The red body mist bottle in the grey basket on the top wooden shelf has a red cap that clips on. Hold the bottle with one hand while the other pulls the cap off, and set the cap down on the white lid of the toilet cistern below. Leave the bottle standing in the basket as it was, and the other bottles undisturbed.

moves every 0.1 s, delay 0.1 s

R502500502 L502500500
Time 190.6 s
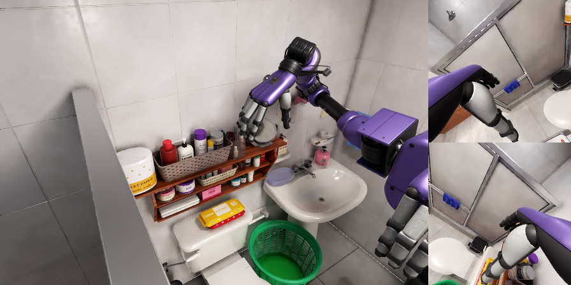C531 R555622478501600499413500451168t526481716i537682718m507683719r478684713l451681680e635614588 L615622348500600500587500550168t526518716i537318718m507317719r478316713l451319680e685556253

R502499502
Ri502500500m501500500r500482502l500496502
Ri503500500m502500500r501428488l503461511
Ri504500500m503500500r503399448l510407492
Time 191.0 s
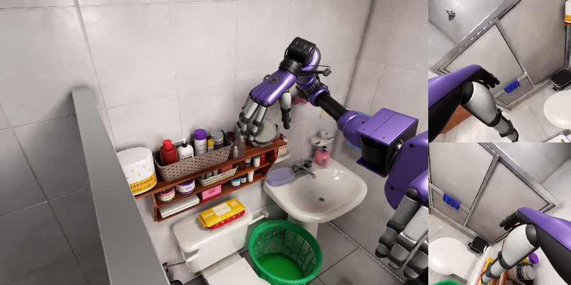C531 R555622479501600499413500451168t526482716i538682718m508683719r478669714l451676683e635614588 L615623348500600500587500549168t526519716i537318718m507317719r478316713l451319680e685556252

Rm503500500r504419408l513397442
Rr504465429l508440421
Rl502487442
Rl500501480
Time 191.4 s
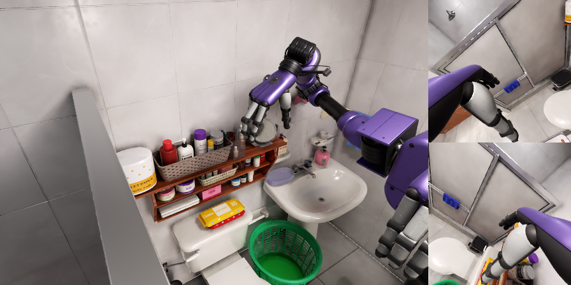C531 R555622479501600499413500451168t526481716i541682718m511683719r482569624l463566618e635614588 L615623348500600500587500549168t526519716i537318718m507317719r478316713l451319680e685556252

Rr500500496l501500496
Rr500500496l501500497
Rr500500496 Li502500500m501500500r500518502l500504502
Rr500500497l500501498 Li503500500m502500500r501572489l503539511
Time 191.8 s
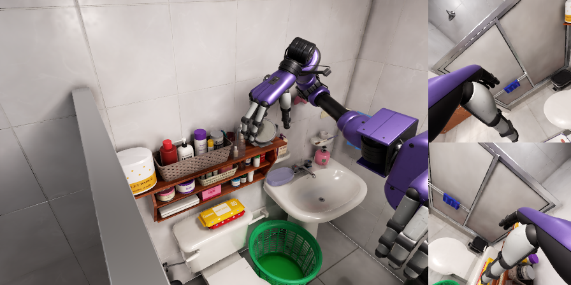C531 R555622479501600499413500451168t526481716i541682718m511683719r483569620l463567607e635614588 L615623348500600500587500549168t526519716i537318718m507317719r478317713l451320680e685556252

Rr500501497l500501498 Li504500500m503500500r503601448l510593492
Lm503500500r504582408l513603442
Rr500501498 Lr504535428l508560421
Rr500501499 Ll502513442
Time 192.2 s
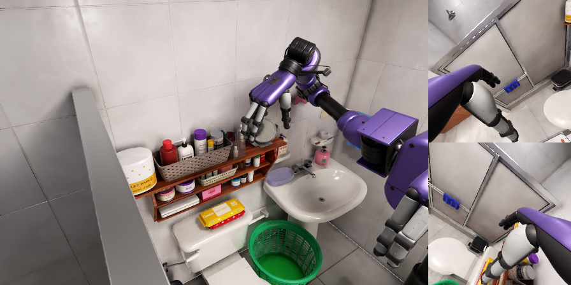C531 R555622479501600499413500451168t526481716i541682718m511683719r483570616l463568605e635614588 L615623348500600500587500550168t526519716i541318718m511317719r482430637l463432645e685556252

Ll500499480
Rt500501500i500498501m500499500 Lt500499500i500502501m500501500r500499493l501498492
R495501503499500502500t500509502i500488501m500491500 L498500503501500501500t500491502i500512501m500509500e499506493
R485503504498500504500t500514502i500486501m500488500 L492502505504500502500t500486502i500514501m500512500r500499495e505501493
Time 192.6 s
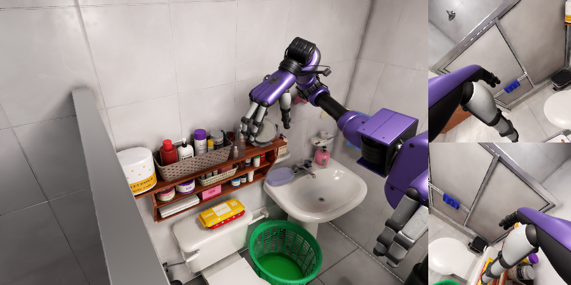C531 R554622478500600499413500451168t526481716i541680719m511682719r483570616l463568604e635614588 L615623348500600500587500549168t526518716i541320719m511318719r482430618l463432606e685556253

R473505505496500506500t500513501i500489499m500488500 L484504507506500504500t500487501i500511499m500512500l500500499e504506489
R461507505495500509500t500508500i500490499m500488500 L477506508509500506500i500510499m500512500e496517484
R452509506495502511500i500488500m500488500 L472508509511499507500i500512500m500512500e487529480
R450509506494503512500i500487500m500488500 L469510510512499507500i500513500m500512500e479541478
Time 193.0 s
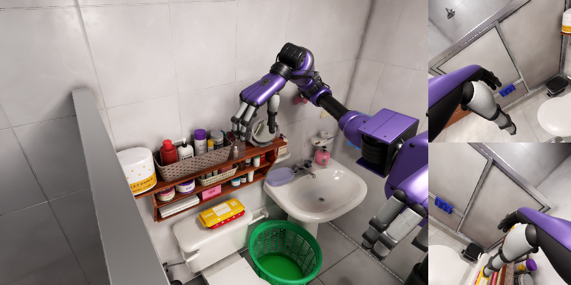C531 R540624480491599494413490451138t527499720i541662719m511665719r483570616l463568604e639615589 L606625352494599510587500549139t526502720i541338719m511335719r483430616l463432604e687556251

R450509506495505511500t500504498i500487500m500488500 L467512511513500508500t500496498i500506500m500511500
R449509507496508511500t500510500i500495500m500488500 L467512512514499508500t500490500i500504500m500505500
R449510505496511510500t500512500i500494500m500490500 L467511512514499509500t500488500m500504500
R449509505497513509500t500512500m500495500 L467512511513499509500t500499500m500501500
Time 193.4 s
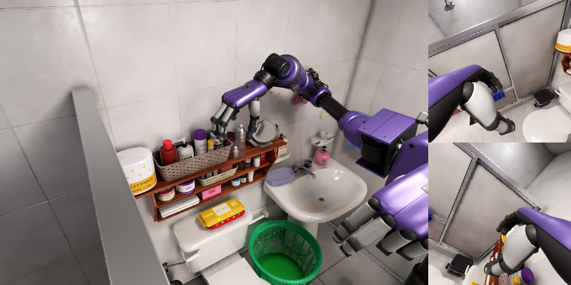C531 R516628481479597489412476459117t527505718i541649719m511649719r483570616l463568604e639616589 L591630357485595527587499550121t526495718i541348719m511347719r483430616l463432604e680568245

R450508504499515507500t500511500m500497500 L467513511513499509500t500490500i500507500m500508499r500499497l501500498
R452508503500518505500t500503500i500497500m500497500r500500499 L466512512514499509500t500496500i501500500m500501500r500499500l501500500
R459507502501518503500t501516500i500491500m500490499r500501496l501501496 L468512511513499509500t500496500i500498500r500500501e488540485
R468506501501516502500t500502500i500499500m500499500r499500500l501500500 L472511509512499508500l500500501e490537487
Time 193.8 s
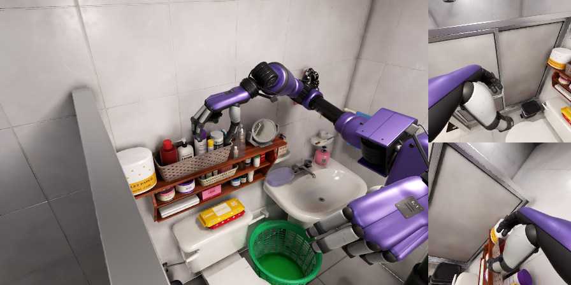C531 R494632483472596492406472482101t527516718i541643719m511643719r483570615l463568604e624619585 L575635363475586544586500550110t527487718i542351719m511351719r483429615l463432604e675581240

R474504502502515501500t499500500i500503500m500504500r500500501l500500501 L475509509512499507500i500499500
R475504502503515500500r500500502e422546455 L474509510512499507500
R472504501503516499500m500502500e423541448 L470511511512498508500
R469506500503517497500e425536440 L467513511513498508500
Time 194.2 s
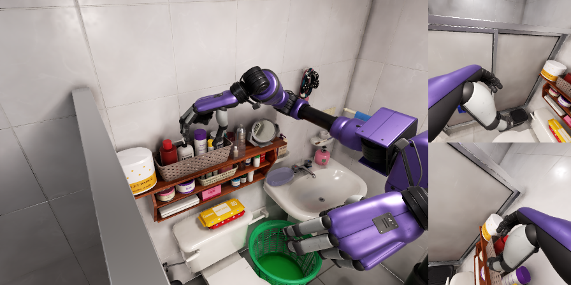C531 R481634484473596499404473504099t526519718i541644719m511645719r483570615l462568604e602630574 L562638368467576556586500551112t526488718i541349719m511349719r483430616l463432604e671593237

R467506500503518497500e428530436 L467515512513499508500
R463505504504518497500 L466513512513499509500
R460506511504518498500 L467516512514499508500
R457506521503515499500 L467512513514498509500e486559504
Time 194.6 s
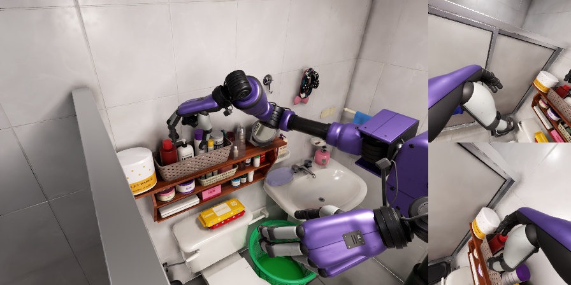C531 R466637486480598508407479529099t526519718i541644719m511645719r483570615l462568604e579640555 L546644374460561568586500551112t526488718i542349719m511349719r483430616l463432604e665611237

R457508529503511500500 L467514513514498509500e488557506
R462507534503507501500 L471512512513498508500e489557509
R468506534502504503500 L476511510511498506500e491553510
R476503527 L483507507508498505500e493542510
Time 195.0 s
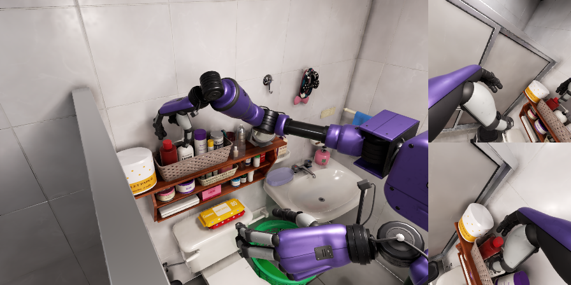C531 R448640498488598512411484542099t526519718i541644719m511645719r483570615l462568604e569641542 L531649380455544578586500551112t526488718i542349719m511349719r483430616l463432604e659631240

R485501521 L489504505506498504500e496531507
R494500512 L496503503504498503500
R499499505
L501499500
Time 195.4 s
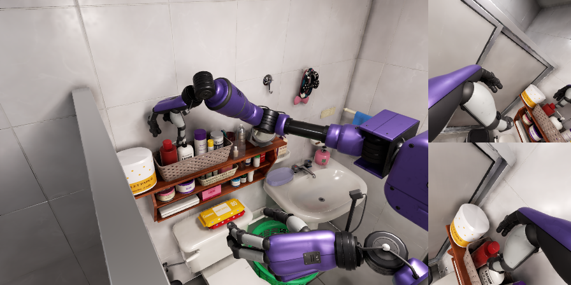C531 R441641505486598513411481542099t526519718i541644719m511645719r483570615l462568604e569641543 L526650382452536580586500552112t526488718i542349719m511349719r483430616l463432604e657642243

R502499500
hold
hold
hold
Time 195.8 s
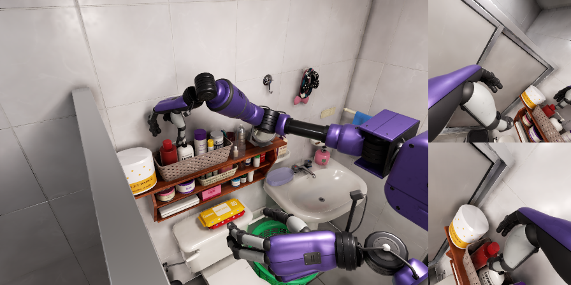C531 R441641505483598514412479542099t526519718i541644719m511645719r483570615l462568604e570641544 L526650382451536580585500552112t526488718i542349719m511349719r483430616l463432604e657643243

R503499501 L502498502
hold
hold
hold
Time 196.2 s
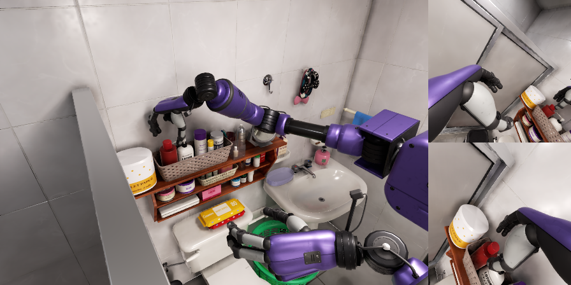C531 R442641505483598514412479542099t526519718i541644719m511645719r483570615l462568604e571641544 L526650382451535580585500552112t526488718i542349719m511349719r483430616l463432604e657643243

hold
R500508504
R498517509
R496529514
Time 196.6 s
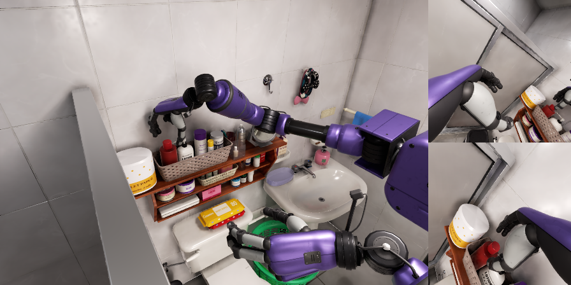C531 R441643506484598514412479542099t526519718i541644719m511645719r483570615l462568604e571641545 L526650382451535580585500552112t526488718i542349719m511349719r483430616l463432604e657643243

R495535516
R497537512
R499534507t500504500i500496500m500496500 L502499500
R501526502t500505500i500495500m500495500
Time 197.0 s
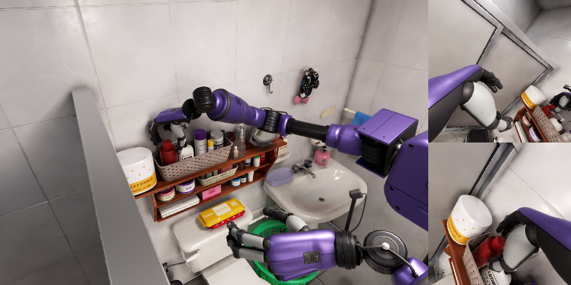C531 R439659511484598514412479542099t526519718i541644719m511644719r483570615l462568604e576645550 L526650382451536580585500552112t526488718i542349719m511349719r483430616l463432604e657643243

R502518501t500505500
R502508501t501506499i500497500m500498499r500500499l501500499
Rt500501500i501500500m500499500r500500501l501500500e488503486
Rt500507500i500496500m500496500r500500498l501500499
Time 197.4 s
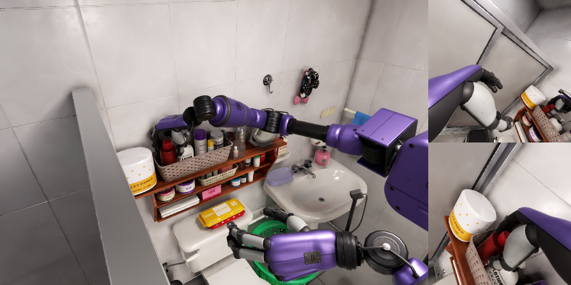C531 R438666511483598514412479542087t526526718i541638719m511639719r483570615l463568604e578647553 L526650382451536580585500552112t526488718i542349719m511349719r483430616l463432604e657643243

Rt500499500i500496500m500497501r500500501l500500501
Ri500488500m500489500
Ri500488500m500488500r500500501
Rt500501500i500501500m500501500
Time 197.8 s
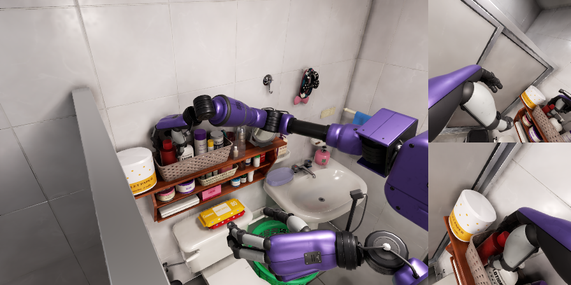C531 R438665511483598514412479542080t526525718i542631719m511632719r483570616l462568605e579646553 L526650382451536580585500552112t526488718i542349719m511349719r483430616l463432604e657643243

Rt501515499i499501500m500501499r500500497l501500497
R502500501t502526497i499496499m500496498r500500495l501501495
Rt502530496i499488498m500488497r500500495
Rt501527496i499486498r500500495l501501496
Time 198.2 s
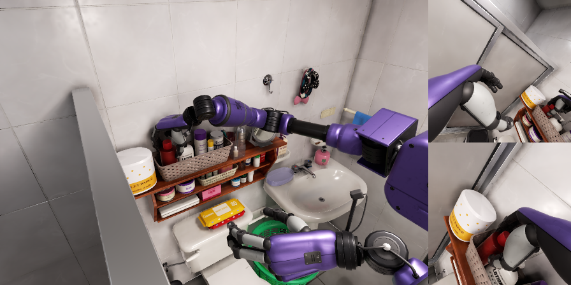C531 R439666511484598514412479542078t527529717i541633720m511634719r483570612l463569601e579646553 L526650382451536580585500552112t526488718i542349719m511349719r483430616l463432604e657643243

Rt501528495i499484497m500484496r500501495l501501496
Rr500501495l501501496
Rr500501495l501501496
Rt502529495i498485498r499501495l500501496
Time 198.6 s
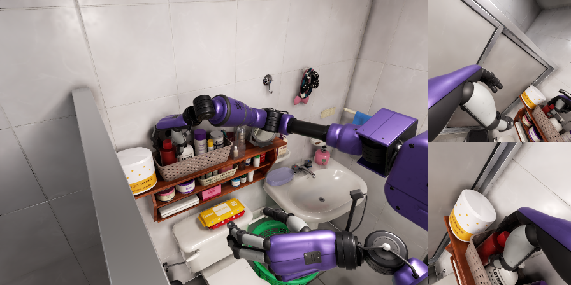C531 R438666511484598514412479542077t526529718i542632719m511633719r483571606l463570595e579646553 L526650382451536580585500552112t526488718i542349719m511349719r483430616l463432604e657643243

hold
R502498501t503529495r499501496l500501496
hold
Rr500502497l500502498
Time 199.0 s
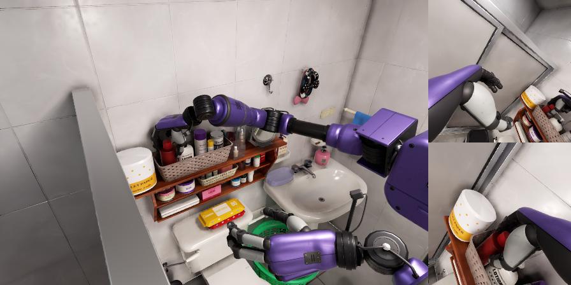C531 R439666511484598514412479542077t526529718i542632719m511632719r483572600l462572591e579646553 L526650382451536580585500552112t526488718i542349719m511349719r483430616l463432604e657643243

hold
Rr499503499l500501499
hold
R500497500501500499500
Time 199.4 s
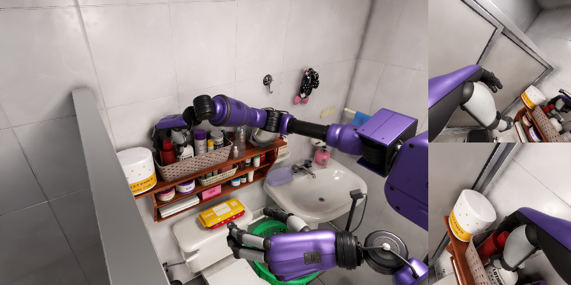C531 R439666511484598514412479542077t526529718i542632719m511632719r482574598l461574589e579646553 L526650382451536580585500552112t526488718i542349719m511349719r483430616l463432604e657643243

R496496498502500497500
R493492495502500495500
R493487495503500495500
R495477495
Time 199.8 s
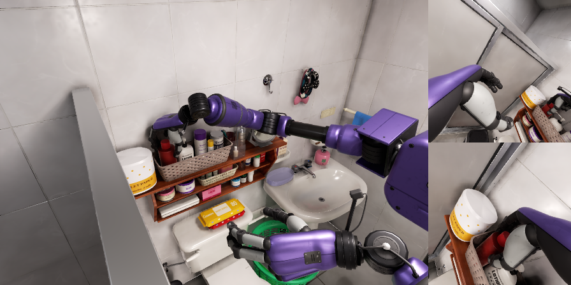C531 R436664510490598516411484542077t527529718i542631719m511632719r482575598l461574589e574646548 L526650382451536579585500553112t526488718i542349719m511349719r483430616l463432604e657643243

R498464496502500500500
R500454497
R499451497
R499454496
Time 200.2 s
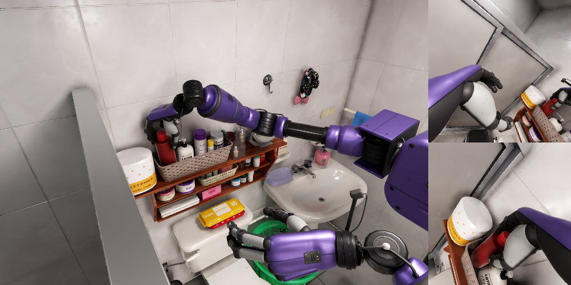C531 R435649509492598517410486542077t527529718i542631719m511632719r482575598l461574589e567642538 L526650382451535580585500552112t526488718i542349719m511349719r483430616l463432604e657643243

R499460497
R499468498e485485473
R500476499e487487477
R501485500
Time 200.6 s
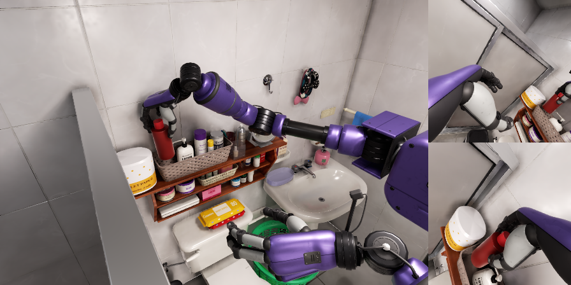C531 R433633507492598517410486542077t527529718i542631719m511632719r482575598l461574589e562635530 L526650382451535580585500552112t526488718i542349719m511349719r483430616l463432604e657643243

R502494500
hold
hold
hold
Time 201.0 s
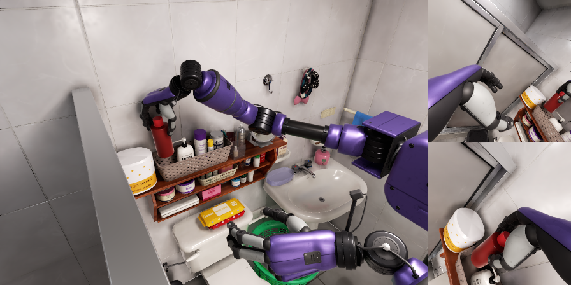C531 R433631507491598518410484541077t527529718i542631719m511632719r482575598l461574589e561633530 L526650382451536580585500552112t526488718i542349719m511349719r483430616l463432604e657643243

R507496490499499500500t503542491i498480496m499481495
R513496479499498501500t504545490i498478496m499479495
R519495468500496501500t504546489i497477495m499478494r500501499
R525495461500494500500
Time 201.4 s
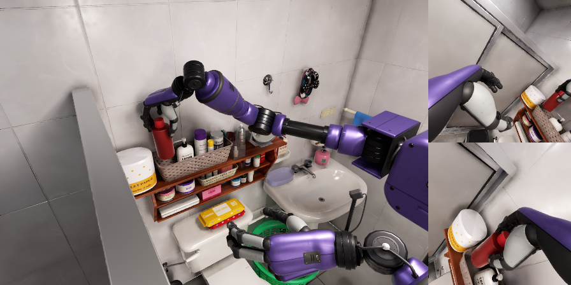C531 R436631501489598517410483540076t527529718i542631719m511632719r482575598l461574589e561634530 L526650382451536580585500552112t526488718i542349719m511349719r483430616l463432604e657643243

R528495457499493499500e491503483
R529495456498493498500e491502482
R531495457498492498500e489501480
R532495457498491497500e489503479
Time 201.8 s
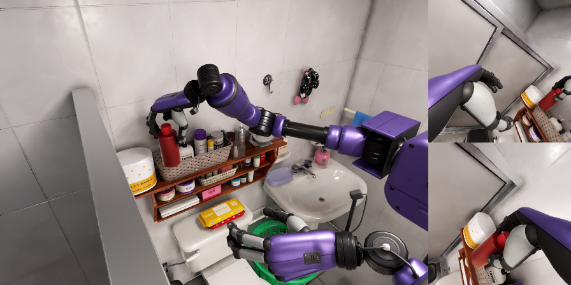C531 R448629482485598516407481530076t527529718i541631719m510632719r482575598l461574589e562637531 L526650382451535580585500552112t526488718i542349719m511349719r483430616l463432604e657643243

R534496458498491497500e490503481
R535496458498491497500
R536497459498491497500
R536497460498490498500 L502499501
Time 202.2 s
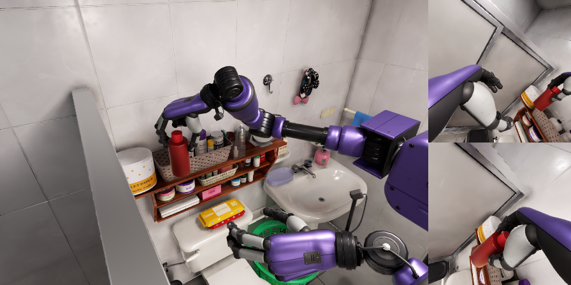C531 R462629464482598513404480517076t527529718i541631719m510632719r482575598l461574589e562639530 L526650382451536580585500552112t526488718i542349719m511349719r483430616l463432604e657643243

R536497460498490498500e492499485
R537496461498490497500e495485492
R538496461498490497500e495483492
R538495461497490498500e494486490
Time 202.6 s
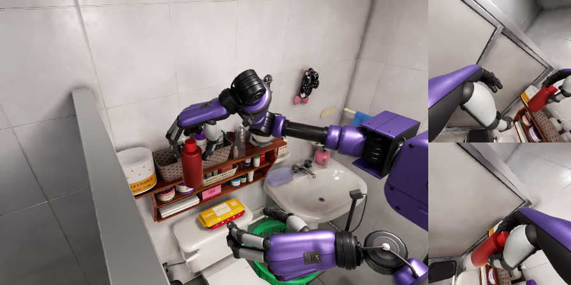C531 R477629447480597510402480504076t527529718i541631719m510632719r482575598l461574589e562637530 L526650382451536580585500552112t526488718i542349719m511349719r483430616l463432604e657643243

R537496460497490498500e494488488 Le500502501
R537496460497490498500e493487486
R537497460498489498500e492488484
R537496460498489498500e491491483
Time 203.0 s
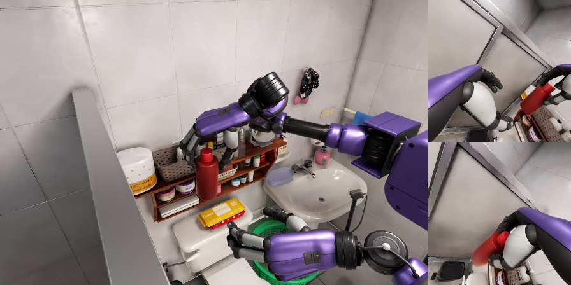C531 R493628429478597506403479490076t527529718i541631719m510632719r482575598l461574589e561631530 L526650382451536580585500552112t526488718i542349719m511349719r483430616l463432604e657643243

R536496460497491498500e491487481
R535497460498492498500e489489477
R533497461498493498500e488489473
R530496460498495499500e489483473
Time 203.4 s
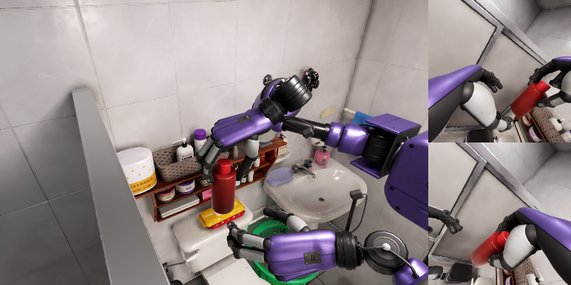C531 R507628412478597502405479478076t527529718i541631719m510632719r482575598l461574589e559625525 L526650382451536580585500552112t526488718i542349719m511349719r483430616l463432604e657643243

R528496461499497499500t503546489i498477496e491475474
R528497462e491475471 Lt500496500i500505500m500504500
R527497463499498499500e493474471 Lt500489500i500511500m500511500
R523497465e494476470 Lt500490500i500505500m500505500r500500498l501500498
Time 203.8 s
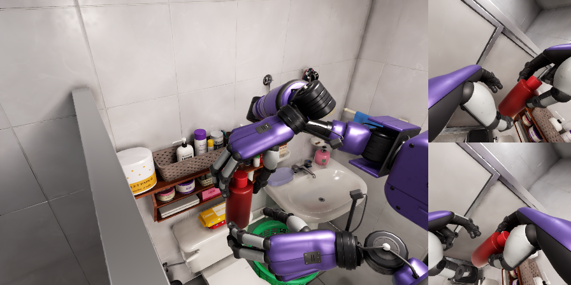C531 R519628395478598501405479475076t526529718i541631719m510632719r482575598l461574589e557614516 L526650382451535580585500552107t527485718i542352719m511352719r483430616l463432604e657643243

R518497473e495483476 Lt500499500i500502500m500502500r500499500l501500500
R514497482e498486483 Lt500501500i500501500m500501500r500500501
R508497492e499493491 Lt501484499i499510500m500510499r500500498l500500498
Re498501495 Lt500498500i500503500m500503500r499500500l500500501
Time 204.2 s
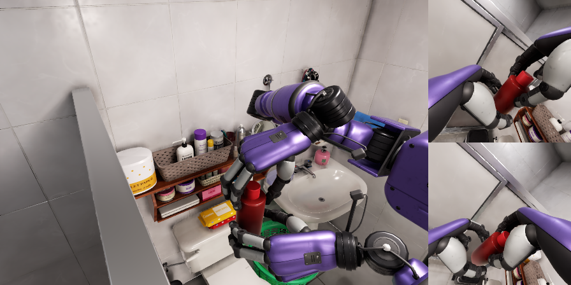C531 R525628384478598501406479475076t526529718i541631719m510632719r482575598l461574589e556603507 L526650382451535580585500552095t527479718i541358719m511358719r483430616l463432604e657643243

Lt500490499i500505500m500505499r500500499l500500499
Lt499502500i500504500m500503500r500500501l500500501
Lt499502500i500512500m500511500r500500501
Lt500495500i500503500m500502500r500499500
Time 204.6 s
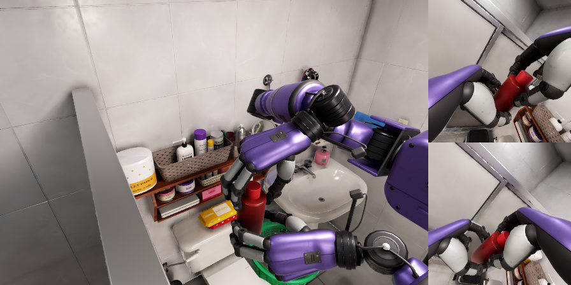C531 R525628384479598500406479474076t526529718i541631719m510632719r482575598l461574589e557602508 L526650382451536580585500552081t527472718i541365719m511365719r483430615l462432603e657643243

R502497500499500500500 Lt501475496i499507498m500506498r500499496l501499497
Lt503458491i498514497m500512496r500500495l501499495
Lt503457490i498520497m500518495r500500495
Lt504457490i498523496m499521495r500500495l501499496
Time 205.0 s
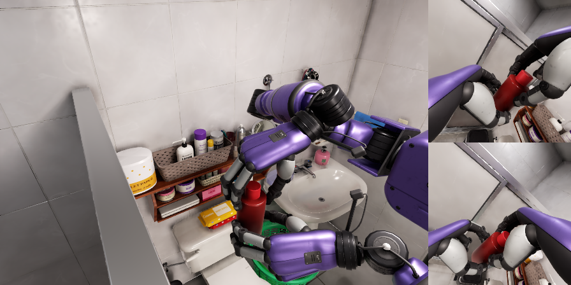C531 R525627384479598499406479475076t526529718i541631719m510632719r482575598l461574589e557603508 L526650382451536579585500553076t526468717i541365719m511365719r483429611l463431600e657643243

Lm499522495r500499495l501499496
Lr500499495l501499496
Lm500521495r500499495l500499496
Lt504456490r499499495l500499496
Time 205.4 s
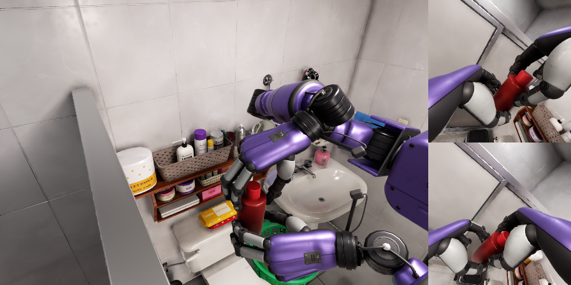C531 R525627384479598500406479474076t526529718i541631719m510632719r482575598l461574589e557603508 L526650382451536580585500552076t526468717i541366719m511366719r483429605l463429595e657643243

hold
Lr499498496l500499497
R503498500
L503499501
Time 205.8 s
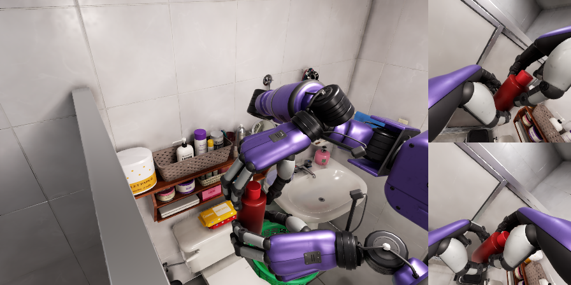C531 R525627384479598500406479474076t526529718i541631719m510632719r482575598l461574589e557603508 L526650382451536580585500552076t526468717i541366719m511366719r482427599l462428590e657643243

Lr500497498l500499499
hold
hold
R502498500500500500500t503535493i498483497m500484496
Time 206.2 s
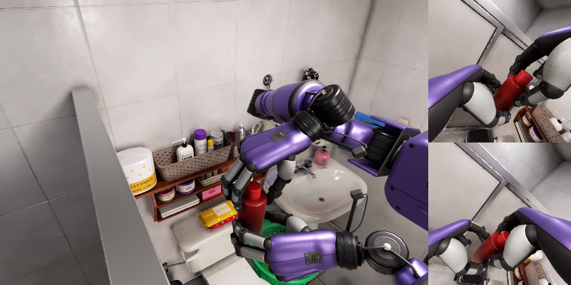C531 R525627384479598500406479474076t526529718i541631719m510632719r482575598l461574589e556603508 L526650382451536580585500552076t526468717i541366719m511366719r483425598l461426589e657643243

Rt501512499i499494499m500494499
Rt500499500i500501500m500501500l500500501
Rt500498500i500502500m500502500l500500501
Rt500498500i500503500m500503500l501500500
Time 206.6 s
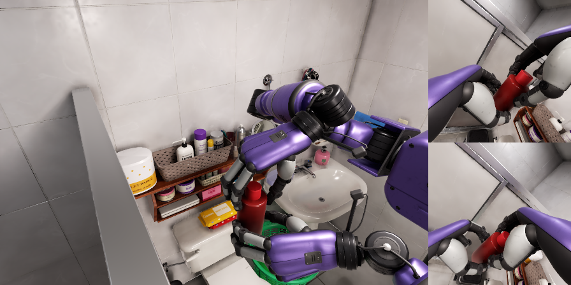C531 R525627384479598500406479474080t526527718i541632719m510633719r482575598l461574589e556603508 L527650382451536580585500552076t526468717i541366719m511366719r483424597l461426589e657643243

R502499501t500497500i500504500m500504500l501500500
R502499501t500497500i500505500m500506500r501496505l501497506
Rt500499500m501503500r501494507l502496509
R502497501r500499508l501498505
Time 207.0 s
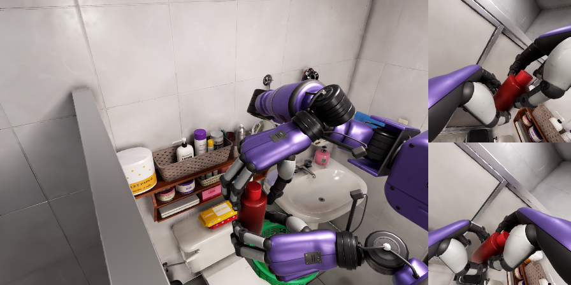C531 R525627384479598500406479474088t526523718i541637719m510639719r483572601l461571593e556603508 L526650382451536580585500552076t526468717i541366719m511366719r483424597l461426589e657643243

R503490500t501501500r499499507l502497505
R503482500501500500500t501506500i500496500m500496500r499500511l501498508
R503477499504500498500t500513500i500488500m500488500l501499507e500482482
R502476497507501497500t500512500i500488500m500488500e503470479
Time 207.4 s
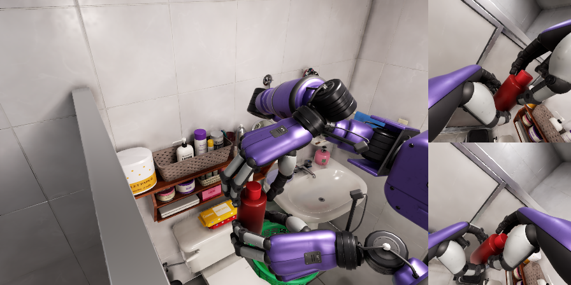C531 R526623384479598501405480474083t526527718i541636719m511636719r482570613l462568603e557601507 L526650382451536580585500552076t526468717i541366719m511366719r483424597l461426589e657643243

R502480497507501498500t500498500i500488500m500488500r500500501e503473478
R502485498505501499500i500488500m500488500e502482482
Ri500488500m500488500e499494488
R501497502i500488500m500488500
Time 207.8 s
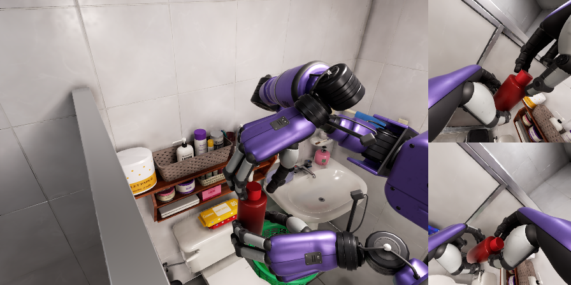C531 R526616383484598510404487474064t526528718i542618719m511618719r482571616l462568604e559588501 L527650381451536580585500552076t527468717i541366719m511366719r483424597l461426589e657643243

Rt500508499i500499499m500499499r500500499
Rt501522497i499495498m500496497r500500495l501501496
Rt502534494i498489496m499490495r500500495
Rt503540490i497481495m499482494r500500495l501501496
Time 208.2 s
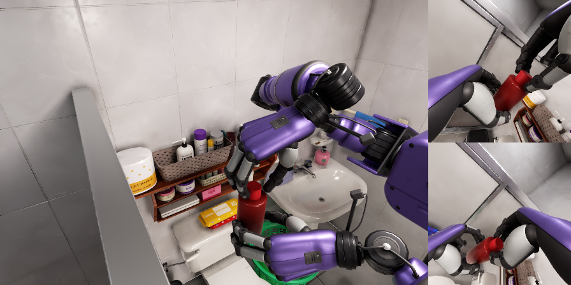C531 R526616383483598510405486474041t527543716i541610718m511611717r482571613l463569602e560588501 L526650382451536580585500552076t526468717i541366719m511366719r483424597l461426589e657643243

Rt503531491i498484495m499484494r500501495l501501496
Rt503533490i498481495m499482494r500501495l501501496 Lt506456489
Rt503534490m499481494r500501495l501501496
Rt503536489i497480494m499480493r500501495l501501496
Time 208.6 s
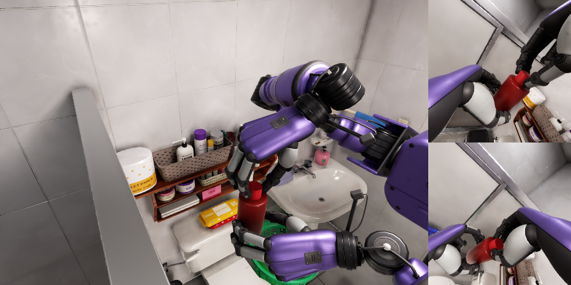C531 R526616383483598510405486474032t527549716i541606718m510607717r483571607l463570596e560588501 L526650382451536580585501552076t526468717i541366719m511366719r483424597l461426589e657643243

Rr500501495l500501496
Rt503538488r500501495l500501496
R503498501
R503492500m500481492r499502497l500502498e501494494
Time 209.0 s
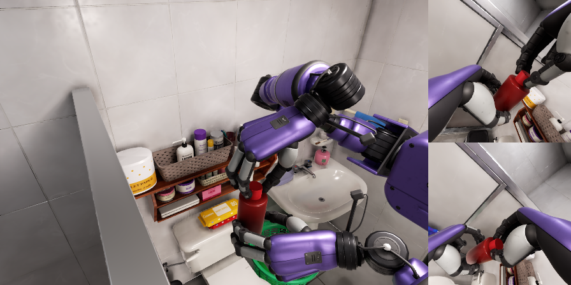C531 R526616383483598510404486474031t527548716i541605718m510607718r483572600l462572591e560588501 L527650382451536579585501552076t525468717i541366719m511366719r483424597l461426589e657644243

R503485500e506483495
R504478500e509478495
R504473501m499480492r499502499e509479494
R503475501e506485492
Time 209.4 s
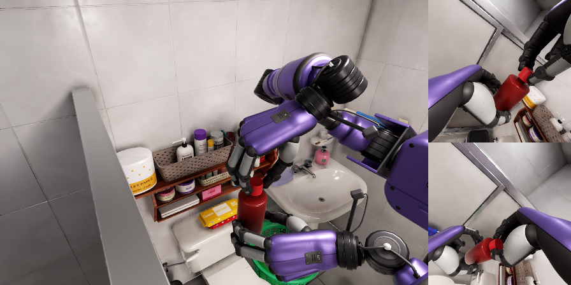C531 R526610383483598510404487474031t527548716i541605718m511607718r482574598l461574589e563581502 L526650382451536579585501553076t527468717i541366719m511366719r483424597l461426589e657643243

R502479501e501492490
R502482500e500494490
R502485500e501493491
R503491501e500496491
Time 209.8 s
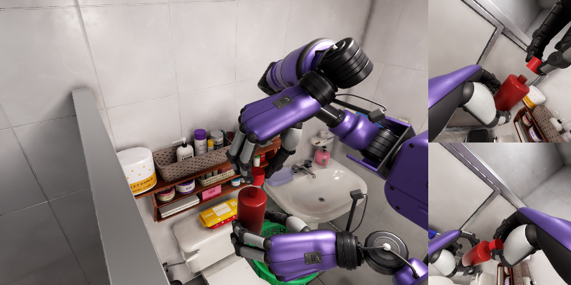C531 R526602383483598510404487474031t527548716i541605718m511607718r482575598l461574589e567574502 L526650382451536580585500552076t527468717i541366719m511366719r483424597l461426589e657643243

R503496501
hold
hold
hold
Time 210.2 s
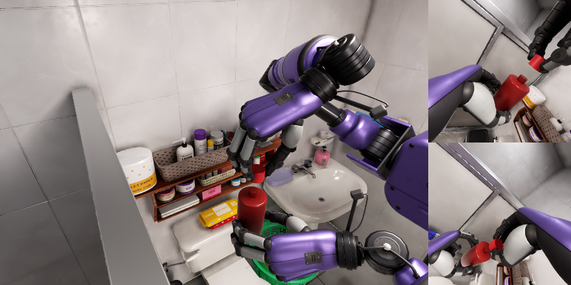C531 R526600383483598510404486474031t527548716i541605718m511607718r482575598l461574589e568572502 L526650382451536580585500552076t527468717i541366719m511366719r483424597l461426589e657643243

R497499510
R490499521
R482501535
R476502544e499520526
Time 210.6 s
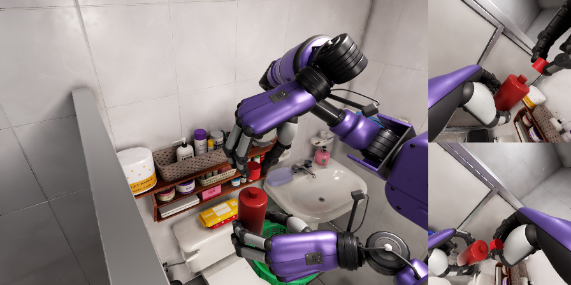C531 R523600389482598510405486474031t527548716i541605718m511607718r482575598l461574589e568574506 L527650381451535580585500552076t527468717i541366719m511366719r483424597l461426589e657643243

R473502548e501521529
R473500548e501522527
R474500548e501522524
R474501549e502521523
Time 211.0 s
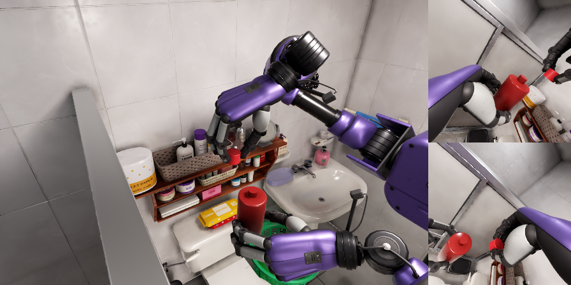C531 R510601409483598509405486473031t527548716i541605718m511607718r482575598l461574589e570582522 L526650382451536580585500552076t527468717i541366719m511366719r483424597l461426589e657643243

R473502549e502520520
R473502548e502518517
R474505548e503518516
R475509547500502501500e503517514
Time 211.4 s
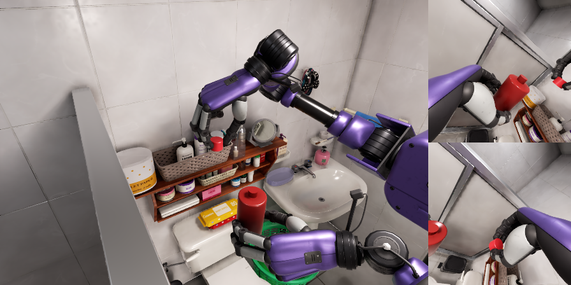C531 R497603430484598509405487473031t527548716i541605718m511607718r482575598l461574589e574592536 L526650382451536579585500552076t527468717i541366719m511366719r483424597l461426589e657643243

R476517545500505501500
R477524542500507501500
R481534535501509501500
R485542528501511501500
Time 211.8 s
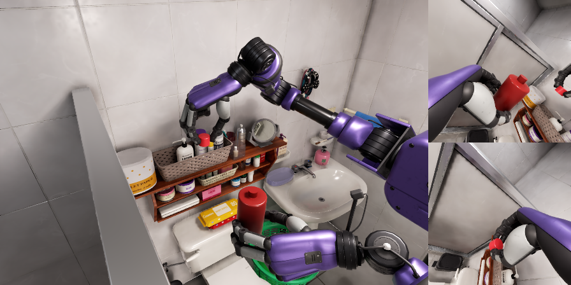C531 R486612449485598510403487480031t527548716i541605718m511607718r482575598l461574589e578601547 L526650382451536579585500553076t527468717i541366719m511366719r483424597l461426589e657643243

R491549520501512501500e496515501
R495552513501513501500e494511497
R499553507501513501500e490510492
R501554503501513500500e487508488
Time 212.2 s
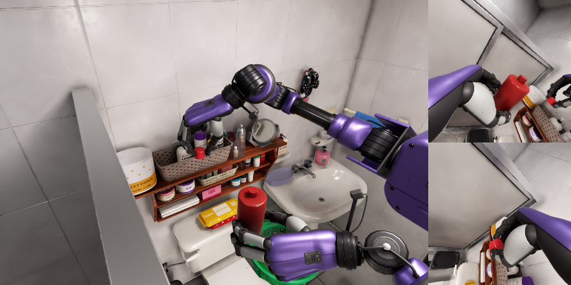C531 R482634457486598512401486499031t527548716i541605718m511607718r482575598l461574589e581610553 L526650382451536580585500552076t527468717i541366719m511366719r483424597l461426589e657643243

R502555501501513500500e484505483 Lm499521494
R501555501501513499500
R501554502500513499500
R501555503500513499500
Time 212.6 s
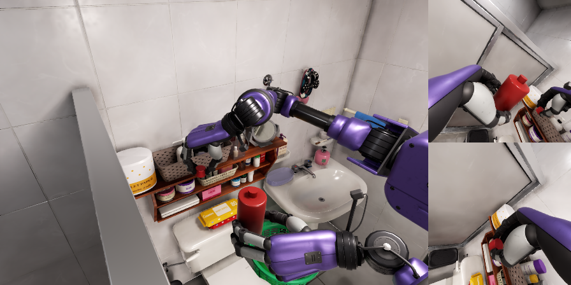C531 R481658458488598515403486519031t527548716i541605718m511607718r482575598l461574589e579615552 L527650382451536580585500552076t527468717i541366719m511366719r483424597l461426589e657643243

R502555503500513499500e480505477
R502555502500513499500e478504473
R501553502501513499500e477505472
R501553502501513499500e476507470
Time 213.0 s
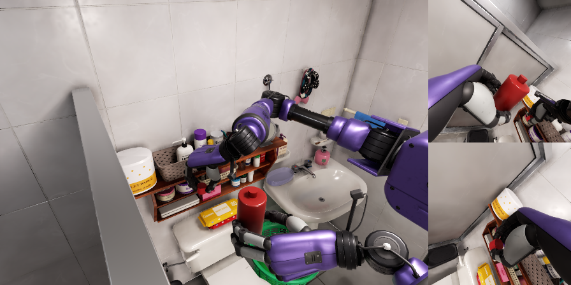C531 R482683459492598516409486539031t527548716i541605718m511607718r482575598l461574589e575619548 L527650382451536579585500553076t527468717i541366719m511366719r483424597l461426589e657643243

R501553503500513500500
R501554503500513500500
R501554503500513500500
R501554503500512499500e477513466
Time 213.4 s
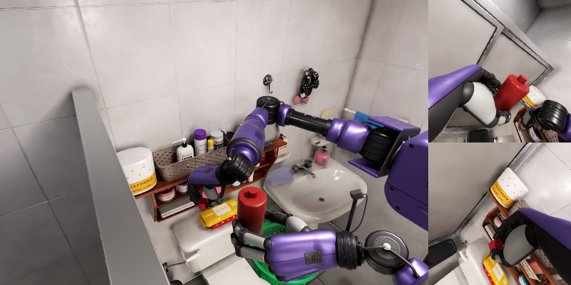C531 R482707460496598517419487557031t527548716i541605718m511607718r482575598l461574589e569624541 L527650382451536579585500553076t527468717i541366719m511366719r483424597l461426589e657643243

R501554504500512500500e479515468
R500553505500512500500e480517468
R499553507500511500500e480519468
R497553509500510500500e483521469
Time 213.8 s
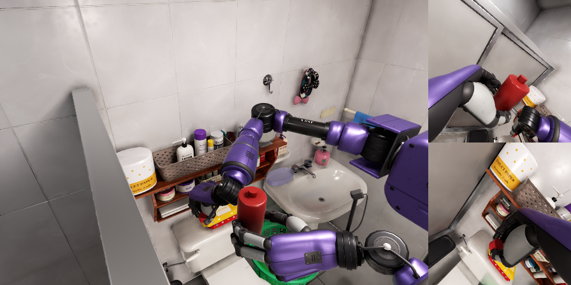C531 R481731462501598518432488572031t527548716i541605718m511607718r482575598l461574589e563631532 L527650382451536580585500553076t527468717i541366719m511366719r483424597l461426589e657643243

R495552510499510501500e485523471
R494551513499509501500
R493549517499507501500
R490548519499506502500
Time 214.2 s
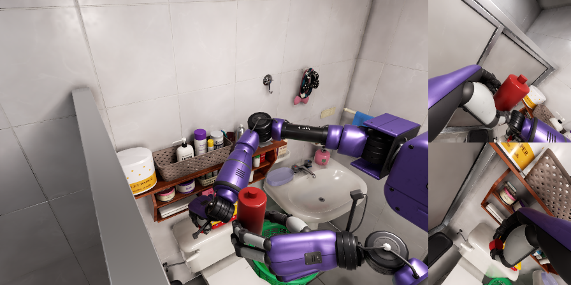C531 R479755467504598517444488582031t527548716i541605718m511607718r482575598l461574589e558639524 L526650382451536579585500553076t527468717i541366719m511366719r483424597l461426589e657644243

R488546522500505502500e492522477
R486545525500503502500e493521478
R483541527499501502500
R483540531
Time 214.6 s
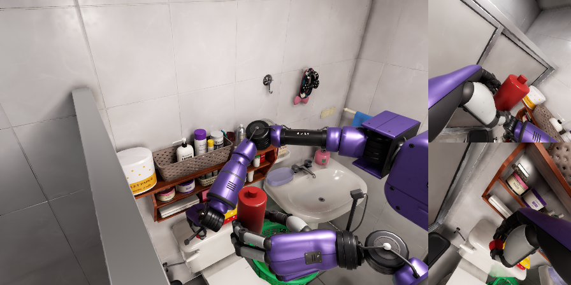C531 R472777477506598517450488586031t527548716i541605718m511607718r482575598l461574589e557648519 L526650382451536579585500553076t527468717i541366719m511366719r483424597l461426589e657643243

R481538532
R481537532e496524481
R483536529e496524479
R485535525500499504500e497527477
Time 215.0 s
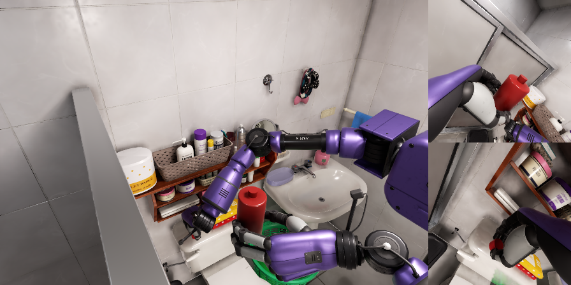C531 R464795490508598516450490586031t527548716i541605718m511607718r482575598l461574589e557657516 L526650382451536579585500553076t527468717i541366719m511366719r483424597l461426589e657643243

R490532518e497529475
R493528512e498527474
R497522506e498525475
R499516503e497522475
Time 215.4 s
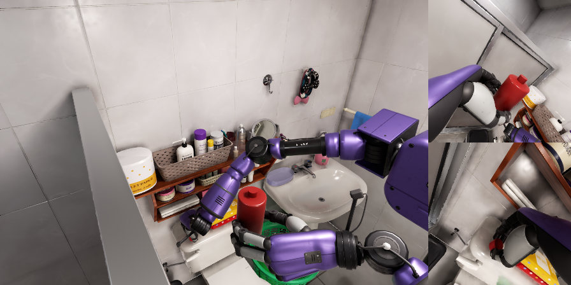C531 R459810497507599516450490586031t527548716i541605718m511607718r482575598l461574589e557665511 L526650382451536579585500553076t527468717i541366719m511366719r483424597l461426589e657643243

R500508501 Lt503456490i499522497
hold
hold
hold
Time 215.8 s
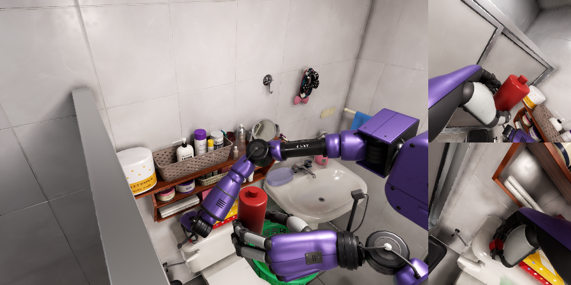C531 R459813498504599516450488586031t527548716i541605718m511607718r482575598l461574589e557668510 L527650382451536580585500552076t526468718i542366719m511366719r483424597l461426589e657643243

Rt502519495i498490497m499490496
Rt501500500i500499500m500499500l500500501 L501499501
Rt500499500i500501500m500501500l500500501
Rt500498500i500503500m500502500l501500500
Rt500497500i500504500m500503500l501500500
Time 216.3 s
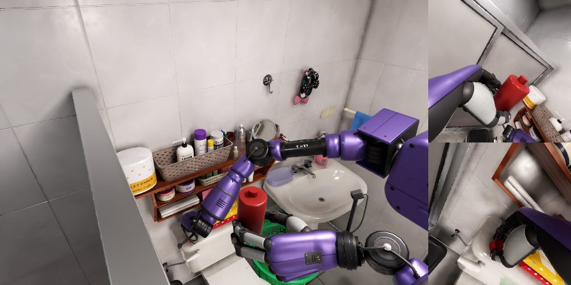C531 R459813498504599516450488586035t527546716i542606719m511608719r482575598l461574590e557668510 L527650382451536580585500552076t526468718i542366720m511366719r483424597l461426589e657643243

Rt500492501i500512500m500511500r500499503l501499502
Rt500488501i500515500m500516500r500500506l502496508
Rt500486502m500511500r500498506l501497506
Rt500486502m500503500r501495507l502496506
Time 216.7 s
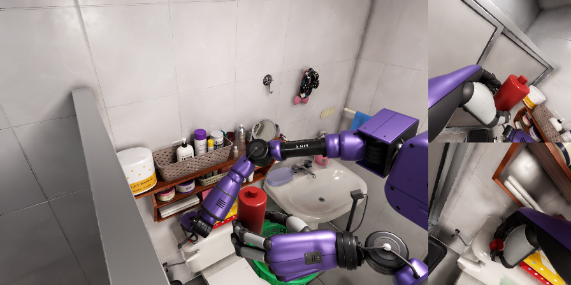C531 R459813498504599516450488586048t526545716i541618719m511620719r482574602l461572593e557668510 L527650382451536580585500552076t526468718i542366720m511366719r483424597l461426589e657643243

Rt500487502r501496507l502497505
R503496498t501483501i500505500m500504500r500497506l502498505
R504486496t501483501r500500504l501500503
R505471493t501484500i500509500m500509500r500500503l500501502
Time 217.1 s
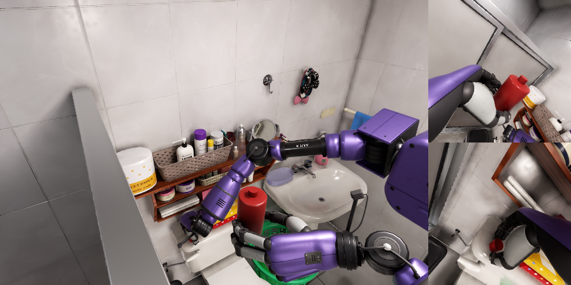C531 R459812498504599515450489586067t526532717i542625719m511625719r483569611l463567601e557667511 L526650382451536580585500552076t526468718i542366720m511366719r483424597l461426589e657643243

R509457490t500490500i500515500m500515500r500501503l500501502 Lt505456489
R514451485t500495500i500515500m500515500l500501502e495480500
R519452482t500502500e496480500
R521453479500500497500t500503500r500500501e496482498
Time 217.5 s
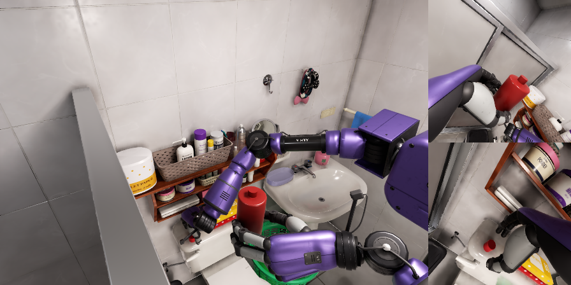C531 R463797493502599516450487585099t526516718i542641719m511641719r483570615l463568604e558658518 L526650382451535580585500552076t526468718i542366720m511366719r483424597l461426589e657643243

R522453479500499497500e497484499
R521452480500498497500e497484498
R521451481500497497500e497484498
R519450481500496497500e497485497
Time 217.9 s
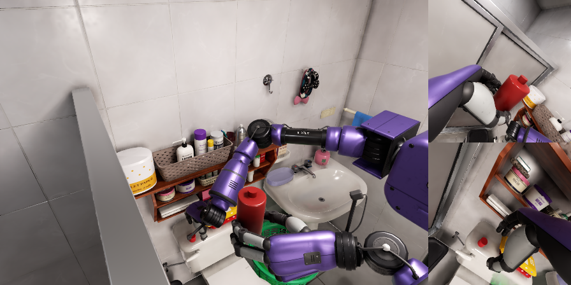C531 R472777484500599517448486584099t526519718i542644719m511644719r483570615l462569604e560649526 L526650382451536580585500552076t526468717i542366720m511366719r483424597l461426589e657643243

R518450483500496496500e497485497
R517449484500495497500e498485498
R517448485500493497500e500485501
R516447485500492498500e500484501
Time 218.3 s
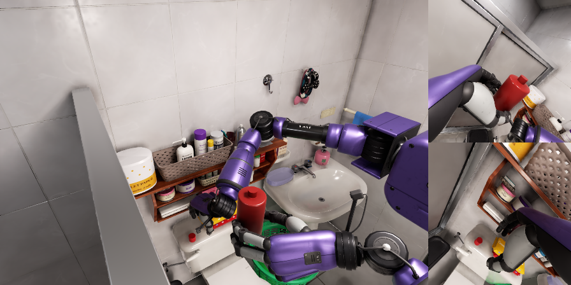C531 R480756476499599517442486580099t526519718i542644719m511644719r483570615l462569604e563640533 L526650382451536580585500552076t527468717i542366720m511366719r483424597l461426589e657643243

R515447486500491498500e500485501
R514447487500490498500e502485502
R512445488500489499500e502484502
R511445490500488499500e503486504
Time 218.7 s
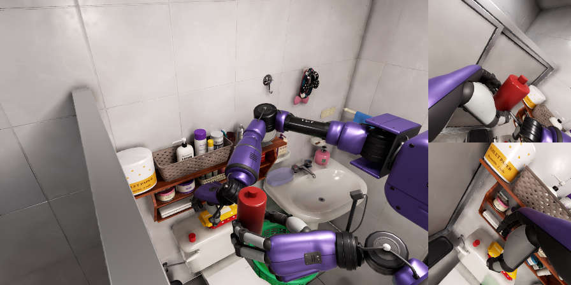C531 R486734469496599516431486571099t526519718i542644719m511644719r483570616l462569604e568633540 L526650382451536580585500552076t527468717i542366720m511366719r483424597l461426589e657643243

R511444491500488499500e504487505
R510444491499487499500e505485505
R511445491499487499500
R510443491500487500500
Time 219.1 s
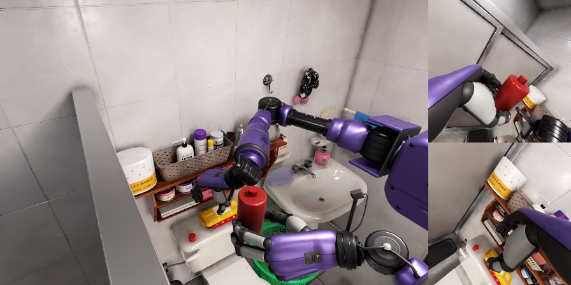C531 R490711465492599515419485556099t526519718i542644719m511644719r483570616l462569604e574627548 L527650382451536580585500552076t527468717i542366720m511366719r483424597l461426589e657643243

R510443492500486500500
R511444491499486501500
R511443492499487501500e503488502
R510444492499487501500e501487499
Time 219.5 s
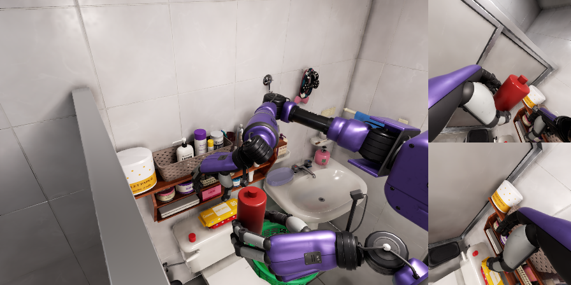C531 R493687460488598513409484538099t526519718i542644719m511644719r483570616l462569604e580625555 L526650382451536580585500552076t527468717i542366720m511366719r483424597l461426589e657643243

R509443491499486501500e500487497
R510443491500486501500e499487497
R511443492500486501500
R511443491499486501500 Lt506456489i498522496
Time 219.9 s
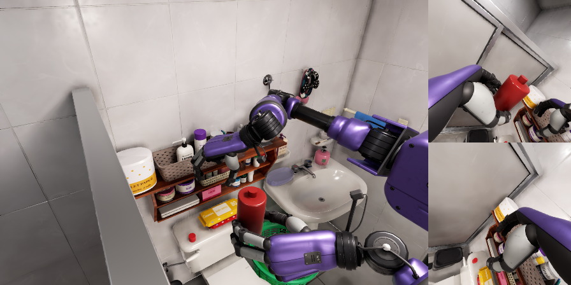C531 R497664456484598510403483519099t526519718i542644719m511644719r483570616l462569604e584620559 L526650382451536580585500552076t527468717i542366720m511366719r483424597l461426589e657643243

R511444491499486501500
R511445489499487501500
R512447486498488501500e492483489
R514449480499488502500e489479484
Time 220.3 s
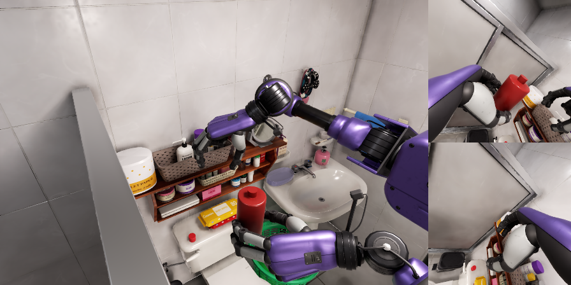C531 R501641451482598506402482498099t526519718i542644719m511644719r483570616l462569604e586617560 L526650382451536580585500552076t528468718i542366719m511366719r483424597l461426589e657643243

R516452474499489502500e485477479
R517458467499490501500e481475473
R517465461499492501500e479473469
R518473456499494501500e477473464
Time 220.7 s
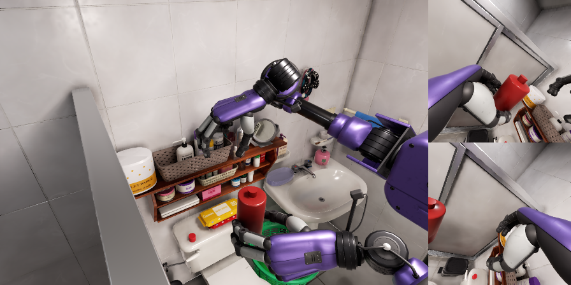C531 R506620440480598502404480482099t526519718i542644719m511644719r483570616l462569604e583608555 L526650382451536580585500552076t528468718i542366719m511366719r483424597l461426589e657643243

R519480453499496501500e477473461
R519485451500497501500e476474457
R519490449e476475454
R519495448e478476453
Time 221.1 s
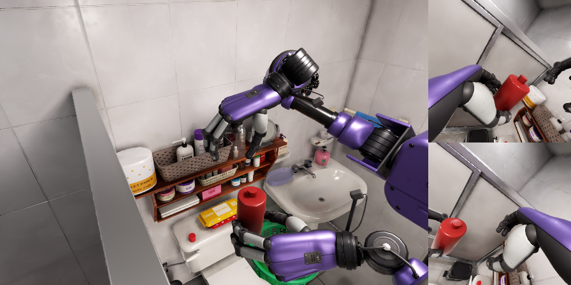C531 R514611420479598500405480475099t526519718i542644719m511644719r483570616l462569604e576596541 L526650382451536580585500552076t528468718i542366719m511366719r483424597l461426589e657643243

R519497448
R519497450
R518496454
R515497462e488487461
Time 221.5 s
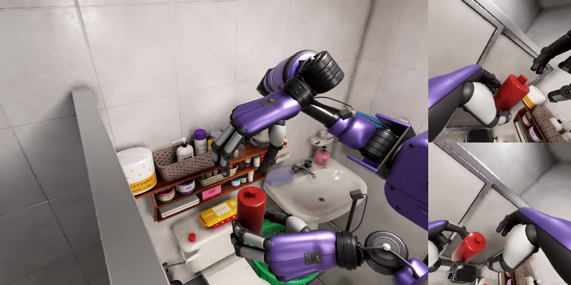C531 R521610397479598501405480475099t526519718i542644719m511644719r483570616l462569604e569585522 L526650382451536580585500552076t528468718i542366719m511366719r483424597l461426589e657643243

R511498473
R507498485
hold
hold
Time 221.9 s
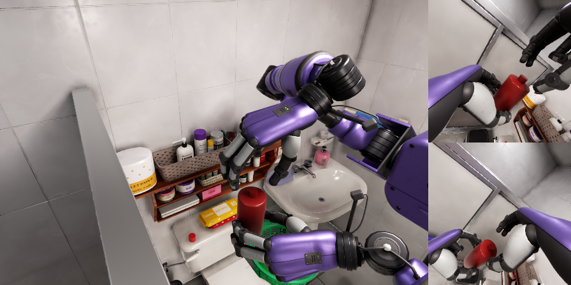C531 R526609384479598502405480475099t526519718i542644719m511644719r483570616l462569604e567579510 L526650382451536580585500552076t528468718i542366719m511366719r483424597l461426589e657643243

R501499503498499500500 Lt504456489
hold
R502505500
R501515499
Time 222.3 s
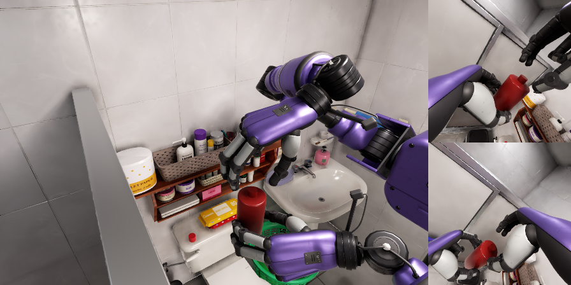C531 R526609384478598500406479474099t526519718i542644719m511644719r483570616l462569604e567580512 L526650382451536580585500552076t528468718i542366719m511366719r483424597l461426589e657643243

R500526500501500500500
R500534500e490516495
R501533500t500506500i500495500m500495500e491515496
R502526501500500500500
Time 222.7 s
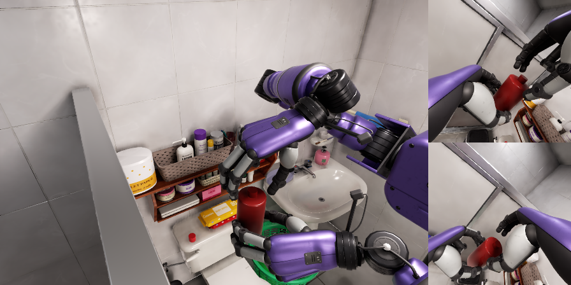C531 R525620384478598501406479474099t526519718i542644719m511644719r483570616l462569604e565584512 L526650382451536580585500552076t528468718i542366719m511366719r483424597l461426589e657643243

R503513501t500501500i500499500m499500500
R503504501t500507499i500496500m500497499r500501498l501500498
Rt500501500i500499500m500499500r500501500l501500500
Rt500507500i500496500m500496500r500500498l501500498
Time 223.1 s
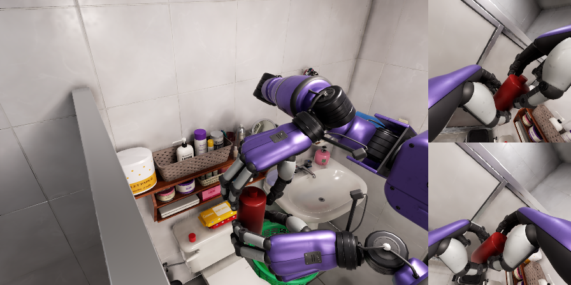C531 R525628384478597500406478474090t527524717i542640719m511641719r483570615l463569604e564587514 L526650382451536580585500552076t528468718i542366719m511366719r483424597l461426589e657643243

R502499500t501514499i499493500m500493499r500500495l500500496
Rt501525497i499487499m500487498l501501496
Rt501525496i499489499m500489498r499500495l501501496
Rt502528495i499486498m500486497r499501495l501501496
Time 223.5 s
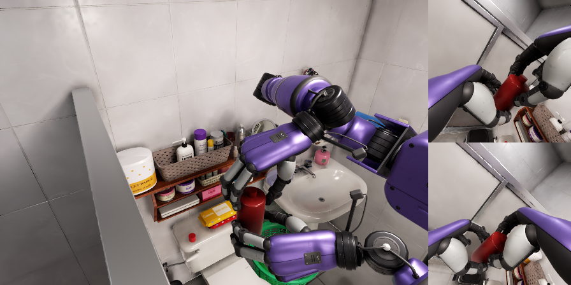C531 R525628384478598501406479474078t527530717i541634719m511635718r483570610l463569600e564587514 L526650382451536580585500552076t528468717i542366719m511366719r483424597l461426589e657643243

Rr500501495l501501496
Rr500501495l500501496 Lt503457489m499522493
Rr500501495l500501496
Rr499501495l500501496
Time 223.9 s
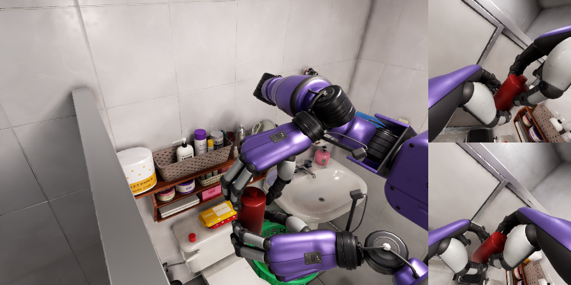C531 R525628384478598501406479474077t527531717i541633719m511634718r483571604l463571595e564587513 L526650382451536580585500553076t528468717i542366719m511366719r483424597l461426589e657643243

Lt502467494i499517498m500516496
Rr499502497l500501497 Lt500489499i500506500m500506499
Lt500501500i500499500m500499500
Lt500502500i500498500m500498500
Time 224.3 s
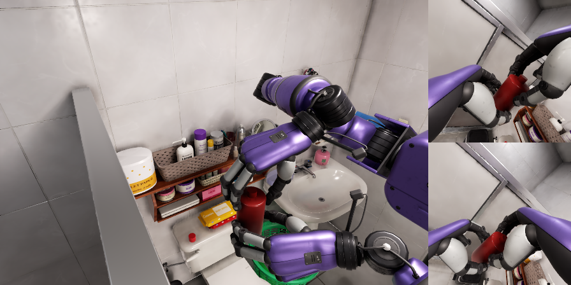C531 R525628384478598501406479474077t527531717i541633719m511634718r482572599l462572590e564587513 L526650382451535580585500553077t528469718i542365720m511366719r483424597l461426589e657643243

Rr500503499 Lt500503500i500497500m500497500
Lt500504500i500497500m500497500
Lt500509500i500492500m500491500r500503507l501504504
Lt499507500r500502506l501502505
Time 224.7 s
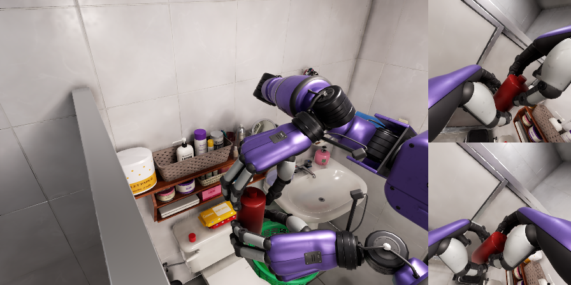C531 R525628384478598501406479474077t527531717i541633719m511634718r483575598l461573589e564587513 L526650382451535580585500552084t528472718i542361720m511362719r483424597l461426589e657643243

Lt499504500i500498500m500497500r500503511l501503509
Li500502500m500502500r500501507
R501497502 Lt499505500i500497500m500498500r499500506l501501503
R496497511 Lt500513500i500488500m500488500r500500504l501500503
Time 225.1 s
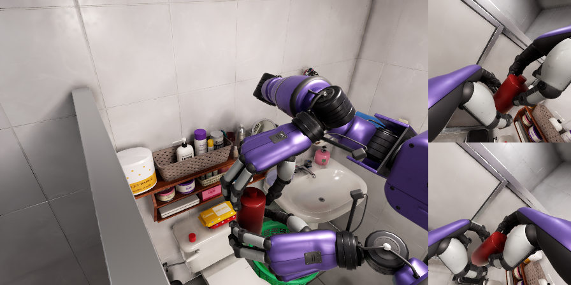C531 R525628384478598501406479474077t527531717i541633719m511634718r483575598l461573589e564588514 L526650382451536580585500552096t527479718i542357720m511356719r483428609l462431598e657643243

R490498521 Lt500514500i500486500m500487500r500500504l501500503
R482498534 Lm500491500l501500503
R476498543e507519529 Lr500501502l501500503
R473498547499501500500e509519530
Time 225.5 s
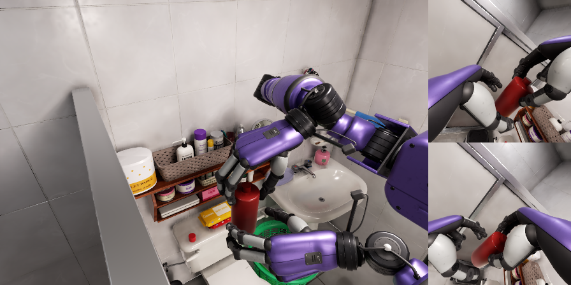C531 R520628392478598501406479474077t527531717i541633719m511634718r483575598l461573589e566592521 L527650382451535580585500552124t526493718i542343720m511343719r483428614l462431602e657643243

R472498547499503500500e508519526 Lr500501502l501501502
R470498546500506500500e505516518 Lr500501501
R468498544501507500500e503512511
R467498543501509500500e500509505
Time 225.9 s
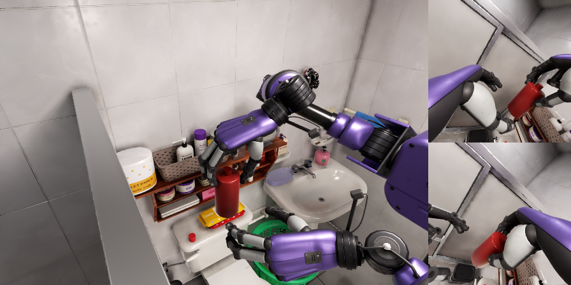C531 R507628412479598501405480478077t527531717i541633719m511634718r483575598l461573589e572600537 L527650382451536580585500552126t526494718i542342720m511343719r483429616l463432604e657643243

R466498543501510501500e498507500
R465498542502511501500e497504498
R466498542502511501500e495504495
R465498542502511501500e494502493
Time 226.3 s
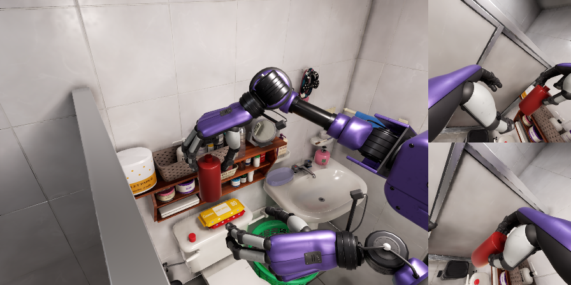C531 R491628430481598505402482490077t527531717i541633719m511634718r483575598l461573589e575604543 L526650382451536580585500552126t526494718i542342720m511343719r483430616l463432604e657643243

R465499542502511501500e494501493
R465498542501511501500e493500491
R466498541501510501500e492501490
R465497541502510502500e490499487
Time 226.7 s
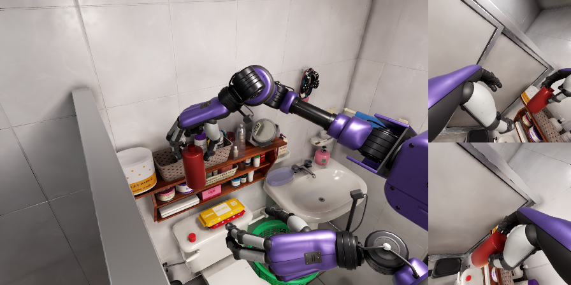C531 R475629449485598508401484505077t527531717i541633719m511634718r483575598l461573589e576606545 L526650382451536579585500553126t526494718i542342720m511343719r483430616l463432604e657643243

R465497541502511502500e489498485
R466498542502511502500e489496484
R467499543502510503500e489498485
R468498544502509503500e489498485
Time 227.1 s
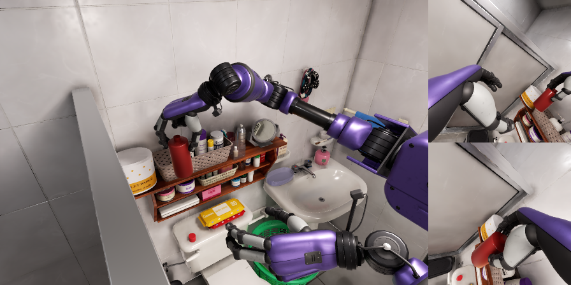C531 R459629467489599512403486520077t527531717i541633719m511634718r483575598l461573589e575606544 L526650382451536579585500553126t526494718i542342720m511343719r483430616l463432604e657643243

R469498545502509503500e489497484
R471499546502509503500
R472499546502509503500
R475499543502508503500
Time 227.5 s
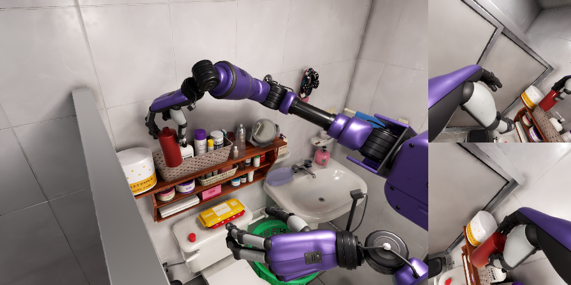C531 R445629487491599514406487532077t527531717i541633719m511634718r483575598l461573589e574606543 L526650382451536579585500553126t526494718i542342720m511343719r483430616l463432604e657643243

R478499539502506503500e488496482
R484499530502505503500
R490497520
R497496508503502504500
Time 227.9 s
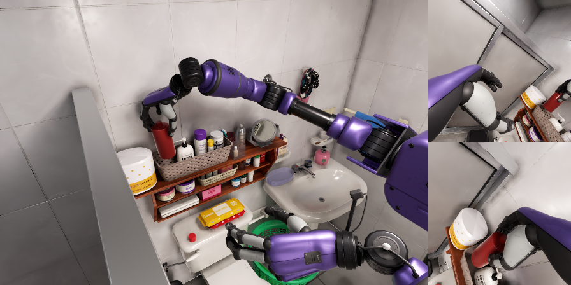C531 R434631505494599515409488541077t527531717i541633719m511634718r483575598l461573589e572605540 L526650382451536579585500553126t526494718i542342720m511343719r483430616l463432604e657643243

R501496501
hold
hold
hold
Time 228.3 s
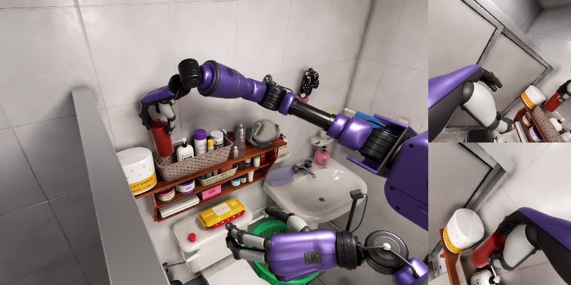C531 R433630507491598518411485542077t527531717i541633719m511634718r483575598l461573589e572606541 L526650382451536580585500552126t526494718i542342720m511343719r483430616l463432604e657643243

hold
hold
hold
R502496500
hold
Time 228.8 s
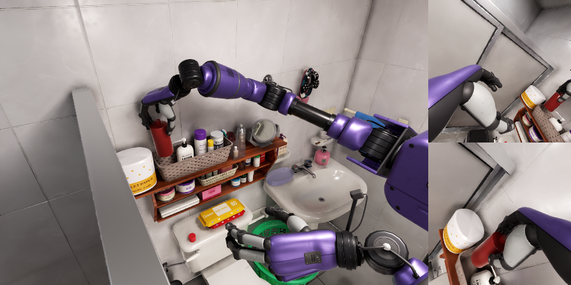C531 R433630507491598518411484542077t527531717i541633719m511634718r483575598l461573589e572606541 L526650382451536580585500552126t526494718i542342720m511343719r483430616l463432604e657643243

hold
R502498500
R503503500
R504512500
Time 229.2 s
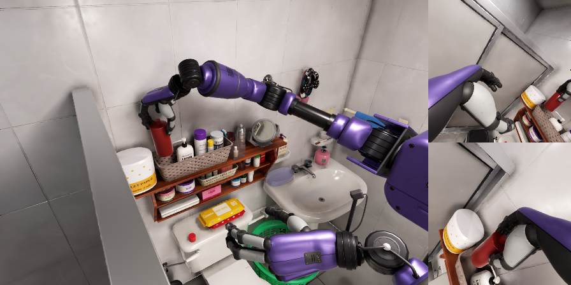C531 R433630507491598518411484542077t527531717i541633719m511634718r483575598l461573589e572606541 L526650382451536580585500552126t526494718i542342720m511343719r483430616l463432604e657643243

R506524501
R506534503
R506540504500499500500e496511499
R505541504
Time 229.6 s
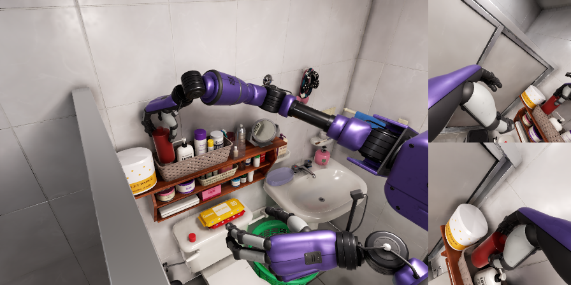C531 R434642507490598519411483542077t527531717i541633719m511634718r483575598l461573589e574611545 L526650382451536580585500552126t526494718i542342720m511343719r483430616l463432604e657643243

R505537504
R505531503
R505525503
R506520503499500500500
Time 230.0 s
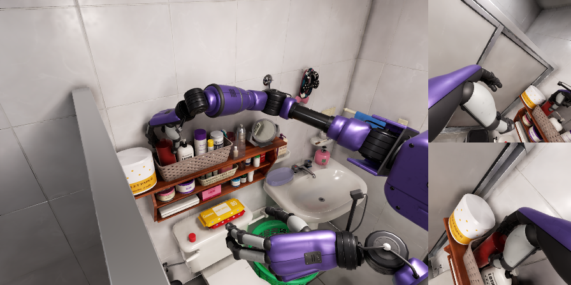C531 R435659508490598519411482541077t527531717i541633719m511634718r483575598l461573589e577617550 L526650382451536580585500552126t526494718i542342720m511343719r483430616l463432604e657643243

R508514504498501502500
R509507504497500503500
R509503505497500503500
R509501504497500503500
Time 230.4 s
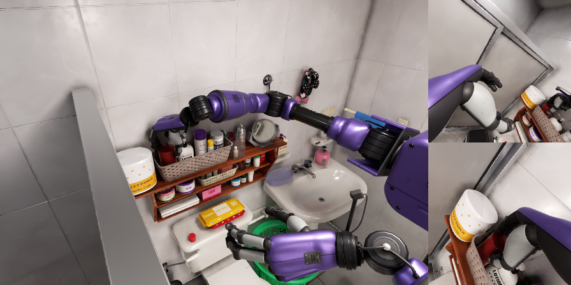C531 R438665510486598517412480542077t527531717i541633719m511634718r483575598l461573589e581621555 L526650382451536580585500552126t526494718i542342720m511343719r483430616l463432604e657643243

R507500502498500502500
hold
hold
hold
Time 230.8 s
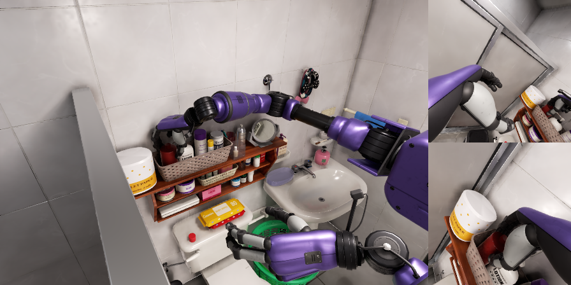C531 R439666510483597515412478542077t527531717i541633719m511634718r483575598l461573589e584624559 L526650382451536580585500552126t526494718i542342720m511343719r483430616l463432604e657643243

R501499501
hold
R502499501
R502500502
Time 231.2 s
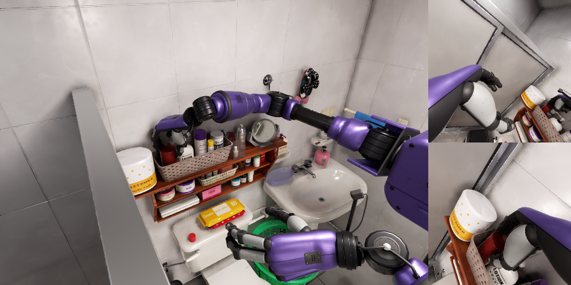C531 R439666510484598515412479543077t527531717i541633719m511634718r483575598l461573589e584623559 L526650382451536580585500552126t526494718i542342720m511343719r483430616l463432604e657643243

hold
R501500502
hold
hold
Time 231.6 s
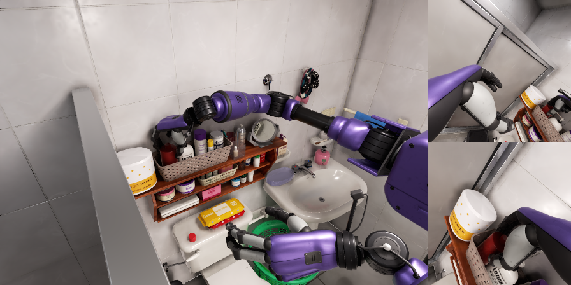C531 R439666511484598514412479543077t527531717i541633719m511634718r483575598l461573589e584624559 L527650382451536580585500552126t526494718i542342720m511343719r483430616l463432604e657643243

Rt501524496i499489499m499489498
Rt501510499i500495500m500495500
Rt500499500i500501500m500501500l500500501
Rt500498500i500502500m500502500l500500501
Rt500497500i500503500m500503500l501500500
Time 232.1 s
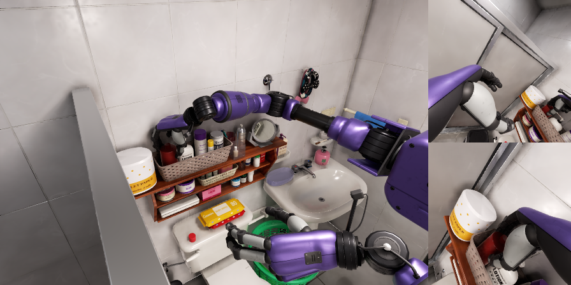C531 R439666511484598515412479543080t527529718i542635719m511636719r483575598l461573589e584624559 L526650382451536580585500552126t526494718i542342720m511343719r483430616l463432604e657643243

Rt500497500i500504500m500503500l501500500
Rt500497500i500503500
Ri500501500m500500499
Rt500497500i500501500m500501500r500496505l502497504
R502491500t500495500i500504500m500504500r500498505l501496506
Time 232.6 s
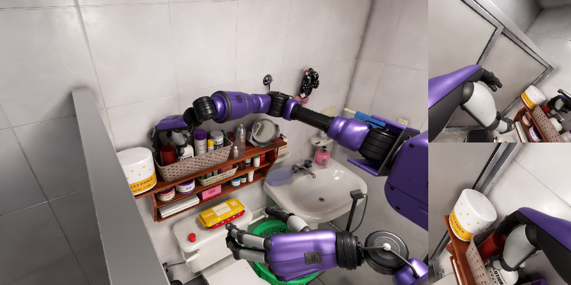C531 R439666511484598515412479543087t527525718i542639719m511639719r483575598l461573589e584624559 L526650382451536580585500552126t526494718i542342720m511343719r483430616l463432604e657643243

R502481500i500505500m500505501r501497511l500499507e487489485
R503468499r500499507l500499506e486484483
R504459498
R507454493500500500500r499500504l501500503
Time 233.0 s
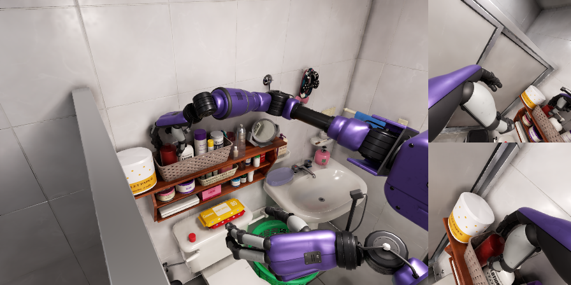C531 R439659511483597515412478542096t527521718i542643719m511643719r483571609l461569597e583621558 L526650382451536580585500552126t526494718i542342720m511343719r483430616l463432604e657643243

R511454488l501500503
R520462480r500500504l501500503
R528472472r500499503l501500503
R534483466l501500503e487487483
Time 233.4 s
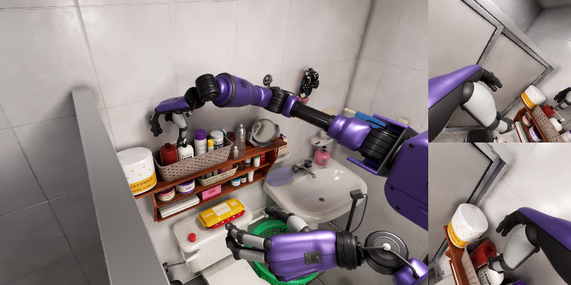C531 R444640506483598514412478543097t527521718i542644719m511644719r483571613l462569602e582617555 L526650382451536580585500552126t526494718i542342720m511343719r483430616l463432604e657643243

R536489464r500499502e487487483
R536492464r500500501e486486481
R536494464e484486479
R534494467e483487478
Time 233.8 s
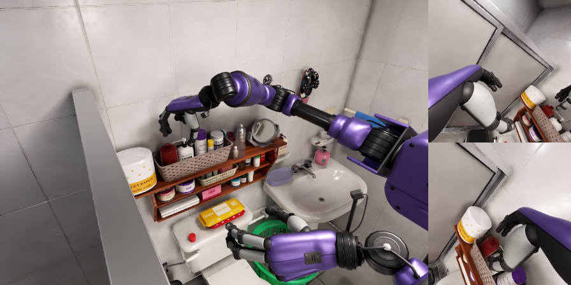C531 R458635491480597515413475543097t527520718i542644719m511644719r483570616l463569604e582614555 L526650382451536580585500552126t526494718i542342720m511343719r483430616l463432604e657643243

R531495470e483486477
R524496477
R517497484
R509498492
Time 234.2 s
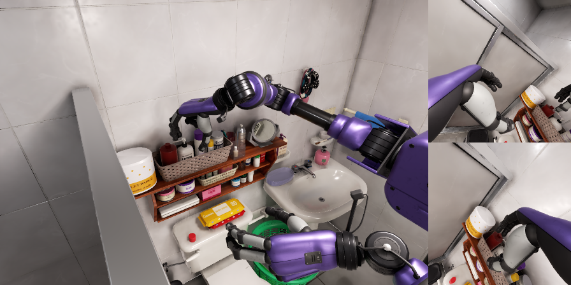C531 R471632478480597515413475543097t527520718i542644719m511644719r483570616l463569605e580611552 L527650382451536580585500552126t526494718i542342720m511343719r483430616l463432604e657643243

hold
hold
R502500500
hold
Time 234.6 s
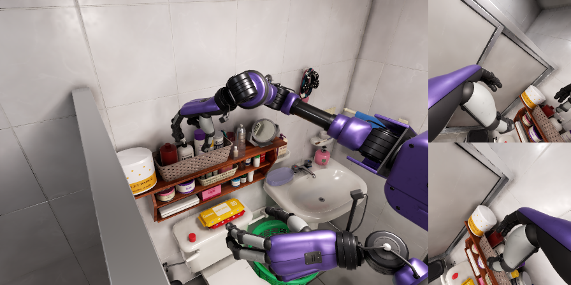C531 R473632476483597515412478543097t527520718i542644719m511644719r483570616l463569605e579610551 L526650382451536580585500552126t526494718i542342720m511343719r483430616l463432604e657643243

hold
R503499499
hold
R502499499
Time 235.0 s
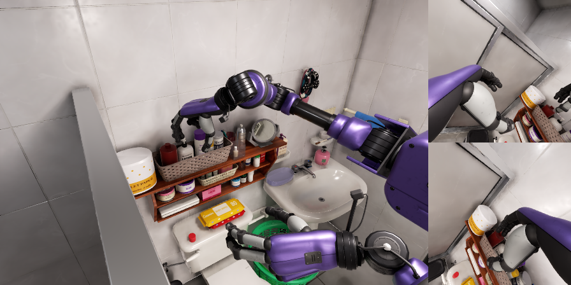C531 R474632475483598515412479542097t527520718i542644719m511644719r483570616l463569605e579610551 L526650382451536580585500552126t526494718i542342720m511343719r483430616l463432604e657643243

hold
hold
hold
hold
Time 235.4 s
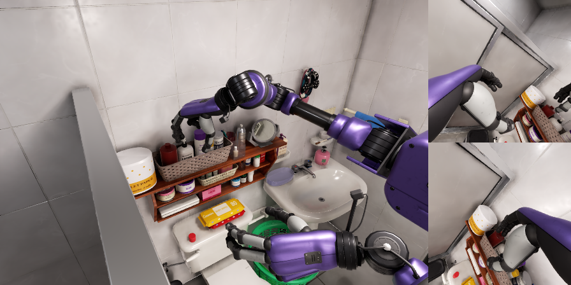C531 R474632475483597515412478542097t527520718i542644719m511644719r483570616l463569605e579610551 L526650382451536580585500552126t526494718i542342720m511343719r483430616l463432604e657643243

hold
hold
hold
hold
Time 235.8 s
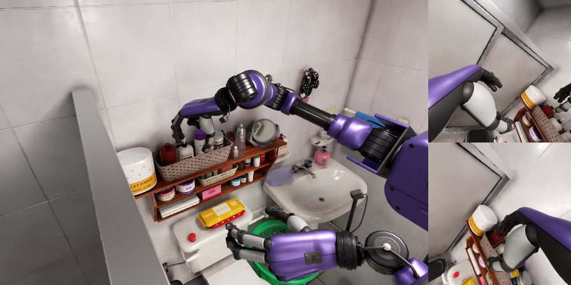C531 R474632475483597515412479542097t527520718i542644719m511644719r483570616l463569605e579610551 L526650382451536580585500552126t526494718i542342720m511343719r483430616l463432604e657643243

hold
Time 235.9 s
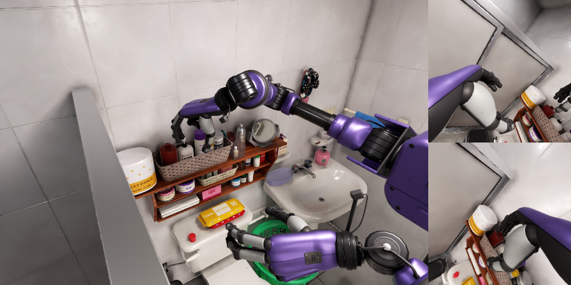C531 R474632475483597515412478542097t527520718i542644719m511644719r483570616l463569605e579610551 L526650382451536580585500552126t526494718i542342720m511343719r483430616l463432604e657643243

hold
hold
hold
hold
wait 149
done
